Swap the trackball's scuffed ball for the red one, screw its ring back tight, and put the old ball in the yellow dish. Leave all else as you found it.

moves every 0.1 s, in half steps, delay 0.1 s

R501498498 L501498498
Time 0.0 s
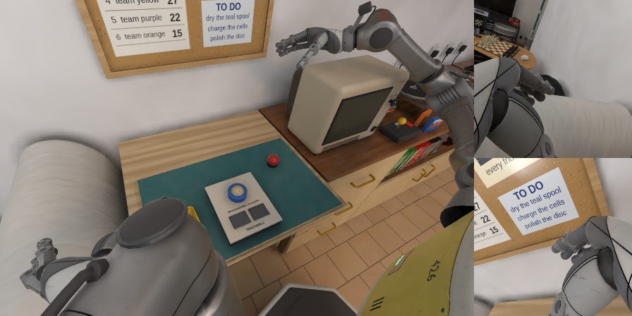C545 R542556416417548473467496594104t509490633i525612635m507613635r489613631e668575393 L448581286461552576589499546104t509510633i525388635m507387635r489387631e470522186

hold
Rr500489501
Rr499455493
Ri501500500r499437468
Rr500449443
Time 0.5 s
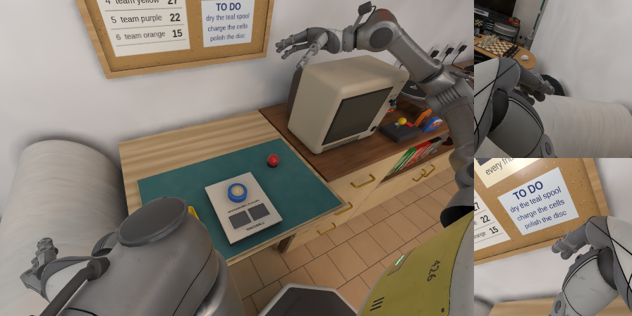C545 R542556416417548473467496594104t509490633i525612635m507613635r488580629e668575393 L448581286461552576589499546104t509510633i525388635m507387635r489387631e470521186

Rr500478451
hold
Rr501500493
Rr501500498
hold
Lr499511501
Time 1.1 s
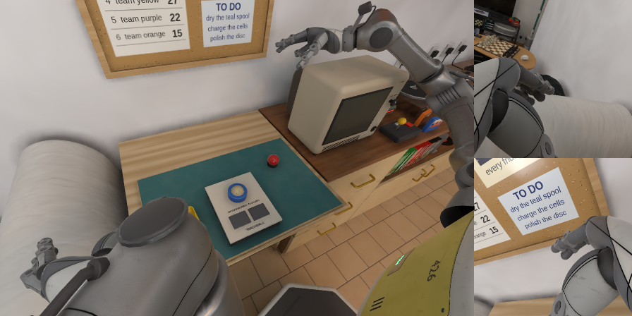C545 R542556416417548473467496594104t509490633i526612635m507613635r489543572e668575393 L448581286461552576589499546104t509510633i525388635m507387635r489387631e470521186

Lr499545493
Li501500500r500563468
Lr501552444
Lr502523451
hold
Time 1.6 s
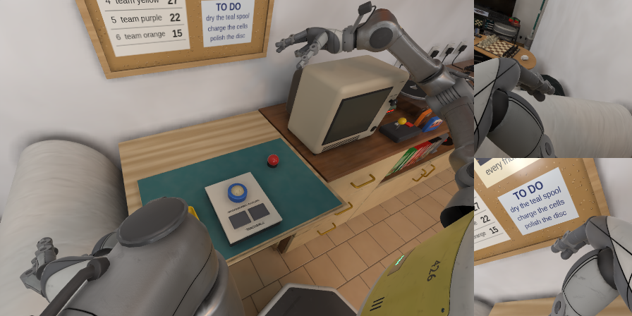C545 R542556416417548473467496594104t509490633i526612635m507613635r489544572e668575393 L448581286461552576589499546104t509510633i526388635m507387635r488453598e470521186

Lr500499492
Rt500502501i500499500
R497502488501502488500t501506501i500496501m500496500
R490508474502504468500t501505501i500494501m500495500
R486512463502508453500t500503500i500495500m500495500
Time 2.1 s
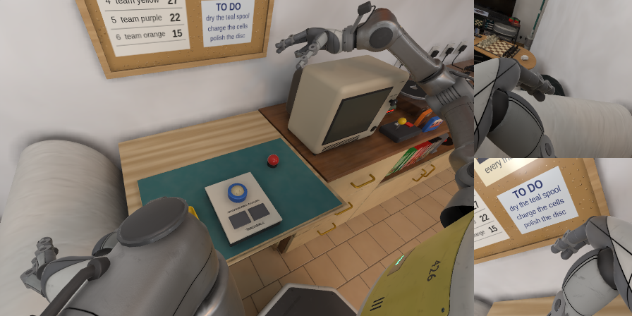C545 R542557415418551474468497595103t509492634i526610635m507612635r489544572e668574393 L449580286461552576589499546104t509510633i526388635m507387635r489456571e470521186

R482514455499514446500i500496500m500495500 L498500496
R480520448496524441500m500496500
R478524444493534438500i500499500
R474528436488548437500t499501500i500497500m500497500r500500499e351414518
R470534428487560439500t500514503i499492501m500492500r500500497e338396499
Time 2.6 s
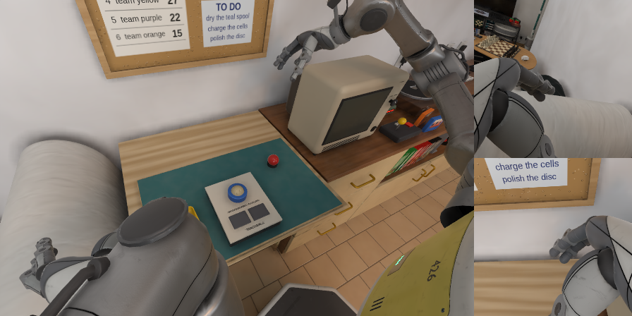C545 R538565402452586484493514599093t510495634i526604636m507604635r489544571e637552400 L448581286461552576589499546104t509510633i526388635m507387635r489456571e470521186

R472532432491562447500t500503500i500501500m501500500r500499500e356400483
R479526445494554462500t500505500i500499500m500499500r500500501e383422474
R483524454494552472500t499511500i500495500m500495500r500501498e406424464
R485526455493558477500t499495499i500502499m500502500r500500501e411420455
R480528451495568478500t499493498e404426447
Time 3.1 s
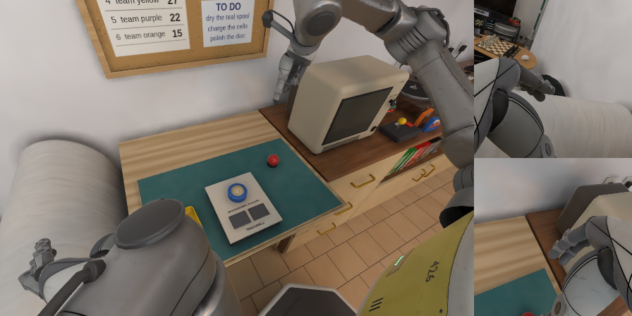C545 R533573388480598494545515588078t511505635i525599636m507599635r489544570e612533394 L448581286461552576589499546104t509510633i526388635m507387635r489456571e470522186

R477534446496578479500m500506500e395444443
R473536443494586482500i500502500e398462442
R475536445494592488500e410480449
R475534447496594492500e427508470
R476534450497594495500e443532491
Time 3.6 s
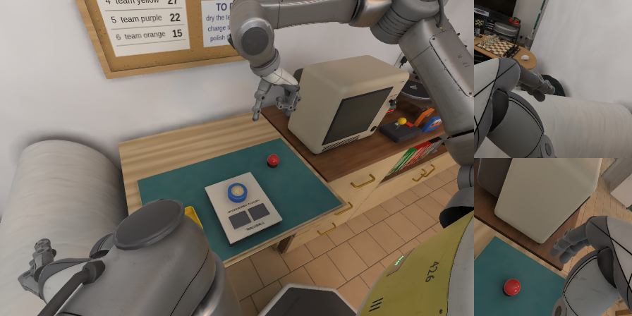C545 R528582374495600499595505532089t510498633i526604635m507604635r489543572e587519379 L448581286461552576589499546104t509510633i526388635m507387635r489456571e470522186

R476536453495594496500
R475534455497594498500
R476532456496594499500
R476530456496594502500
R477530459498594503500e524518524
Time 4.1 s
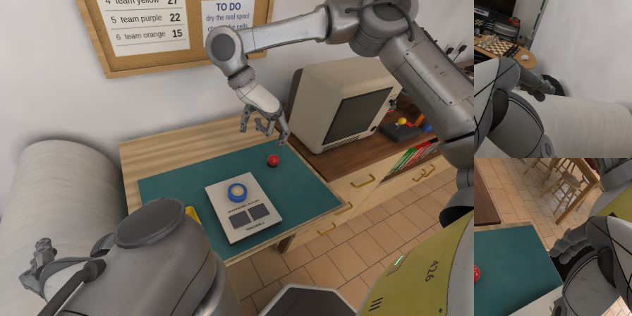C545 R520592360501600501580500439089t510498633i526604635m507604635r489543572e580528381 L448581286461552576589499546104t509510633i526388635m507387635r489456571e470522186

R477528461498594503500e534510524
R476526463498594503500e544506525
R477526464496594505500e550502524
R477524464496594505500e554494519
R476524466498596506500
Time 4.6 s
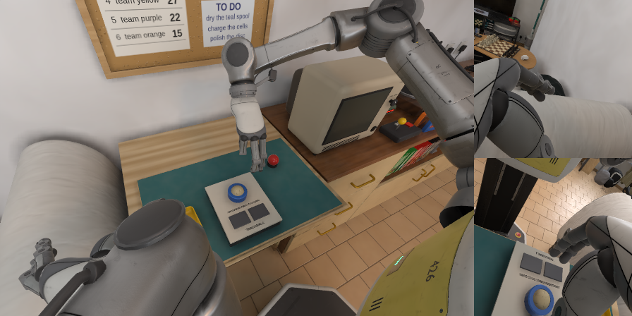C545 R514599351502600502512501401089t510498633i526604635m507604635r489543572e588527385 L448581286461552576589499546104t509510633i526388635m507387635r489456571e470522186

R476522466498594506500
R478522467498592506500
R481518472498582506500
R485512478499564504500
R491506485499540504500
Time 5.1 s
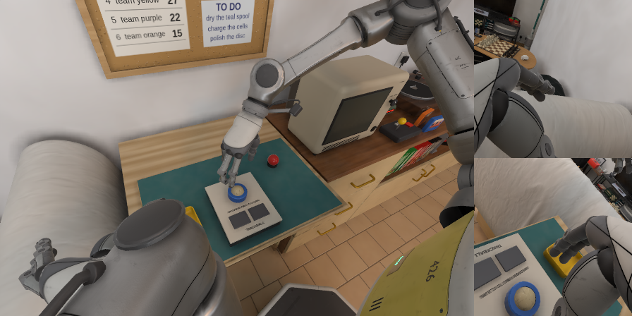C545 R507606342502600500429501430089t510498633i526604635m507604635r489543572e596517382 L448581286461552576589499546104t509510633i526388635m507387635r489456571e470522186

R499502492501518506500
R502500497
hold
hold
R501498498
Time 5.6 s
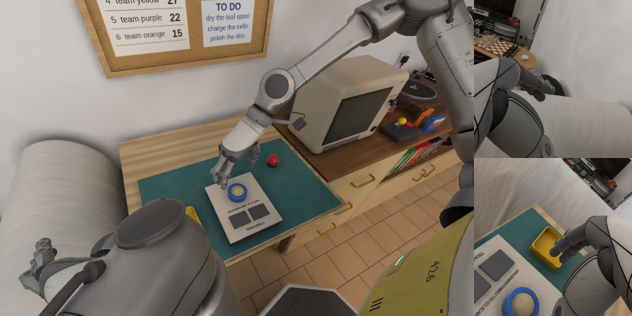C545 R506607341500600500420500439089t510498633i526604635m507604635r489543572e597515381 L448581286461552576589499546104t509510633i526388635m507387635r489456571e470522186

hold
R502496497
hold
R504498498
hold
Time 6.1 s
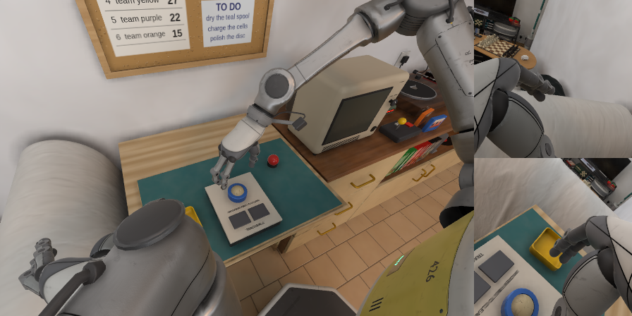C545 R506606340500600500421500439089t510498633i526604635m507604635r489543572e597515381 L448581286461552576589499546104t509510633i526388635m507387635r489456571e470522186

hold
R505530504t501504500i500498500m500498500
R506564505t501507501i500495500m500495500
R506580505i500495500
R506580505500500500500t501506500i500495500m500495500
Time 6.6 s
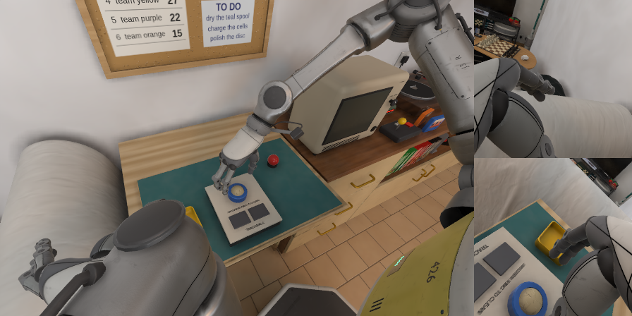C545 R506618341500600500421500439079t511504634i525599635m507600635r489543572e593522384 L448581286461552576589499546104t509510633i526388635m507387635r489456571e470522186

R504564501i500495500m500495500
R504542498t501503500i500495500m500495500
R503520500t501504500i500495500m500495500
Rt501504500i500495500m500495500
Rt501504500i500495500m500495500
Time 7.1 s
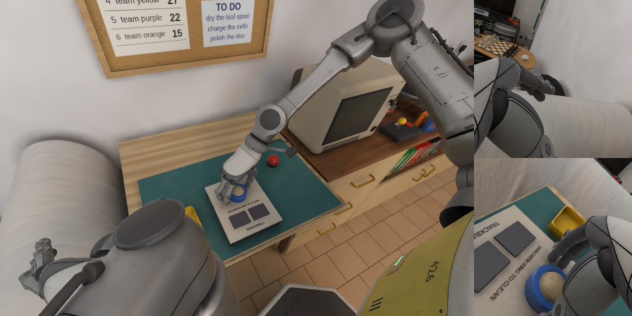C545 R507628341500600500421500439067t512510634i525592635m507593635r489543572e590528386 L448581286461552576589499546104t509510633i526388635m507387635r489456571e470522186

Rt501504500i500495500m500495500
Rt501505500i500495500m500495500
Ri500495500m500495500
Rt500499500i500495500m500495500
Ri500495500m500495500
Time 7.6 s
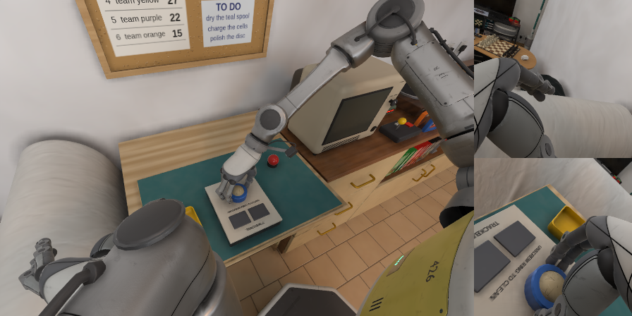C545 R507628341500600500421500439055t513514634i525584635m507585636r489543572e590529386 L448581286461552576589499546104t509510633i526388635m507387635r489456571e470522186

Ri500495500m500500499
Rt500507500i500498500m500497499r500500499
Rt501519498i499493499m500491498r500500497
Rt502530494i499487497m500486496
Rt502532493i499484496m500484495r500500497
Rt502533493i498483496m499482495r500500497
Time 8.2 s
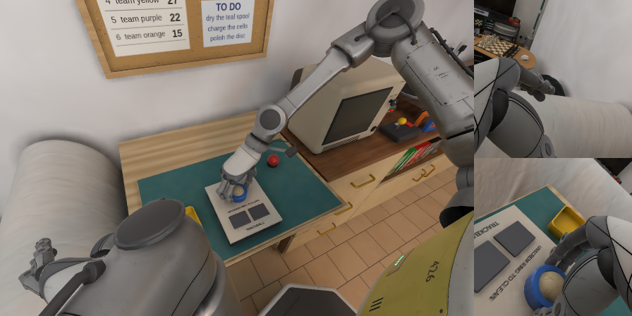C545 R507628341500600500421500439050t513516634i526581635m507583635r489543569e590529386 L448581286461552576589499546104t509510633i526388635m507387635r489456571e470522186

Rt502532493r500500497
R504498501t502533493r500500497
R504498501t502533492r500501497
Rt502533492r500501497
Rt502533492r500501497
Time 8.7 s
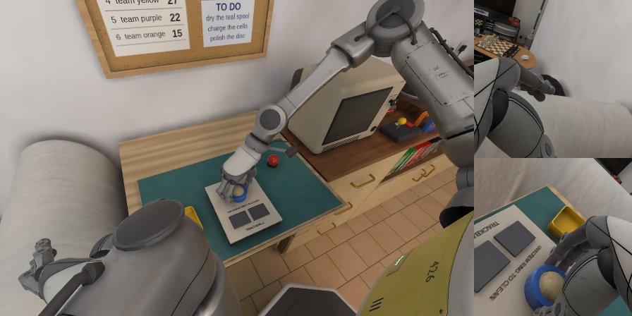C545 R507628341500600500421500439050t513516634i526581635m506583635r489544564e590528386 L448581286461552576589499546104t509510633i526388635m507387635r489456571e470522186

Rt502532492
Rt502532492r500501498
Rt502532492e495496496
Rt502532492r500502499
R503498500500490500500t502532492
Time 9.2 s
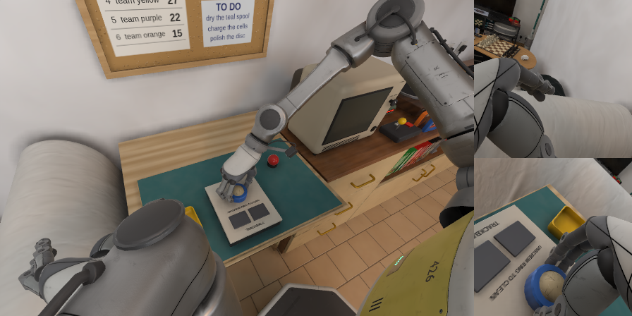C545 R507628341500600500421500439050t513516634i526581635m506583635r489545561e590528386 L448581286461552576589499546104t509510633i526388635m507387635r489456571e470522186

R504498501500474500500t502532492
R504498501500448500500t501532493
R503498502500416500500t501532493m501483495
R503498502500396500500t501532492e447558499
R502498501500390500500t501532492
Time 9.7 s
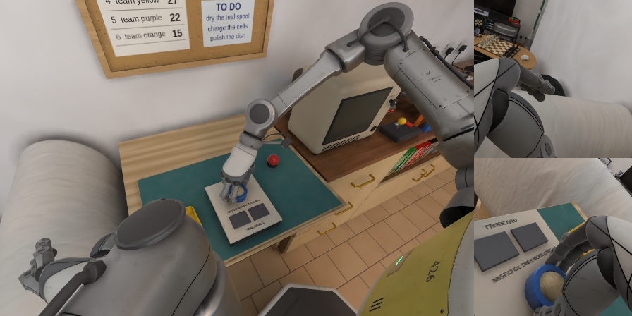C545 R507628342500600500458500409050t513516634i525581635m506583635r489547560e585538388 L448581286461552576589499546104t509510633i526388635m507387635r489456571e470522186

R502498501500390500500t501532492
R502498501501390498500t501532493
R499498502501392498500t501532492
R499498502501392498500t501532492e411512438
R500498500501392498500t501532492
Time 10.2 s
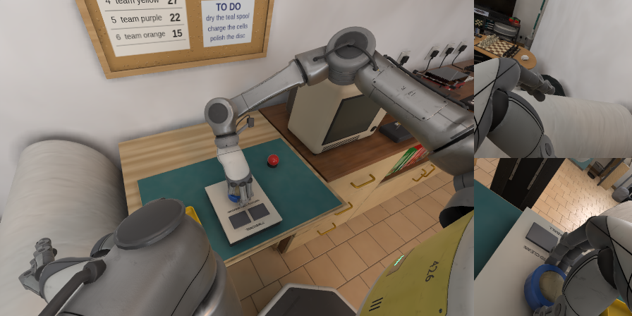C545 R507628342499600499547500412050t513516634i526581635m507583635r489547560e568546381 L448581286461552576589499546104t509510633i526388635m507387635r489456571e470522186

R498498499503392500500t501532493e428492430
R498498499503392500500t501532493e439478429
R498498499503392500500t500532492
R498498496503390500500t500532492
R498498496503390500500t500532492
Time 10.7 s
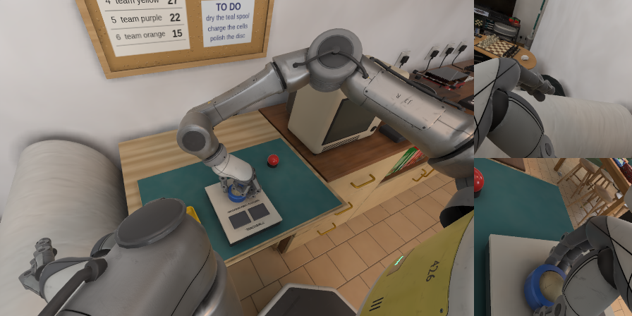C545 R507628343500600499600500492050t513516634i526581635m507583635r489547560e553542364 L448581286461552576589499546104t509510633i526388635m507387635r489456571e470521186

R498498496502390501500t500532493e488458460
R499498494502392501500t500532493
R499498494502392501500t500532493
R499498494500390500500t500532493
R502498494500392500500t500531493e527454501
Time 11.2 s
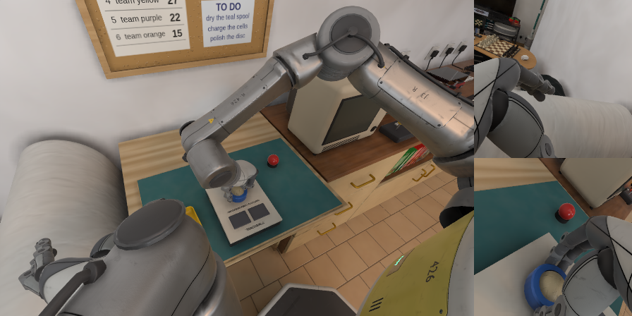C545 R506628343500600500559500581050t513516634i526581635m507583635r489547560e552531356 L448581286461552576589499546104t509510633i526388635m507387635r489456571e470522186

R502498494502390501500t500532493
R502498494500390500500t500532493
R504498495499392502500t500532493
R505498494499392502500t500532493e562478547
R505498494499390502500t500532492e569484552
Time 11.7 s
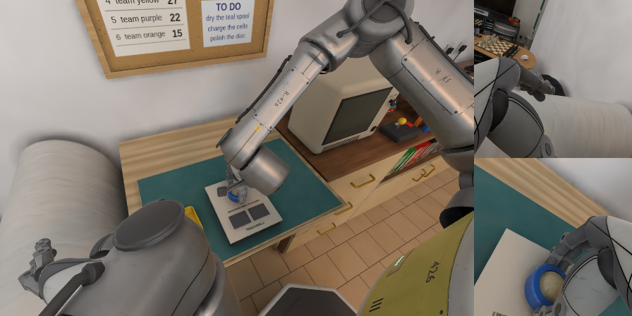C545 R506628342500600500453500588050t513516634i526581635m507583635r489547560e566519364 L448581286461552576589499546104t509510633i526388635m507387635r489456571e470522186

R507498495499392502500t500532492e573492555
R505498497499392502500t500532492e573498553
R507498498499410502500t500532493
R507498498499440502500t500532492
R505498497498460499500t500532493
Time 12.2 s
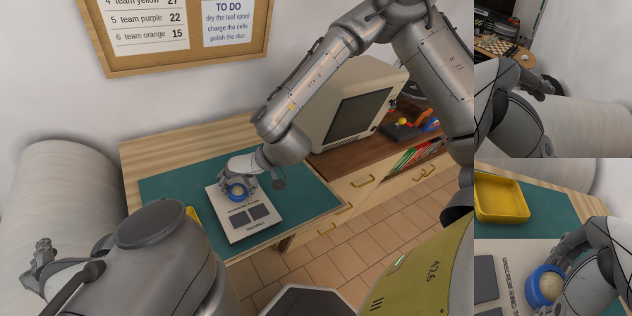C545 R506628341500600501402500517050t513516634i526581635m507583635r489547560e581517375 L448581286461552576589499546104t509510633i526388635m507387635r489456571e470521186

R504500498498464499500t500532493
R507500498497464500500t500532493e493474474
R508504493497464500500t500532492e457446423
R502502497499456502500t499531493e407422343
R503498500500432503500t499531493i499483497e409450357
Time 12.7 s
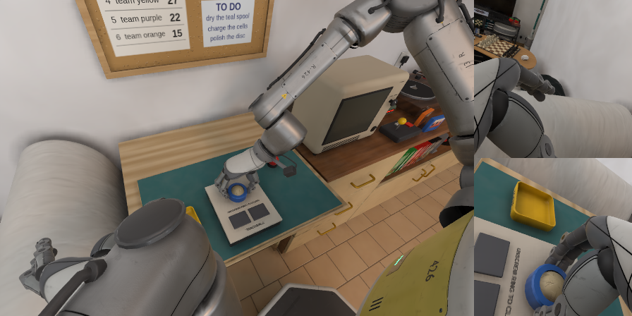C545 R506628341500600500401500486050t513516634i525581635m507583635r489547560e579509367 L448581286461552576589499546104t509510633i526388635m507387635r489456571e470521186

R506496499500408500500t500533493e446500442
R506498502500396497500t500534492i499485497e469528501
R506498502501392498500t500534492
R506498502501392498500t500534492e455544495
R503500502501406498500t499533492e453542488
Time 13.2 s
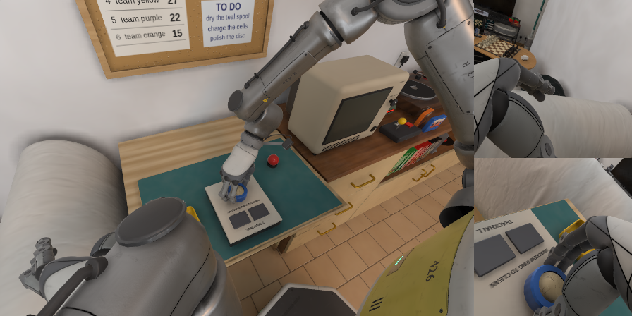C545 R507628341499600500452499412050t513515634i527580635m507582635r489547560e562510350 L448581286461552576589499546104t509510633i526388635m507387635r489456571e470521186

R503498502500446500500t500533492
Rt500533492
Rt500533492
Rt500533492
Rt499522496i498490498m500489497
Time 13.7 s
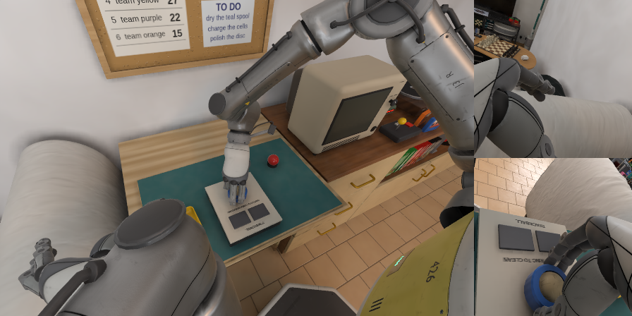C545 R507628342500600499484499401050t513516634i527580635m507583635r489547560e559513349 L448581286461552576589499546104t509510633i526388635m507387635r489456571e470521186

Rt500505500i500498500m500497500
Rt500499500i500501500m500501500
hold
R503500500500504500500
R503500500500518500500t500499500i500501500m500500499
R501498498500540500500t499497500i500503500m500503500
R501498498502570501500t499494500i499509500m500507500r500498504
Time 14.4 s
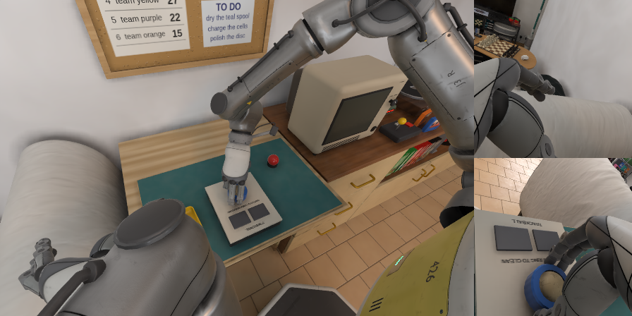C545 R507628342500600499474500403055t512513634i527583636m507585635r489547560e560512350 L448581286461552576589499546104t509510633i526388635m507387635r489456571e470521186

R501498498502596501500t499496500r500499506e531464496
R504496498500606500500t500499500m500503500r500499506
R503498500500604500500t500502500i499501500r500499506e547478527
R501498498499598502500r500498505
R501498498500592503500
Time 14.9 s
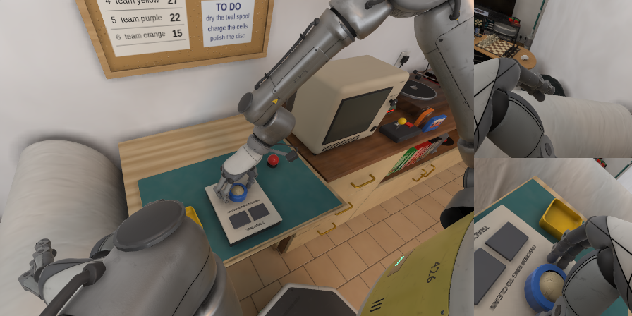C545 R506628341500600500409500459065t512510634i526591636m507591635r489544569e569504351 L448581286461552576589499546104t509510633i526388635m507387635r489456571e470521186

R504500498500590500500
R504498501500592500500
R502496501502596501500e481542524
R498496499502600501500
R498496496502604501500e428510449
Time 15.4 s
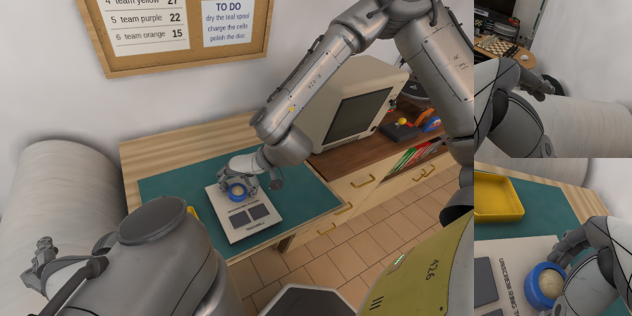C545 R507628342500600499410501544064t512511634i525591636m507591635r489543571e577514370 L448581286461552576589499546104t509510633i526388635m507387635r489456571e470522186

R500498497503608500500
R500498500503608500500
R502500501501606498500e435528454
R500500500501606498500
R501500498501606498500
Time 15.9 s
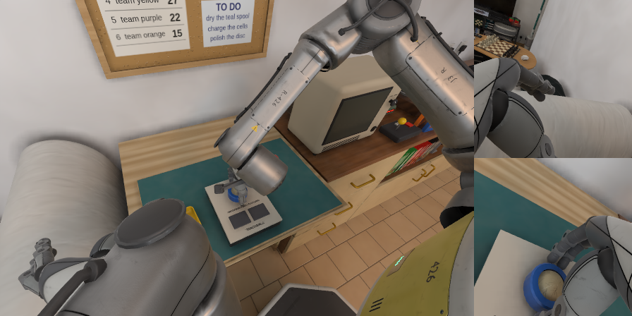C545 R506627342500600500500500600064t512511634i525591636m507591635r489543571e557520355 L448581286461552576589499546104t509510633i526388635m507387635r489456571e470521186

R501500498500606500500
R502500501500608500500e467550494
R502500501500606500500
R503500500500606500500
R503500500500608500500
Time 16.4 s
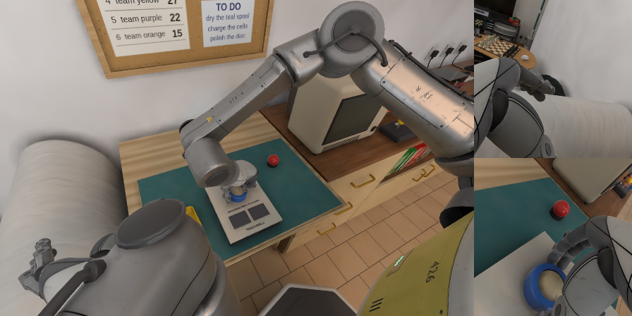C545 R507627342500600500584500554064t512511634i525591636m507591635r489543571e550532355 L448581286461552576589499546104t509510633i526388635m507387635r489456571e470521186

R502500501500606500500e501548531
R502500501499606502500
R503500500499608502500e524532547
R504500501497608500500
R504500501499606502500
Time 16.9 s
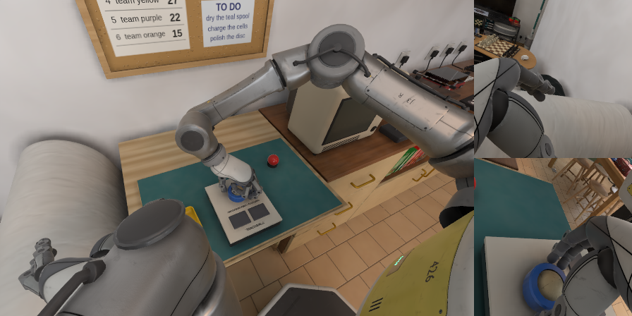C545 R507628342501600501591500458064t512511634i525591636m507591635r489543571e555541366 L448581286461552576589499546104t509510633i526388635m507387635r489456571e470521186

R503500500499608502500e558504559
R503500500499608502500
R503498500499584502500
R502496501498542503500
R500498500
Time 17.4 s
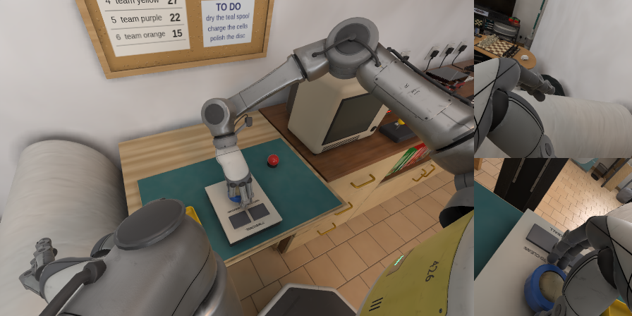C545 R507628342501600501536500407064t512511634i525591636m507591635r489543571e567540378 L448581286461552576589499546104t509510633i526388635m507387635r489456571e470522185

hold
hold
hold
Rt500502500i500499500m499498500
R503498500500498500500t501505500i500496500m499495500
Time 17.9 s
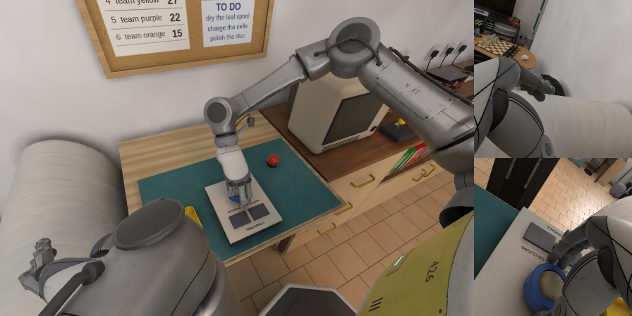C545 R507628342500600500535500406064t512511634i525591636m507591635r489543571e569540379 L448581286461552576589499546104t509510633i526388635m507387635r489456571e470522186

hold
Rt501505500i500496500m500495500
Rt500499500i500495500m500495500
Ri500495500m500495500
R503498500500490500500i500495500m501500500
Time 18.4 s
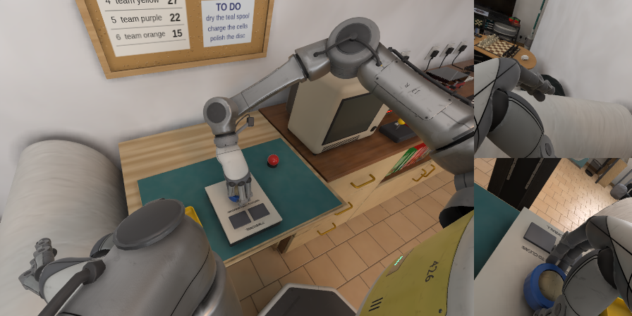C545 R507628342500600500536500407055t512513634i525585636m506584635r489543571e569540379 L448581286461552576589499546104t509510633i526388635m507387635r489456571e470522186

R503498500500472500500i500494500m500501500
R502500501500440500500t500507500i500497499m500497499
R500500503500410500500t501519498i499492498m500490498r500501498e436512449
R502498501500394500500t502530494i499486497m500485496r500500497
R500498500502390501500t502531493i499483497m500484496r500500497
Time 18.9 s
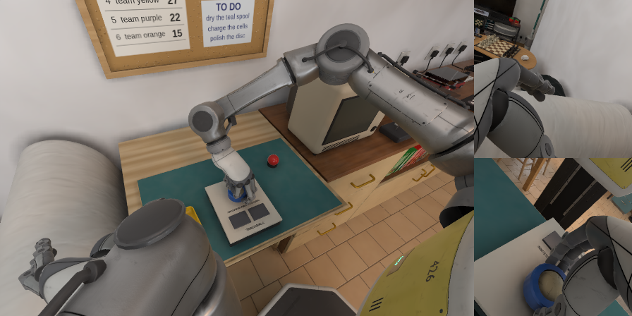C545 R507628342500600499584500445051t513516634i525583635m507583635r489544569e558541370 L448581286461552576589499546104t509510633i526388635m507387635r489456571e470521186

R500498500503392500500t502532493i499481497m499483496r500500497e450488438
R500498500503392500500t502531493i498481496m499483495r500500497
R500498500503392500500t502531493r500500497
R500498500502390501500t502531493r500501497e486458456
R498498499502390501500t502532492r500501497
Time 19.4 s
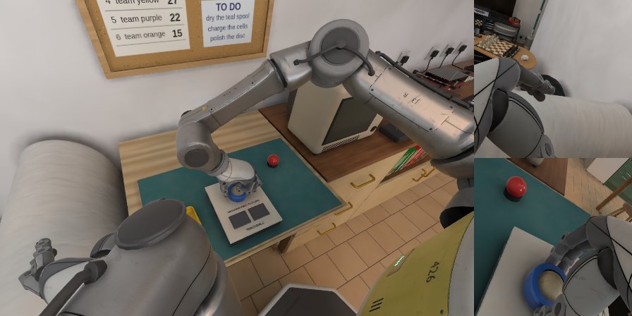C545 R507628342500600499595500533050t513516634i526582635m507582635r489544565e551537359 L448581286461552576589499546104t509510633i526388635m507387635r489456571e470521186

R500498497502392501500t502532492r500501497
R500496497502392501500t502531492
R500498497502390501500t502531492r500501498
R500498497500392500500t502531492r500502499e532454505
R501496496500392500500t502531493
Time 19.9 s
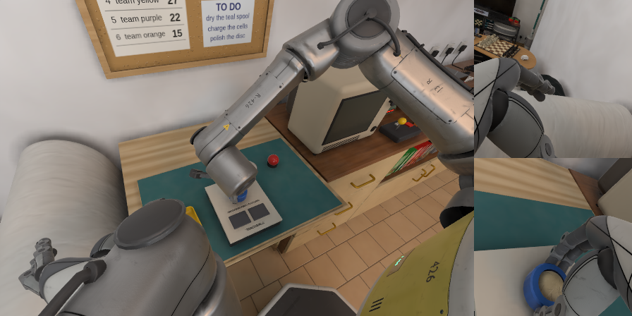C545 R506628342500600500522500598050t513516634i525582635m506582635r489545561e554524354 L448581286461552576589499546104t509510633i526388635m507387635r489456571e470521186

R501496496499390502500t502531493
R501496496499390502500t502532493
R502496494499390502500t502532493e566480549
R502496494499392502500t502532493
R504496495499392502500t502532493e573496555
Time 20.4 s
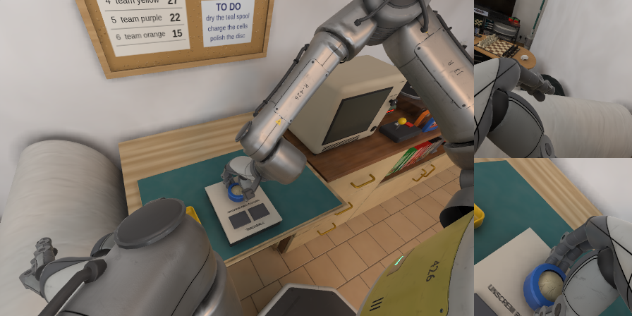C545 R506627342501600501428500569050t513516634i525582635m506582635r489547560e568516363 L448581286461552576589499546104t509510633i526388635m507387635r489456571e470522186

R507496495497396500500t502532493
R507498495497414500500t501532493e540486517
R507498495497430500500t501532493e508470481
R505498494497438500500t501532493i499482497e460440415
R501498496498432503500t501532493e423434365
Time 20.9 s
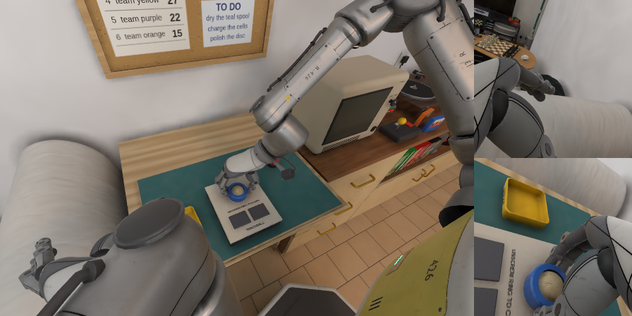C545 R506627342501600501401501487050t513516634i525582635m506582635r489547560e577507364 L448581286461552576589499546104t509510633i526388635m507387635r489456571e470522186

R502496497498416503500t501532493e428470397
R507496498500400497500t501534492i498485497m500487496e449506452
R507498501500394497500t501534492m500486496
R507496501501394498500t501534492
R507496501501394498500t501533492e450544489
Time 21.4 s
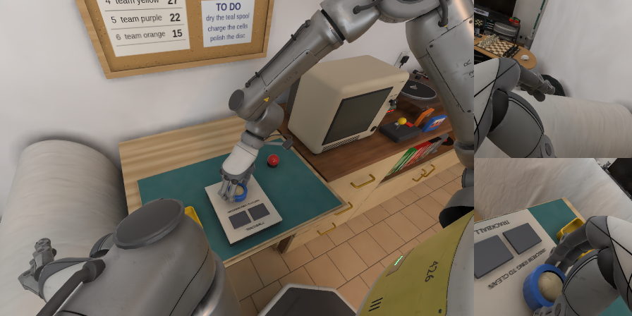C545 R506627342499600500442499419050t513516634i525581636m506581635r489547560e566506351 L448581286461552576589499546104t509510633i526388635m507387635r489456571e470521186

R504496501501408498500t501533492i499483496
R504494501501434498500t501533492m500484495
R504494501500462500500t501533492
R503494500t501533492
R500494500t501533492
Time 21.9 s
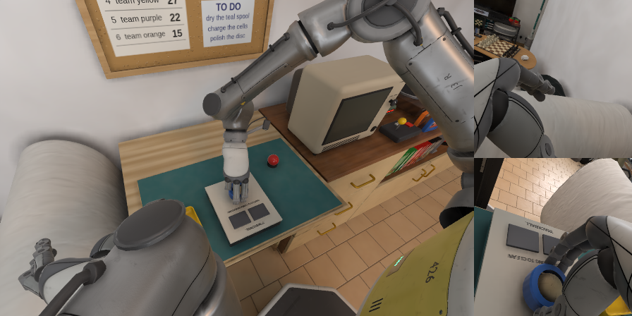C545 R507626342499600500502500400050t513516634i526581636m507581635r489547560e558514349 L448581286461552576589499546104t509510633i526388635m507387635r489456571e470521186

R501496498t501533492
Rt501533492
Rt501533492
R503498500500500500500t501533492
R503490500t501533492 L500494503497506508500t501495501i500504501m500503500e490516497
R503474500t501533492 L493484509491514521500t501492501i500507501m500507500e475548483
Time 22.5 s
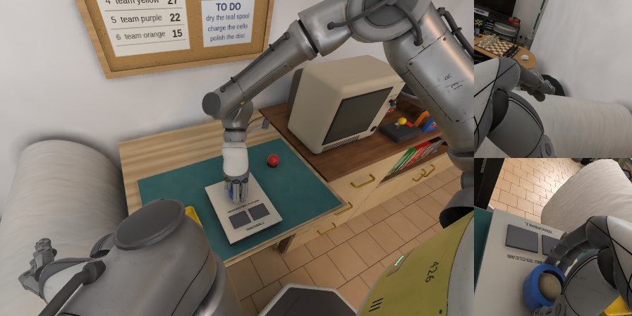C545 R507626342500600500502500400050t513516634i526581636m507581635r489547560e558513349 L448581286461552576589500545104t509510633i526388635m507388635r489456571e469523185

R500454503t501533492e508480486 L482474516483524538500t502490500i500510500m500509500e470570471
R494436511502502501500t501533492 L474464523475536554500t502490500i500510500m500510500e481572460
R486432524502506504500t501533492 L473460527470542563500t502490500i500509500m500510500
R474448546506516512500t501533492 L480460532468546569500t501495500i500510500m500511500
R466466560508522516500t501533492 L487468533472544565500t501495500i500503500m500505500
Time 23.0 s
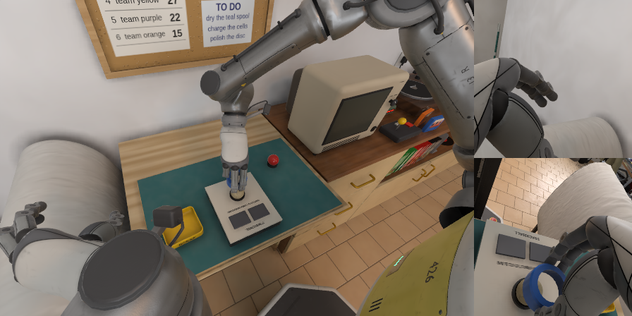C545 R504612346497600501498501400050t513516634i526581636m507581635r489547560e563506347 L442573292461553576588546513075t511494634i526404636m506402635r489456571e466539175

R470478550504518514500t501533492 L496480525480532548500t501496500i500503500m500505500
R477484535503514510500t501533492 L505490517487522533500t500498500i500501500m500501500
R481484531504512511500t501533492 L509494515490518525500t500490500i499506500m500506500r500500498
R485484529504510511500t501533492 L509494512489518524500t500499500i500500499m500501500r501500500
R480482535504512511500t501533492 L509494512489516524500i500500499e496524489
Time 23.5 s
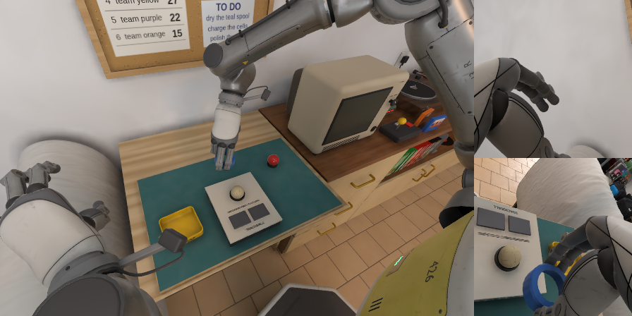C545 R496607358486599507483504402050t513516634i526581636m507581635r489547560e566506351 L441570298461553576565574482060t513486634i525410636m506410635r489456570e466546170

R465474554503520515500t501533492 L510496513490516523500i500499500r500500501e491540493
R454470571504524521500t501533492 L519500520486520527500t500501500e485552496
R456470572505524522500t501533492 L538512533479530539500e480560502
R463474560504520518500t501533492 L553518542473536550500e477546513
R482482532501510511500t501533492 L565526541473536547500e477528523
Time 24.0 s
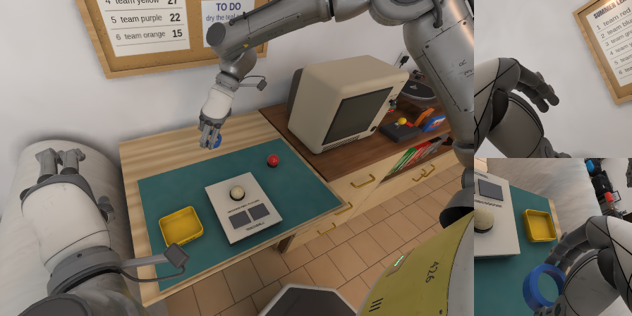C545 R484600374473595514464503407050t513516634i526581636m507581635r489547560e568508356 L446571305461554575534584458064t512489634i525409636m506409635r489456571e462558171

R498494509t501533492 L571532539473532540500e472528532
Rt501533492 L576534537476530534500e468538541
R501498498502500501500t501533492 L578538536474528530500e463542550
Rt501533492 L583542537473526527500e458550566
Rt501533492e495504503 L589544539470526525500e454546581
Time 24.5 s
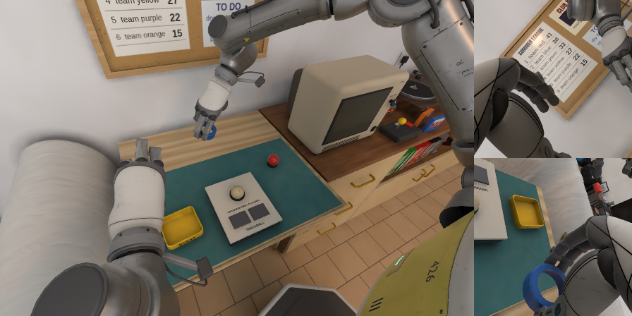C545 R482598376471594515461502408050t513516634i526581636m507581635r489547560e569509357 L463580315461558572494576435063t512489634i525409636m506409635r489456571e455565179

Rt501533492 L595550542467526520500
Rt501533492 L601554544464526517500
Rt501533492 L602554542459524513500e458510643
Rt501533492 L601552539455522508500
Rt501533492 L601552539453520504500
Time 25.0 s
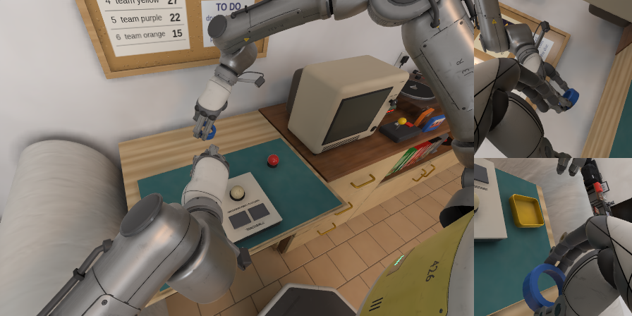C545 R482599376471594515461502408050t513516634i526581636m507581635r489547560e569508357 L490596327464574557464545418063t512489634i525409636m506409635r489456571e440575218

R504498498t501533492 L599552540453518498500
Rt501533492 L588546537451514494500
Rt501533492 L570536530459508493500
Rt502533492 L540518517478504495500
Rt502533492i497483496 L513502503
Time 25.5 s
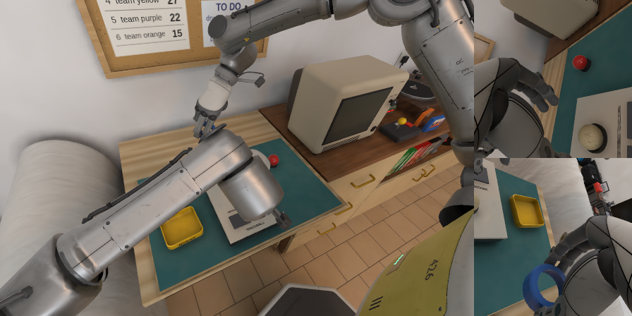C545 R482599377470594515461502408050t513516634i526581636m507581635r489547560e569508356 L512610336473592527454512412063t512489634i525409636m506409635r489456571e443576254

Rt502533493
Rt502533493 L500498497500500500500
Rt502533492 L500506503t500498500i500502500m500502500
Rt502533492 L494530511t501495500i500504500m500505500
Rt502533492 L488554516i500504500
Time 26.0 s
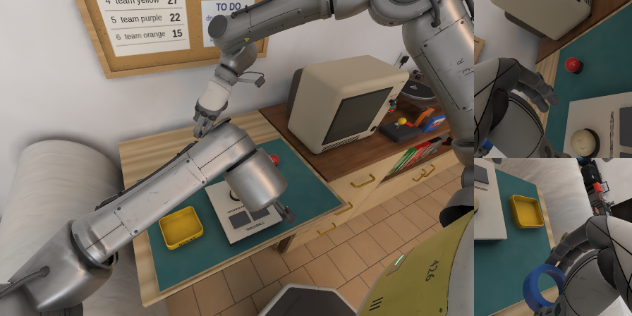C545 R482598376470594515461502408050t513515634i525581635m507581635r489547560e569508357 L512611337473593526454511412061t512488634i525411636m506410635r489456571e443578254

Rt501533492 L484564518t501496500i500505500m500505500
Rt501533492 L483562515t501496500i500505500m500505500
Rt501533492 L487550513t501496500i500505500m500505500e498520486
Rt501533492 L493532509t501496500i500505500m500505500e498496493
Rt501533492 L499514504t501496500i500505500m500505500e497490498
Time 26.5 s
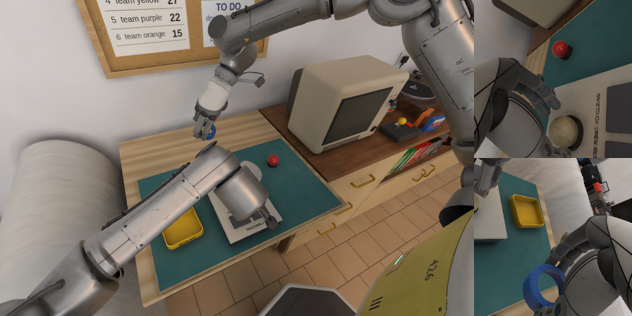C545 R482598376471594515461502408050t513515634i525581635m507581635r489547560e569508357 L507626341473593526454511412046t513481634i525418636m506418635r489456571e443585251

Rt501533492 L503502500t501496500i500506500m500505500e498498499
Rt501533492 Lt501496500i500506500m500505500
Rt501533492 Lt501496500i500506500m500505500
Rt501533492 Lt501496500i500501500m500502500
Rt501533492i499484497 Lt500499500i500503499
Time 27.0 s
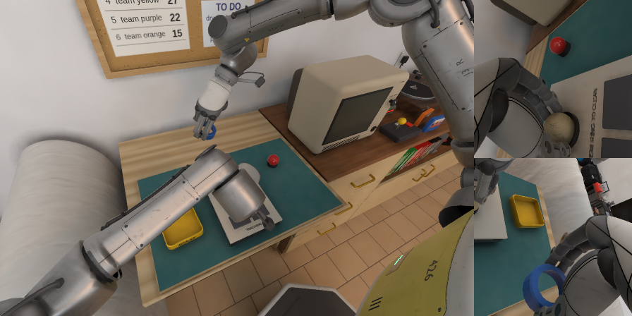C545 R482598376470594515461502408050t513515634i525581635m507581635r489547560e569508356 L507628341473593526454511412035t514476634i525425636m506425636r489456571e442584251

Rt501533492 Lt500492498i500506498m500504498r500500498
Rt501533492 L501494498t501485497i499510498m500508497r500500497
Rt501533492 L501478498t501482496i499510498m500509497r500500497
Rt501533492 L498460496t501481496i498510498r500500497
Rt501533492 L481452488501496498500t501481495i499511497m500509497r500500497
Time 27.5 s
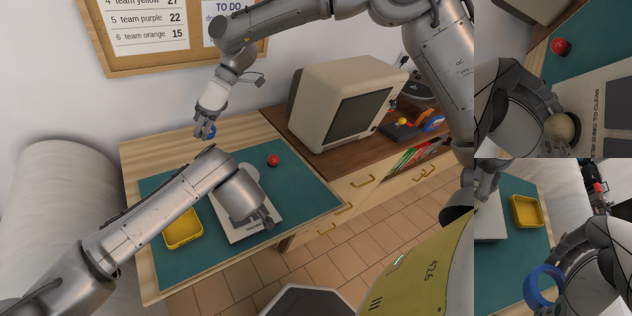C545 R482599376471594515461502408050t513515634i526581636m507581635r489547560e569508356 L507626341473593526454511412033t514475634i526426636m506426635r489456569e442583251

Rt501533492 L462458477504490495500t501481495r500500497
Rt501533492 L440480466506482492500t501481495r500499497
Rt501533492 L425500456507476491500t501481495r500499497
Rt501533492 L419508451509476492500t501481495r500499497
Rt501533492 L416510452509476492500t502481496r500499497
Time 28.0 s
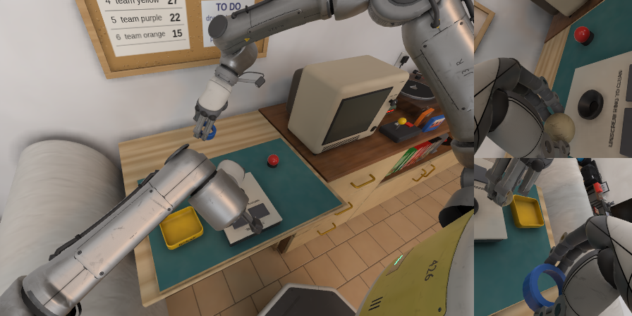C545 R482599376470594515461502408050t513515634i526581636m507581635r489547560e569508357 L494619334475593527466517408032t514475634i527427635m507426635r489455564e440577234

Rt501533492 L418510453507476491500t502481496
Rt501533492 L422508454507478491500t502481495r500499498
Rt501533492 L425508456507478491500t502481495i498510498m500508498r500499499
Rt501533493 L439506464506482492500t502481495
Rt501533493 L468502480502490497500t502481495
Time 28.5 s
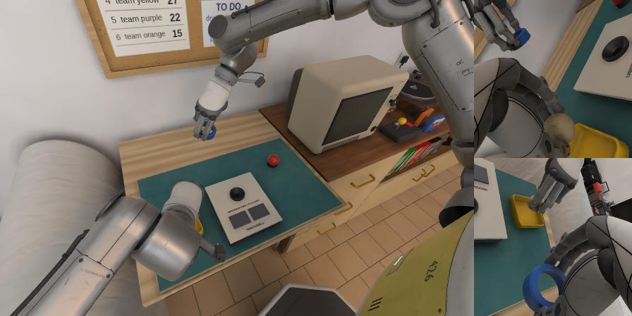C545 R482598376470594515461502408050t513515634i526581636m507581635r489547560e569508357 L471622319478593529490528404032t514475634i526426636m507426635r489454560e444571201

Rt501533492 Lt502481495i498511497
Rt501533492 Lt502481495
Rt501533492 Lt502481495
Rt501533493 L503498500t502481495
Rt501533493 Lt502481495
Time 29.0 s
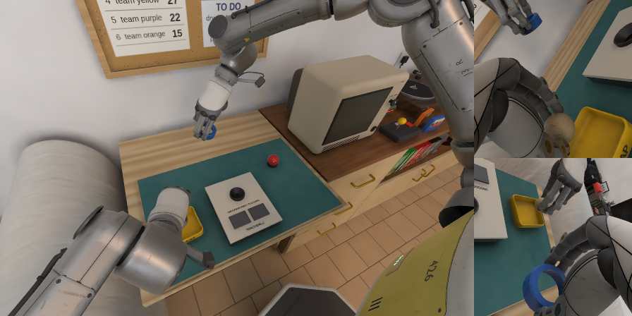C545 R482599376471594515461502408050t513515634i526581636m507581635r489547560e569508357 L468622318478593529493528404032t514475634i526427636m507426635r489454560e445571200

Rt501533493 Lt502481495
Rt501533492 L506496499t502481495
Rt501533492 Lt502481495
Rt501533492
Rt501533493
Rt501533493
Rt501533493 L502516501
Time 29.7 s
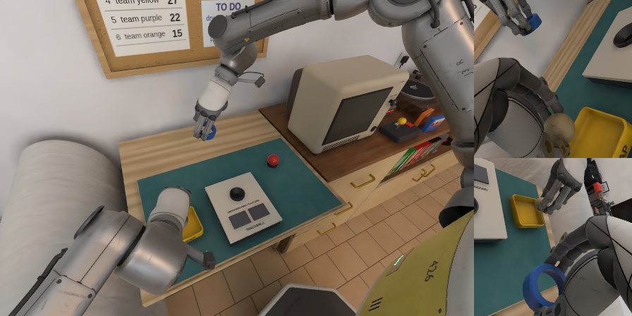C545 R482599376471594515461502408050t513515634i526581636m507581635r489547560e569508357 L468622318477593529493528404032t514475634i526427636m507426635r489454560e445571200

Rt501533492 L502540501
Rt501533492 L502548501
Rt501533492 L502540501
Rt501533493 L503528500
Rt501533493 L503518500
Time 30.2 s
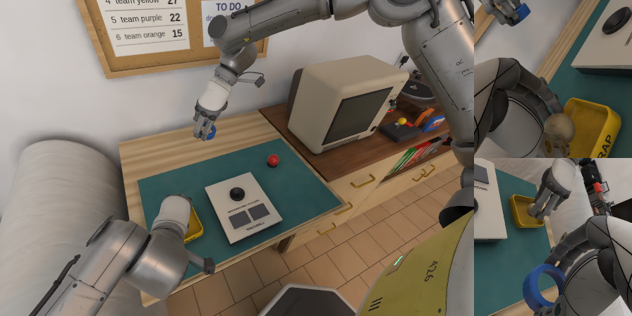C545 R482599376471594515461502408050t513515634i526581636m507581635r489547560e569508357 L468632318478593529493528404032t514475634i526427636m507426635r489453560e444577201

Rt501533493 L503510500
Rt501533492
Rt501533492 L503498500
Rt501533492
Rt501533493 Lt503483496i498510498
Rt501533493 Lt501492499i499504499m500504499
Rt501533492 Lt500501500i501500500m500499500
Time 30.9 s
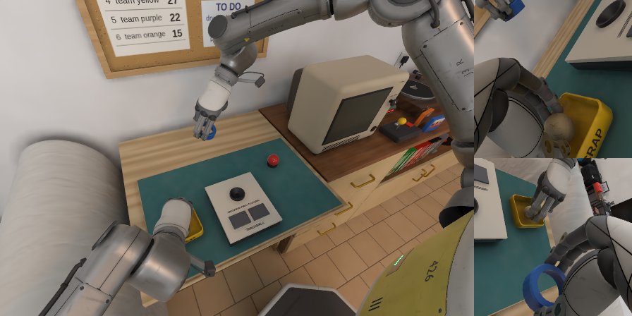C545 R482599376471594515461502408050t513515634i526581636m507581635r489547560e569508357 L468634318477593529493528404032t514475634i526426636m507426635r489453560e444578201

Rt501533492 Li500499500
Rt501533492 Lm500499500
Rt501533492 Lt500500499i499499500m500499500
Rt501533492 Lt500501500i500498500m500498500
Rt501533492 L504482498t499505500i500493500m500494500r500501502
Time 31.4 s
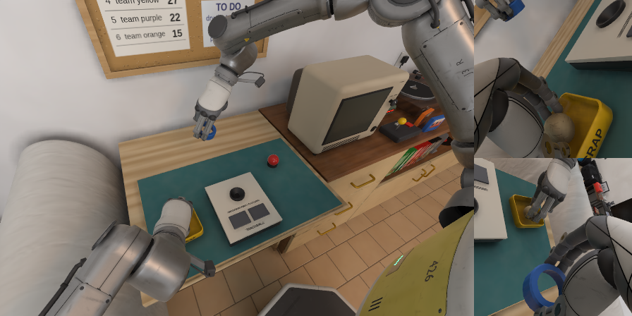C545 R482599376471594515461502408050t513515634i526581636m507581635r489547560e569508357 L468634318477593529493528404037t514477634i526424636m507424636r489453560e444578201

Rt501533492 L505456497t499508500i500491499m500491499r500502505
Rt501533492 L514430501t498510500i500490500m500490500r500503507
Rt501533492 L527416511t499509500i500491500m500491500r500502507
Rt501533492 L549432528500502500500t499505500r500501506
Rt501533492 L571464549502506501500
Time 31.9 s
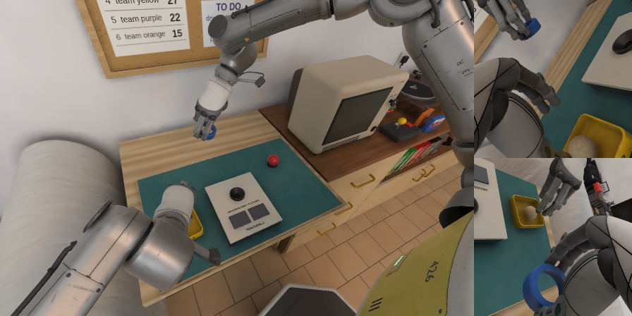C545 R482598376470594515461502408050t513515634i526581636m507581635r489547560e569508357 L473618321477593530492528404063t512489634i526410636m507410635r489457569e443572205

Rt501533492 L584488561502506501500
Rt501533492 L589496565502506501500
Rt501533492 L590498563500506503500
Rt501533492 L590496561500506503500
Rt501533492 L590496561502506501500
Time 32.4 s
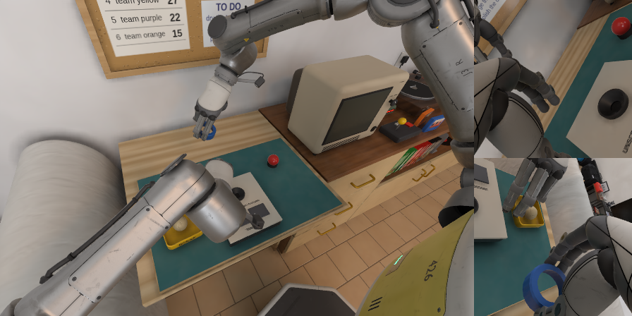C545 R482599376471594515461502408050t513515634i526581636m507581635r489547560e569508357 L496616339478592531486529405064t512489634i526409636m507410635r489457571e441583240

Rt501533492 L588498562500506500500
Rt501533492 L588498562500506500500
Rt501533492 L588498562502504501500
Rt501533492 L588498562502504501500
Rt501533492 L588498562502506501500
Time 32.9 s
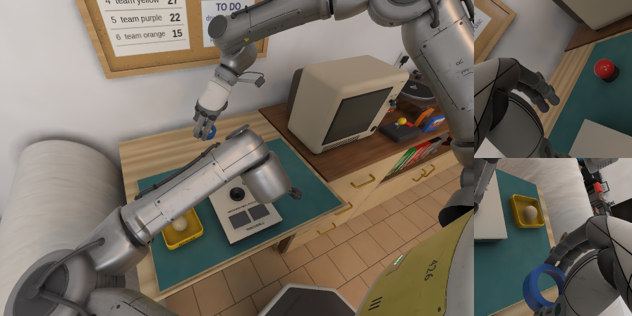C545 R482599376471594515461502408050t513515634i526581636m507581635r489547560e569508356 L519616357479592532482529406064t512489634i526409636m507410635r489457571e451587273

Rt501533492 L587498561502506501500e559512593
Rt501533492 L587498561502506501500e564514586
Rt501533492 L584498558502506501500
Rt501533492 L575498554503506500500
Rt501533492 L551498535503504500500
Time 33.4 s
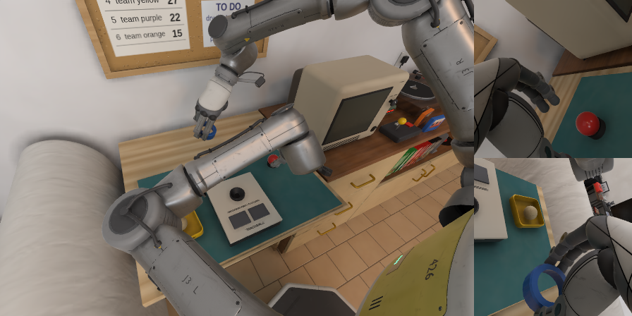C545 R482599377471594515461502408050t513515634i526581636m507581635r489547560e569508356 L541616374480592533477529407064t512489634i526409636m507410635r489457571e467588296

Rt501533492 L520498513
Rt501533492
Rt501533492
Rt501533492
Rt501533492i497483496
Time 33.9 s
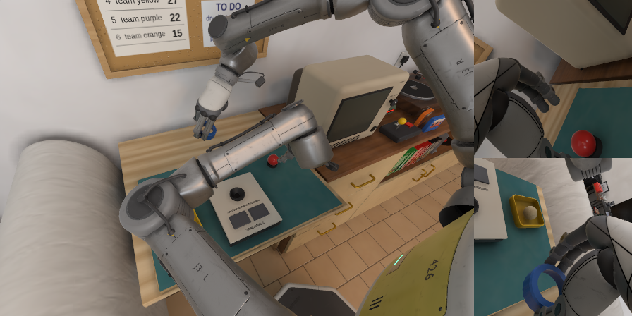C545 R482599376470594515461502408050t513515634i526581636m507581635r489547560e569508357 L544616375480592534476529407064t512489634i526409636m507410635r489457571e469588298

Rt501533492 L502506501t501496500i499502500m500503500
Rt501533492 L495530509t501494500i499504500m500505500
Rt501533493 L491552518t501494500i500504500m500505500e497538488
Rt501533493 L488562521t501495500i500505500m500505500e498544486
Rt501533492 L490560520t501496500i500505500m500505500e500540487
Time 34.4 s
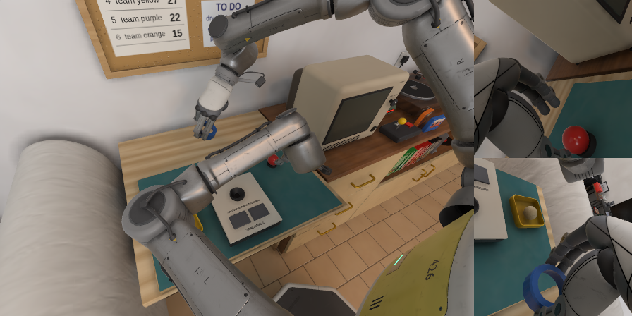C545 R482599376470594515461502408050t513515634i525581636m507581635r489547560e569508357 L542626379480592534476529407052t513483634i526414636m507415635r489457571e469594297

Rt501533492i499484497 L493548515t501497500i500505500m500505500e500530490
Rt501533492 L495532509t501497500i500506500m500505500e502524491
Rt500533492 L498514503t501497500i500506500m500505500
Rt500533492 Lt501496500i500506500m500505500
Rt500533492 Li500506500m500505500
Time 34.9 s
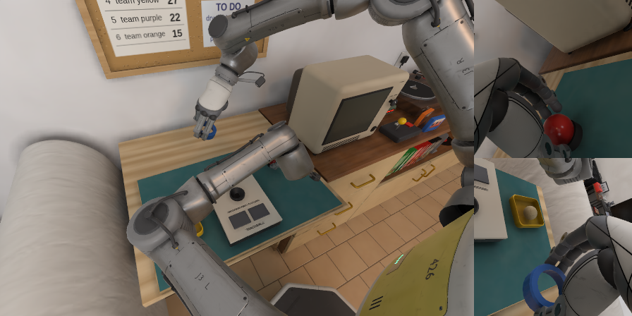C545 R482598376470594515461502408050t513515634i526581636m507581635r489547560e569508357 L540634382480592534476529407039t514478634i525422636m507423635r489457571e470599295

Rt500533492 Lt501497501i500506500m500505500
Rt500533492 Lt501496500i500502499m500500499
Rt500533492 L501500498t500496499i500504499m500503499
Rt500533492 Lt501489497i499507498m500506497r500499498
Rt500533492 L501494498t501483496i499510498m499510497r500500497
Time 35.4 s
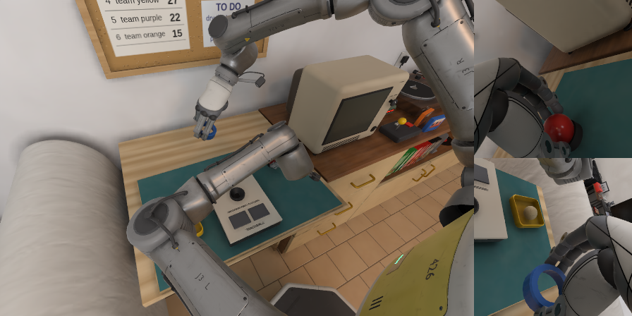C545 R482599376470594515461502408050t513515634i526581636m507581635r489547560e569508357 L540634382480592534476529407034t514476634i526426636m507425635r489457570e470599295

Rt500533492 L501476498t501482496r500500497
Rt500533492 L500454497t501482496i499510498m500510498r500500497
Rt500533492 L496430492t501481496r500500497
Rt500533492 L488422480499502502500t501481495m500509497r500500497e482456496
Rt500533492 L467442458496506505500t501481495r500499497
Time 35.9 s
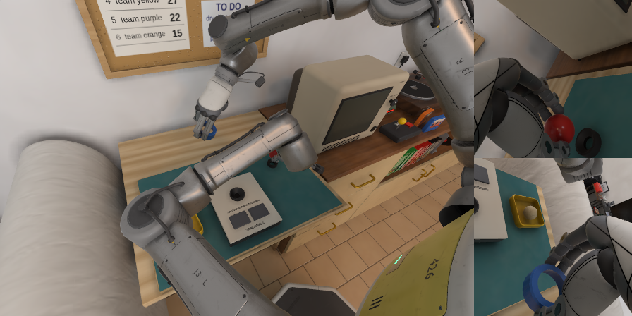C545 R482599377470594515461502408050t513515634i526581636m507581635r489547560e569508357 L540623381480592534476529407032t514475634i526428636m507427636r489456566e469593296

Rt500533492 L450470438494510508500t501481495r500499497
Rt500533492 L440486427493512509500t501481496r500499497
Rt500533492 L437494425491512508500t501481496r500499498
Rt500533492 L438496423491512508500t501481496i498510497r500499498e443484417
Rt500533492 L438496423491512508500t501481495r500498499
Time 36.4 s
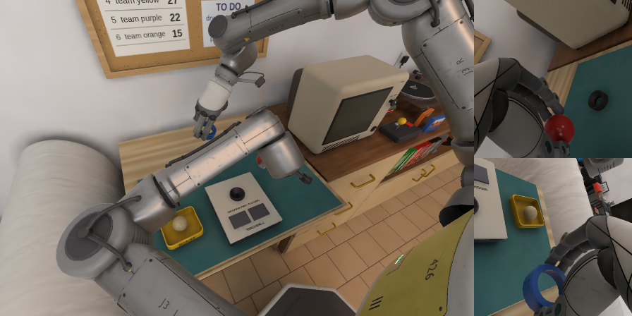C545 R482599376470594515461502408050t513515634i526581636m507581635r489547560e569508357 L524616361477592531464522409032t514475634i526428636m507427635r489455561e452583278

Rt500533492 L438498423491512508500t501481495
Rt500533492 L439498426491510508500t501481495
Rt500533492 L445498431489510507500t501481495
Rt500533492 L455498444491508505500t501481495
Rt500533492 L475498470t501481495
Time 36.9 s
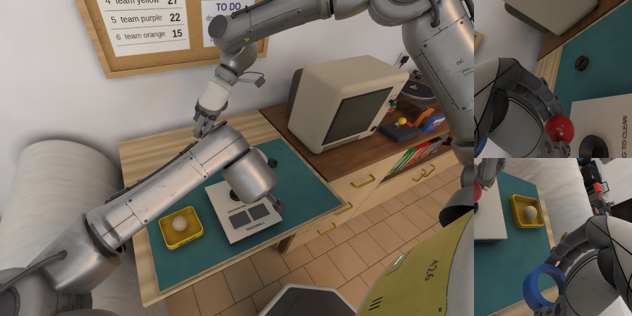C545 R482598376470594515461502408050t513515634i526581636m507581635r489547560e569508357 L508616342473593527454512412032t514476634i526428636m507427635r489453560e442576254

Rt500533492 Lt501481495
Rt500533492 L501500498t501481495
Rt500533492 Lt501481495
Rt500533492 L503506500t501481495
Rt500533492 L503526500t501481495
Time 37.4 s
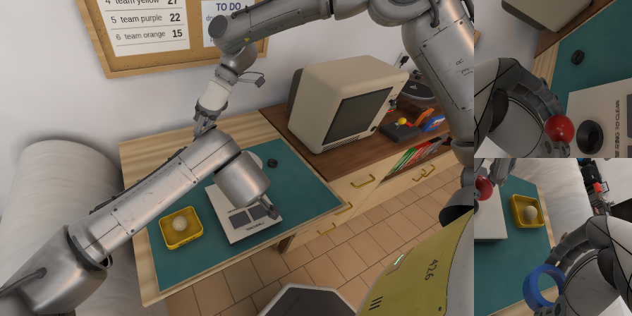C545 R482599376470594515461502408050t513515634i526581636m507581635r489547560e569508357 L507617341473593526454511412032t514476634i526428635m507427635r489453560e442576252

Rt500533492 L503542500t501481495
Rt500533492 L503544500t501481495
Rt500533492 L503534500t501481495
Rt500533492 L504522498t501481495
Rt500533492 L504514498t501481495
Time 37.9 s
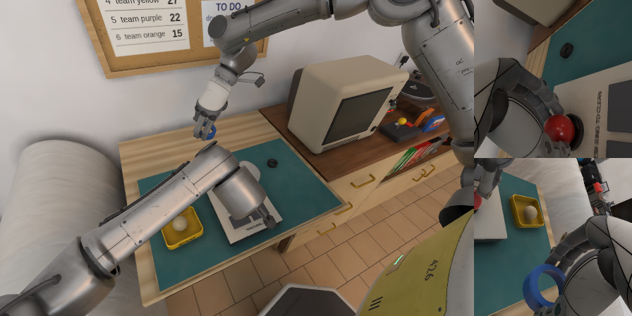C545 R482599376471594515461502408050t513515634i526581636m507581635r489547560e569508357 L507626341473593526454511412032t514476634i526428635m507427635r489453560e442582251

Rt500533492 Lt501481495
Rt499533492 Lt501481495
Rt499533492 L503500500t501481495
Rt499533492 Lt501481495
Rt499533492 Lt501488497i499506498m500506498
Rt499533492 Lt500497500i500501500m500501500
Rt499533492 Lt500501500i500499500m500499500
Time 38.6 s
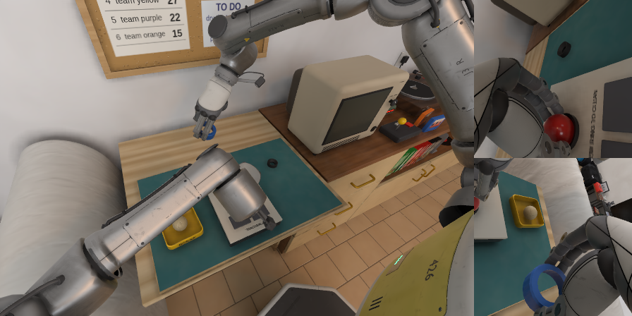C545 R482599376471594515461502408050t513515634i526581636m507581635r489547560e569508357 L507627341473593526454511412032t514475634i526428635m507426635r489453560e443583252

Rt499533492
Rt499533492 L503492500t500501500i500499500
Rt499533492 L501472498m500499500
Rt499533492 L498450496t499503500i500497500m500497500
Rt499533492 L486438489503494500500t499506500i500491500m500492500r500502504e492472481
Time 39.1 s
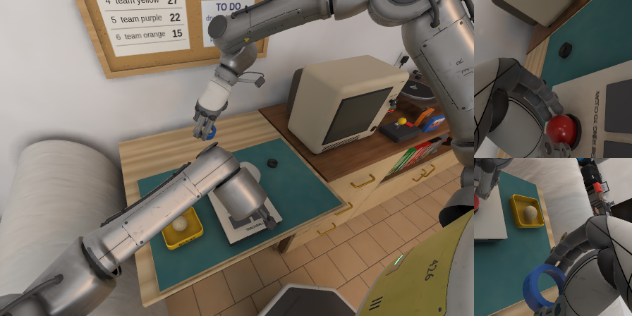C545 R482599376471594515461502408050t513515634i526581636m507581635r489547560e569508357 L507624341473593526454511412036t514477634i526425636m507424636r489453560e442579251

Rt499533492 L468440480504488498500t498509500i500488500m500489500r500503507e489470459
Rt499533492 L446450468505480494500t498511500i499488500m500489500r500503507e486470430
R505500494498504499500t499533492 L431458458506472492500t498511500i499489500m500489500r500501506
R517506475492514497500t499533492 L423462452508468493500t499506500
R528510461489524494500t499533492 L422460451508468493500r500500503
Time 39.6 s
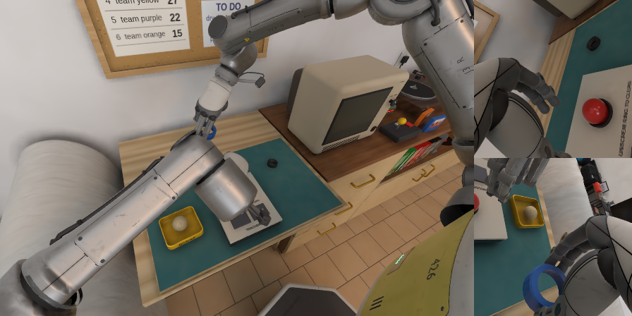C545 R482599376471595515460502408050t513515634i526581636m507581635r489547560e569508357 L496611334473593526468517407064t512490634i525410636m507410636r489457569e440573237

R534512453488530493500t499533492e510478477 L423462449508470493500
R536514452486530492500t499533492e509480476 L422462451508470493500t500499500
R534514453486530492500t499533492e509480479 L422462451506468492500
R533514455488530493500t499533492 L420462452506468492500
R534514453489530491500t499533492 L422462454507470495500
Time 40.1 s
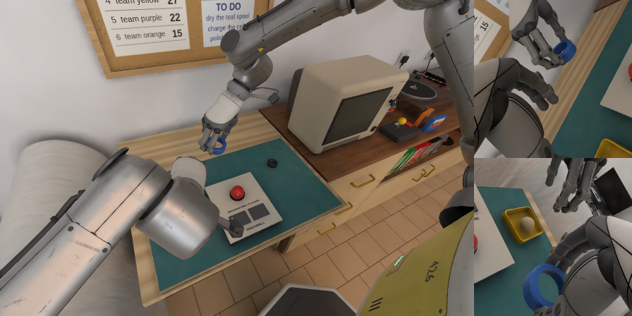C545 R492603363482598510435495424050t513515634i526581636m507581635r489547560e574499350 L472600319473593525501526403069t512492634i525406636m507406636r489457571e444561204

R534514450487530490500t499533492 L420460452507470495500
R534514450490530490500t499533492 L422460451508468493500
R534516453490530490500t499533492 L422462451508468493500
R532514456490530490500t499533492m500484494e507488485 L429466454508472496500
R529516460493528489500t499533492e501490486 L442470464508478496500
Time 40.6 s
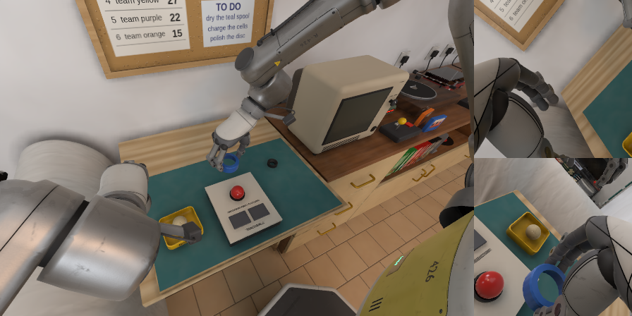C545 R501608350493600504416496446050t513515634i526581636m507581635r489547560e576494344 L450590305472593524530532410069t512492634i525406636m507406636r489457571e455549184

R526518464495526491500t499533492e492494481 L469482481504486498500
R519526472495520493500t499533492e486502489
R515540481497510495500t499533492e486520514
R511544489t499533492e488528531
R507526495t499533492e491518521
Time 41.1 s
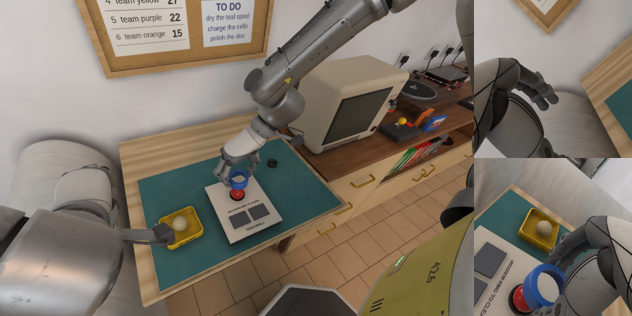C545 R506616342501600500407501462050t513515634i526581636m507581635r489547560e574496345 L444587301471593524538534414069t512492634i525406636m507406636r489457571e457547181

Rt499533492e494506508
Rt499533492
Rt499533492
R503504500t499533492
R502522501t499533492
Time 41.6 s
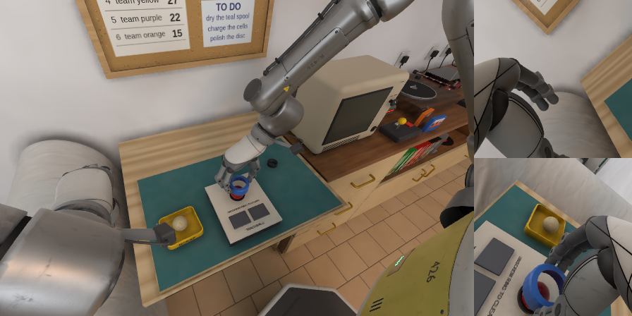C545 R507618341501600500408501462050t513515634i526581636m507581635r489547560e574497346 L444587301471593524538534414069t512492634i525406636m507406636r489457571e457547181

R500536503t499533492
R500534503t499533492
R502526501t499533492
R504518498500500503500t499533492m500485495
R502510497500506503500t499533492
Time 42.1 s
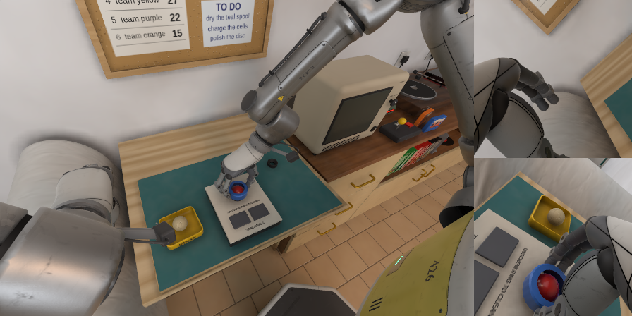C545 R506627342501600500408501462050t513515634i526581636m507581635r489547560e572503354 L444587301471593524538534414069t512492634i525406636m507406636r489457571e457547181

R503504500500520500500t499533492
R501502498500540500500t499533492
R501502498500570500500t499533492
R504502498500596500500t499534492
R506502499500606500500t499534492e497550546
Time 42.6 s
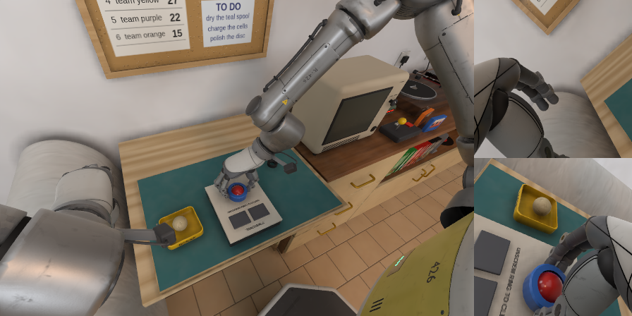C545 R506627342500600500400500501050t513515634i526581636m508581634r489547560e577509365 L444587301471593524538534414069t512492634i525406636m507406636r489457571e457547181

R504502498500610500500t499534492i498485497m499485496
R502502497500610500500t499533492e432514454
R502500497500608500500t499533492
R504502498501608498500t499533492
R502502497501608498500t499533492i498484497
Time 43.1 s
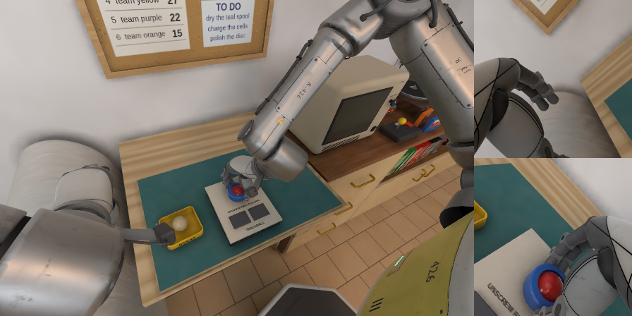C545 R506627342500600499448500586050t513516634i526581636m508582635r489547560e563514357 L444587301471593524538534414069t512492634i525406636m507406636r489457571e457547181

R502502497501610498500t499533492e440536460
R502502497500610500500t499533492
R502502497500608500500t499533492
R502502497500608500500t499532492
R502502497498608499500t499532492e472552503
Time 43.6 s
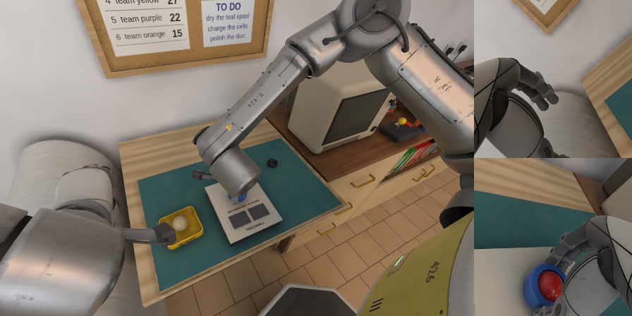C545 R507628342500600500537500593050t513516634i526582636m508582635r489547560e553522351 L444587301471593524538534414069t512492634i525406636m507406636r489457571e457547181

R502502497498608499500t499532492
R501502498499608502500t499532492
R501502498499608502500t499532492
R501502498499608502500t499532492e509542540
R501502498499608502500t499532492
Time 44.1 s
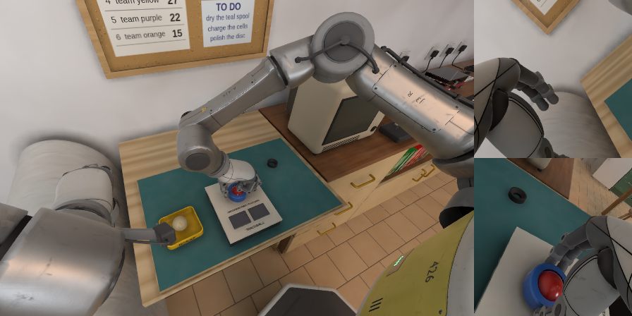C545 R507628342500600500600500508050t513516634i526582636m508582635r489547560e551536358 L444587301471593524538534414069t512492634i525406636m507406636r489457571e457547181

R501502498499610502500t499532492
R501500498499610502500t500532492
R501500498499608502500t500532492e554502558
R501502498499610502500t500532492
R501500498499610502500t500532492
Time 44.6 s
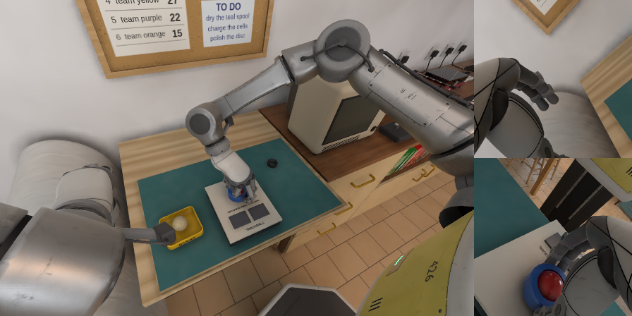C545 R507628342500600500560500420050t513516634i526582636m508582635r489547560e564537374 L444587301471593524538534414069t512492634i525406636m507406636r489457571e458546181

R503500500499610502500t500533492e578480549
R501500498499610502500t500533492
R501500498500610503500t500533492
R503500500500610503500t500533493
R503500500499608502500t500533493
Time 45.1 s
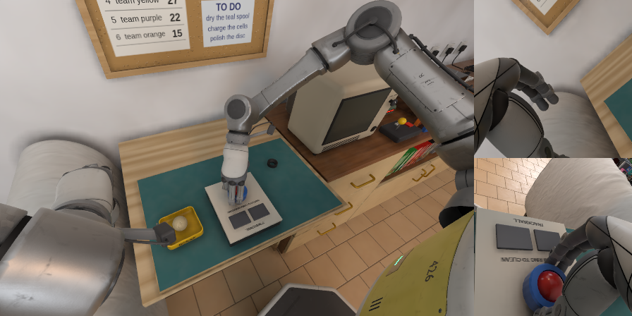C545 R506628341500600500463501407050t513515634i526581636m508581635r489547560e584529384 L444587301471593524538534414069t512492634i525406636m507406636r489457571e458547181

R503500500499608502500t500533493
R503500500502610501500t500534492
R503500500502610501500t500534492i498485497
R502500497502608501500t500534492
R502500497502608501500t500534492
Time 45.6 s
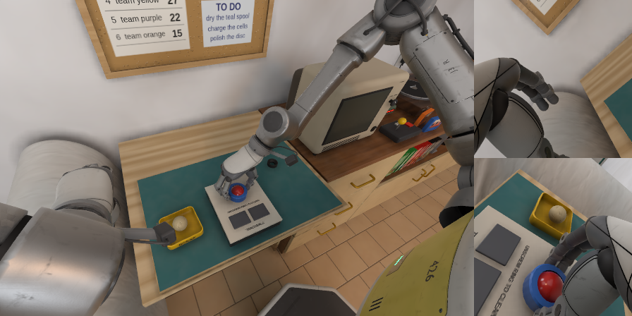C545 R506628342500600499404500473050t513515634i526581636m508581635r489547560e588519380 L444587301471593524538534414069t512492634i525406636m507406636r489457571e458547181

R504500498503596500500t500534492e437464435
R504500498503556500500t500534492
Rt500534492
Rt500534492
Rt500534492
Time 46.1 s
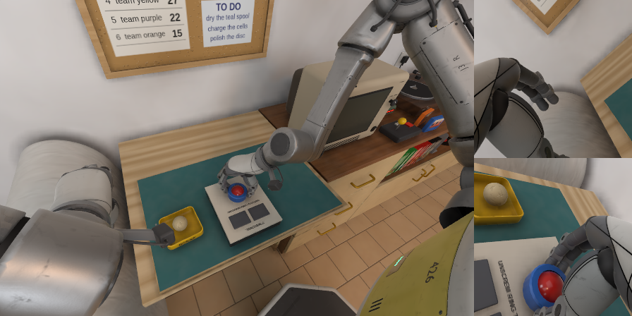C545 R506628342500600500407500536050t513515634i525581636m507581635r489547560e579513370 L444587301471593524538534414069t512492634i525406636m507406636r489457571e458547181

Rt500522496i499490498m500490497
Rt500505500i500498500m500498500
Rt500499500i500501500m500501500
hold
R504500498500494500500
R504500498500482500500t500499500i500501500m500501500
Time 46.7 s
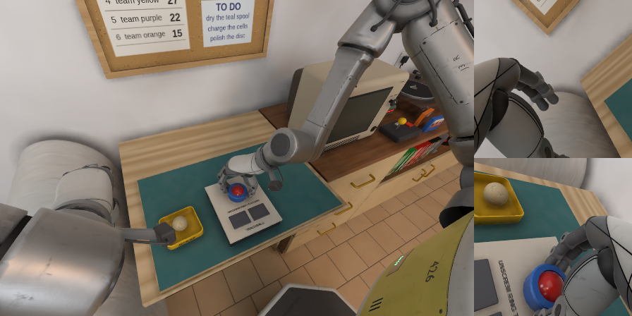C545 R506628342500600500407500536054t512513634i526583636m507583635r489547560e578512369 L444587301471593524538534414069t512492634i525406636m507406636r489457571e458547181

R504500498500462500500t499496500i500503500m500503500
R501498498500430500500t499495500i500508500m500507500r500498504e538524543
R503498500500404500500t500497500m500508500r500499506
R506498502500396500500t500500501m500504500r500499506
R505498504497394500500t500501500i500501500r500499506
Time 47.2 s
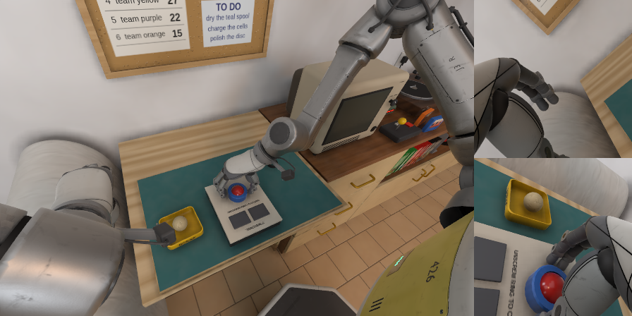C545 R506628341500600501403500477066t512509634i526591636m507592635r489545565e588519380 L444587301471593524538534414069t512492634i525406636m507406636r489457571e458547181

R503498502497394500500
R503498502498392499500t500501500r500499503
R503498502498394499500
R502498501498394499500
R502498501498394499500
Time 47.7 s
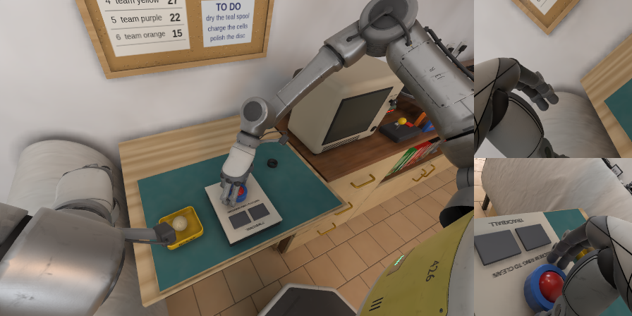C545 R507628341499600501457500410065t512510634i526591636m507592635r489544571e584529384 L444587301471593524538534414069t512492634i525406636m507406636r489457571e458547181

R502498501500394497500
R502498501500394497500r500500501
R502498501501394498500
R502498501501394498500
R501498498501394498500e427510435
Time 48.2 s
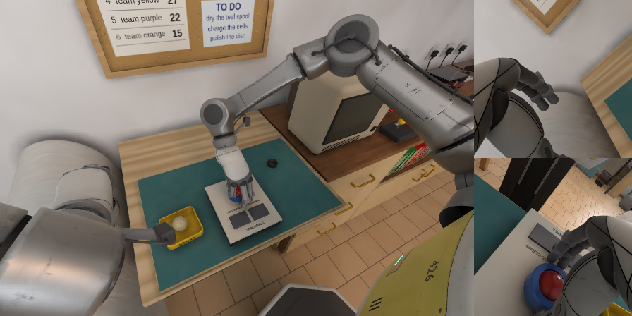C545 R507628342499600499561500421065t512511634i526591636m507591635r489544572e561539372 L444587301471593524538534414069t512492634i525406636m507406636r489457571e458547181

R500498497503394500500
R500498497503394500500
R500498500503394500500
R500496500503394500500e471470444
R500498500503392500500
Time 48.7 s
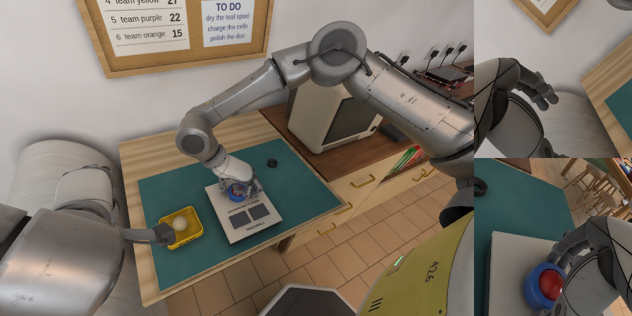C545 R507628342499600499600501498065t512511634i526591636m507591635r489544572e552537360 L444587301471593524538534414069t512492634i525406636m507406636r489457571e457547181

R501498498503392500500
R501496498503394500500
R501496498502394501500e510454477
R500496497502394501500
R500496497502394501500
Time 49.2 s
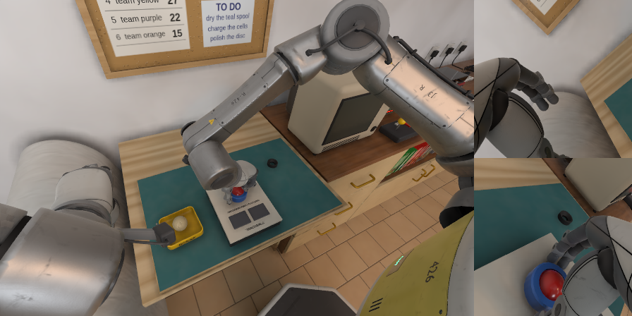C545 R506628342501600499556500583065t512511634i526591636m507591635r489544572e552526352 L444587301471593524538534414069t512492634i525406636m507406636r489457571e457547181

R500496497502392501500
R502496497499392502500e544462519
R502496497499394502500
R504496495500408503500
R505498497500446503500
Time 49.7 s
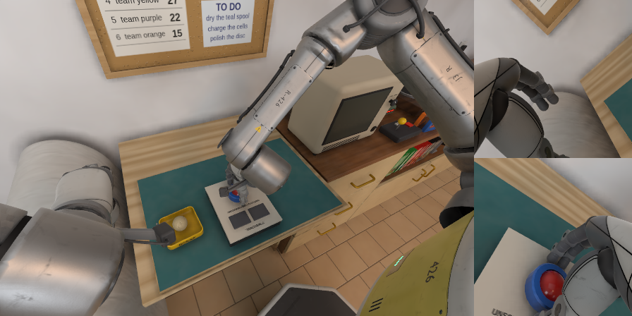C545 R506628342501600500452500588065t512511634i526591636m507591635r489544572e565514358 L444587301471593524538534414069t512492634i525406636m507406636r489457571e457547181

hold
R501498498500498500500
hold
hold
Rt500502500i500499500m499498500
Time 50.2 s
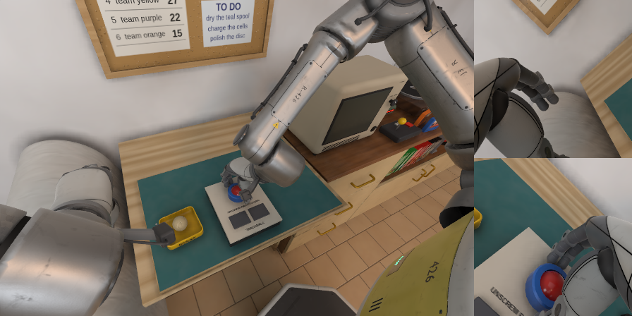C545 R506628341500600500439500579065t512511634i526591636m507591635r489544572e566514359 L444587301471593524538534414069t512492634i525406636m507406636r489457571e457547181

R503498500500502500500t501504500i500496500m499495500
Rm500495500
Rt501504500i500496500m500495500
R503500500t501504500i500495500m500495500
R503500500500502500500t501504500i500495500m501500500
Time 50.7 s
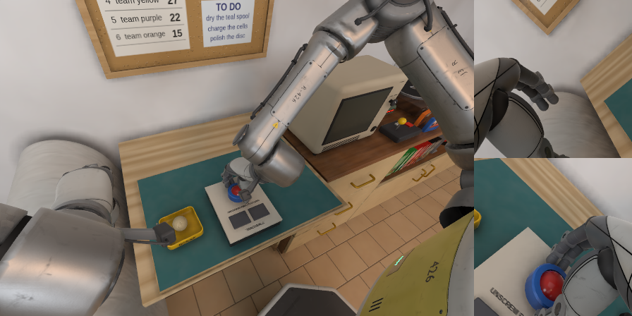C545 R506628341500600500440500580055t513515634i526587636m507586635r489544572e566514359 L444587301471593524538534414069t512492634i525406636m507406636r489457571e457547181

R503498500500510500500t500499500i500495500m500501500
R503498500499526502500t500501500i500499500m500499500
R502500501499560502500t501510499i499495499m499493499r500500498
R502500501500590500500t501521497i499490498m500489498r500500497e449524462
R503500500501604498500t502527495i499486498m500487497r500500497
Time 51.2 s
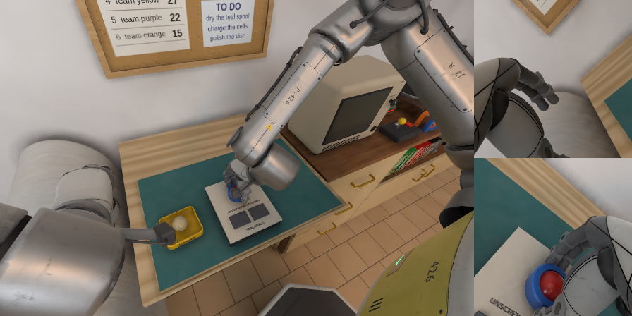C545 R506628342500600500460500592053t513516634i526583636m507585635r489544571e562515357 L444587301471593524538534414069t512492634i525406636m507406636r489457571e457547181

R503500500501608498500t502526495r500500497
R502500501500608500500t502527494i498485497m499486496r500500497
R503500502500608500500t502526494r500500497
R504500501500606500500t502526494r500500497e473550505
R503500500500606500500t502527494m500486497r500501497
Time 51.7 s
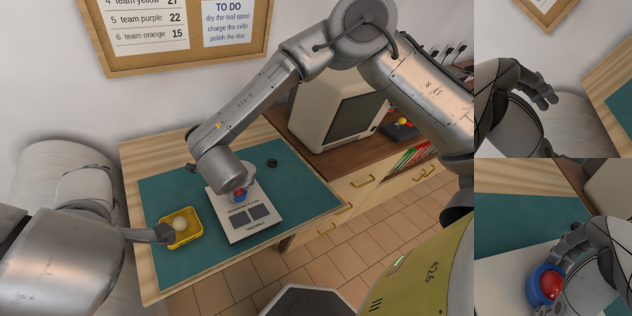C545 R506628342500600500564500577050t513517634i526582635m506584635r489544566e550528352 L444587301471593524538534414069t512492634i525406636m507406636r489457571e457547181

R504500498500608500500t502527494r500501497
R506500499499606502500t502526495r500501497 L503498500
R504500498499606502500t502526494e512538540
R504500498499606502500t502526494r500501498
R504500498499606502500t502526494
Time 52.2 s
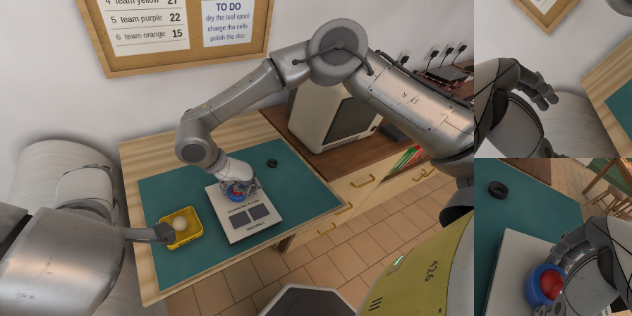C545 R507628342500600501599500487050t513517634i527582635m507584635r489545561e552538362 L444587302471593524538534414069t512492634i525406636m507406636r489457571e457547181

R504500498497606500500t502526494r500501499
R504500498497606500500t502527495e554506558
R502500497499608502500t502527495
R502500497499606502500t502527495
R502500497499606502500t502528494m500487497e577484551
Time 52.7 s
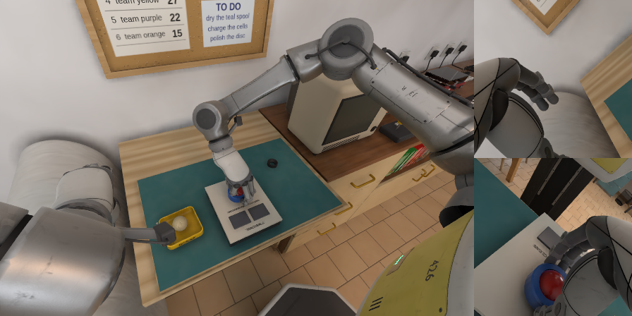C545 R507628342501600501542500409050t513517634i527582635m507583635r489546560e568538378 L444587301471593524538534414069t512492634i525406636m507406636r489457571e458547181

R501500498499606502500t502528494m500488497
R501502498499606502500t502528494
R501502498500606503500t502528494
R501500498500606503500t502528494i498487498
R501500498500606503500t502528494
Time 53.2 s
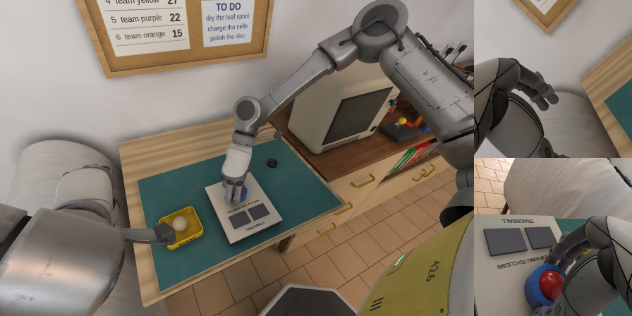C545 R507628342501600500445501416050t513516634i527581635m507583635r489546560e587528384 L444587301471593524538534414069t512492634i525406636m507406636r489457571e458547181

R501502498500606503500t502528494
R501502498500606503500t502528494
R501502498502604501500t502528494
R501502498503590500500t502528494
R501502498503574500500t502528494
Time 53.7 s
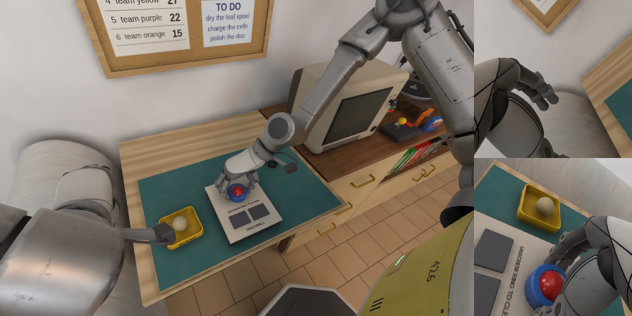C545 R506628341500600499400500500050t513516634i527581635m507583635r489546560e583515374 L444587301471593524538534414069t512492634i525406636m507406636r489457571e457547181

R501502498503560500500t502528494
R501502498502548501500t502528494e462494467
R501502498502540501500t502528494e471506482
R501502498503534500500t502528495
R503502500501522498500t502528494
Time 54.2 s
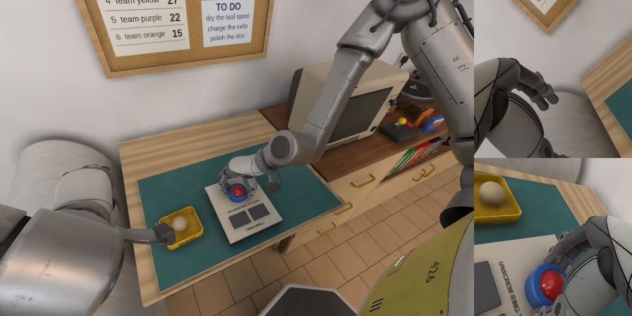C545 R506629341499600499411500546050t513517634i528581635m508584635r489546560e576512367 L444587301471593524538534414069t512492634i525406636m507406636r489457571e457547181

R503502502501508498500t502528494m498486496
Rt502527494
Rt503527494
R503502502501506498500t503527494e493506502
R503502502501520498500t503527494i495488497e488514503
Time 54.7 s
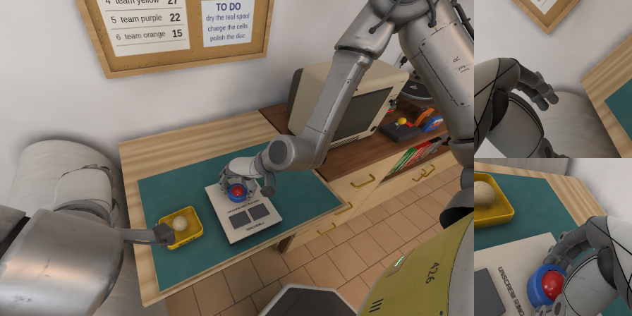C545 R506629341500600500414500551049t513517634i528580635m508585635r489546560e575513367 L444587301471593524538534414069t512492634i525406636m507406636r489457571e457547181

R502502504500532500500t503527494
R503502505500526500500t503526494m499485496
Rt503527494
Rt503527495i497487498
Rt503527495
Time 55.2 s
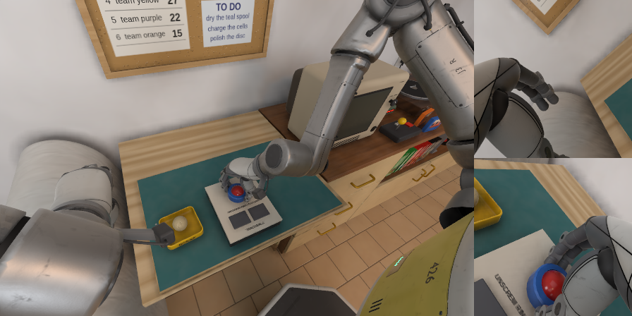C545 R506629341500600499423500564049t513517634i527581635m508585635r489546560e573514366 L444587301471593524538534414069t512492634i525406636m507406636r489457571e457547182

R503500502501506498500t503527495
R503500502501520498500t503527494
R503502502500534500500t503527494
R503500500502526501500t504527494m499486497
Rt504527494
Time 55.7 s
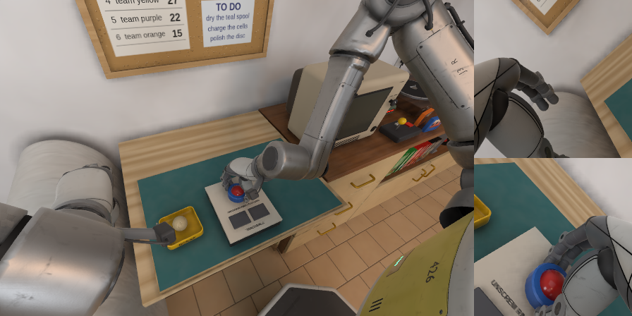C545 R506629342500600500433500575050t513517634i528582636m508584635r489546560e570513362 L444587301471593524538534414069t512492634i525406636m507406636r489457571e457547181

hold
hold
R503500500500520500500
R503500500500532500500
R501500498501526498500
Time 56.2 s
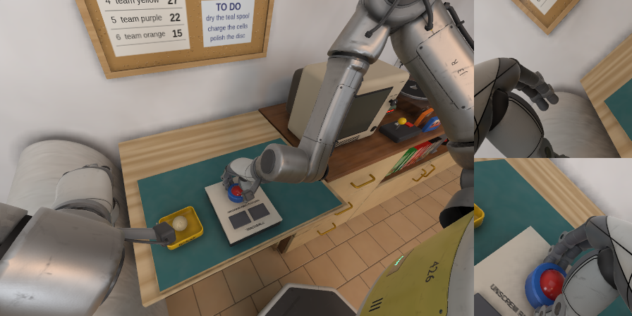C545 R506629342499600500442500581050t513517634i527582636m508585635r489546560e568513360 L444587301471593524538534414069t512492634i525406636m507406636r489457571e457547181

hold
R503500500500504500500
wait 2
Rt503521496i497489498m499489497
Rt501507499i499496499m499496499
Rt500499500i500501500m500501500
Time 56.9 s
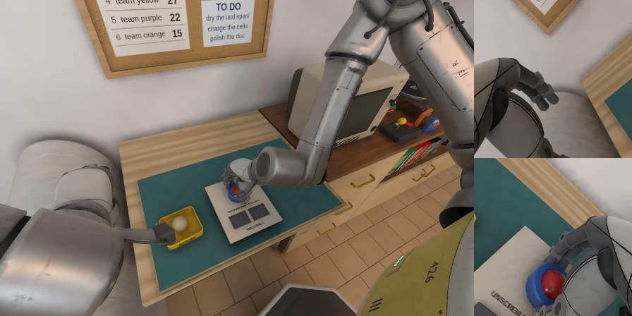C545 R506629342500600500445500584050t513517634i527582636m509585635r489546560e567512358 L444587301471593524538534414069t512492634i525406636m507406636r489457571e457547181

hold
R501500498500502500500i500501500m500501500
R501496498t500499500
R501478498t500498500i500502500m500503500
R500458500t499494500i499508500m500507500r500499503e520468488
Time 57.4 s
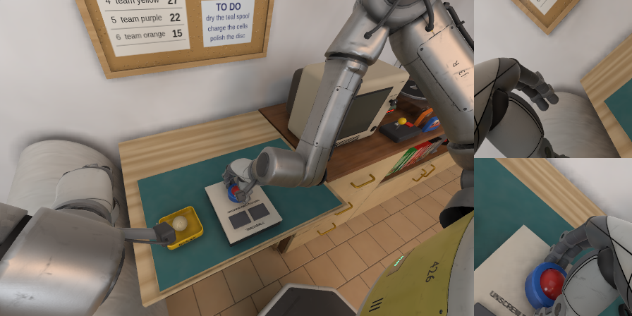C545 R506629342500600500447500585055t513515634i528584636m508587635r489546560e566512358 L444587301471593524538534414069t512492634i525406636m507406636r489457571e457547181

R502440504500498503500t499493500i499510500m499509500r500499506e533458488
R504432511502496507500t499491500i499510500m499509500r500499506e544458496
R506438518506492515500t499491500i499509500m499509500r500499506e550472514
R507448521510488523500t498490500i499510500m499510500r500499505e551492535
R507452523510486526500r500499504e556516562
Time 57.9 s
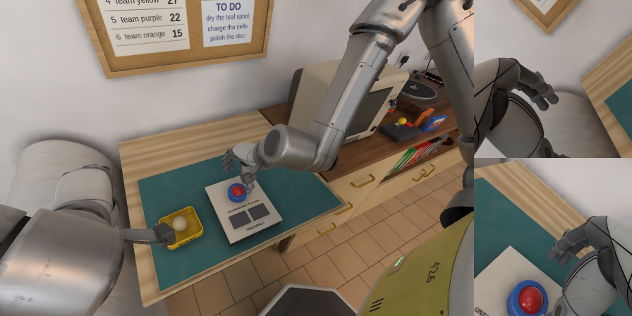C545 R506614344494600502444495583078t511504634i526598636m507599636r489545567e577503358 L444587301471593524538534414069t512492634i525406636m507406636r489457571e457547181

R506452528512484527500m500503500e561526568
R506454531512484527500e558524559
R507458523511488524500m500499500e552526551
R504474514506492515500e531522535
R503492505e512512514
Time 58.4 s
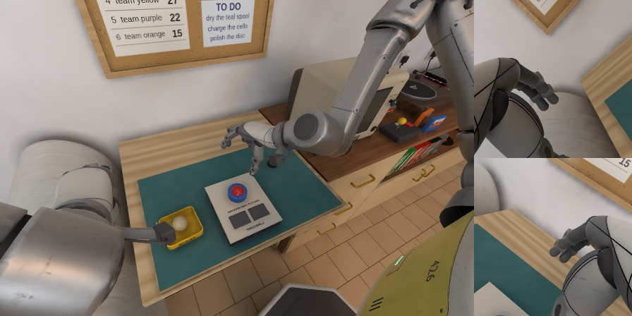C545 R506601351470595510437472573091t510497634i526604636m507605636r489544571e592507372 L444587301471593524538534414069t512492634i525406636m507406636r489457571e457547181

R502498501e501506506
hold
hold
hold
hold
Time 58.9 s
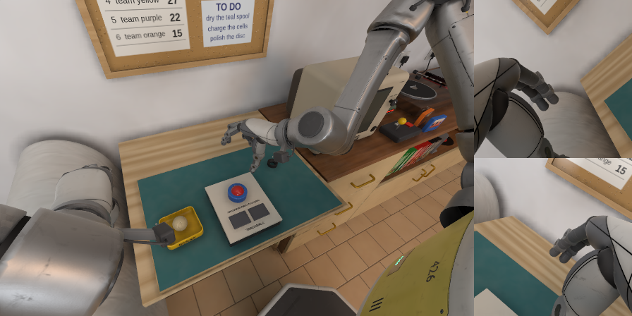C545 R506600352468594510437471572091t510497634i526604636m507605636r489544571e594508374 L444587301471593524538534414069t512492634i525406636m507406636r489457571e457547181

hold
hold
hold
hold
hold
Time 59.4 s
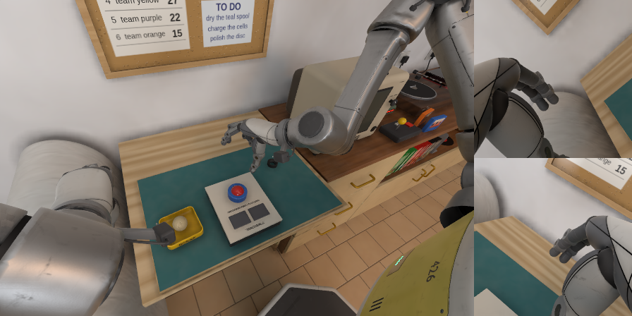C545 R506600352468594510437471572091t510497634i526604636m507605636r489544571e594508374 L444587301471593524538534414069t512492634i525406636m507406636r489457571e457547181

hold
hold
hold
hold
hold
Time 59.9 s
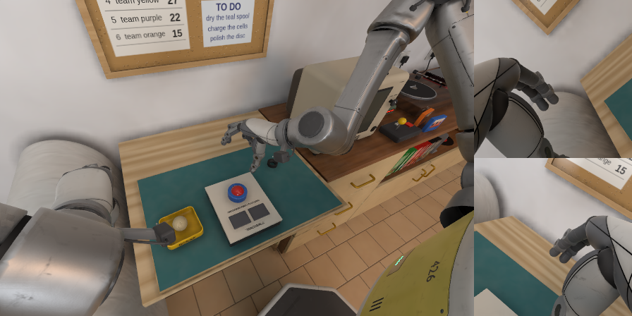C545 R506600352468594510437471572091t510497634i526604636m507605636r489544571e594508374 L444587301471593524538534414069t512492634i525406636m507406636r489457571e457547181

done
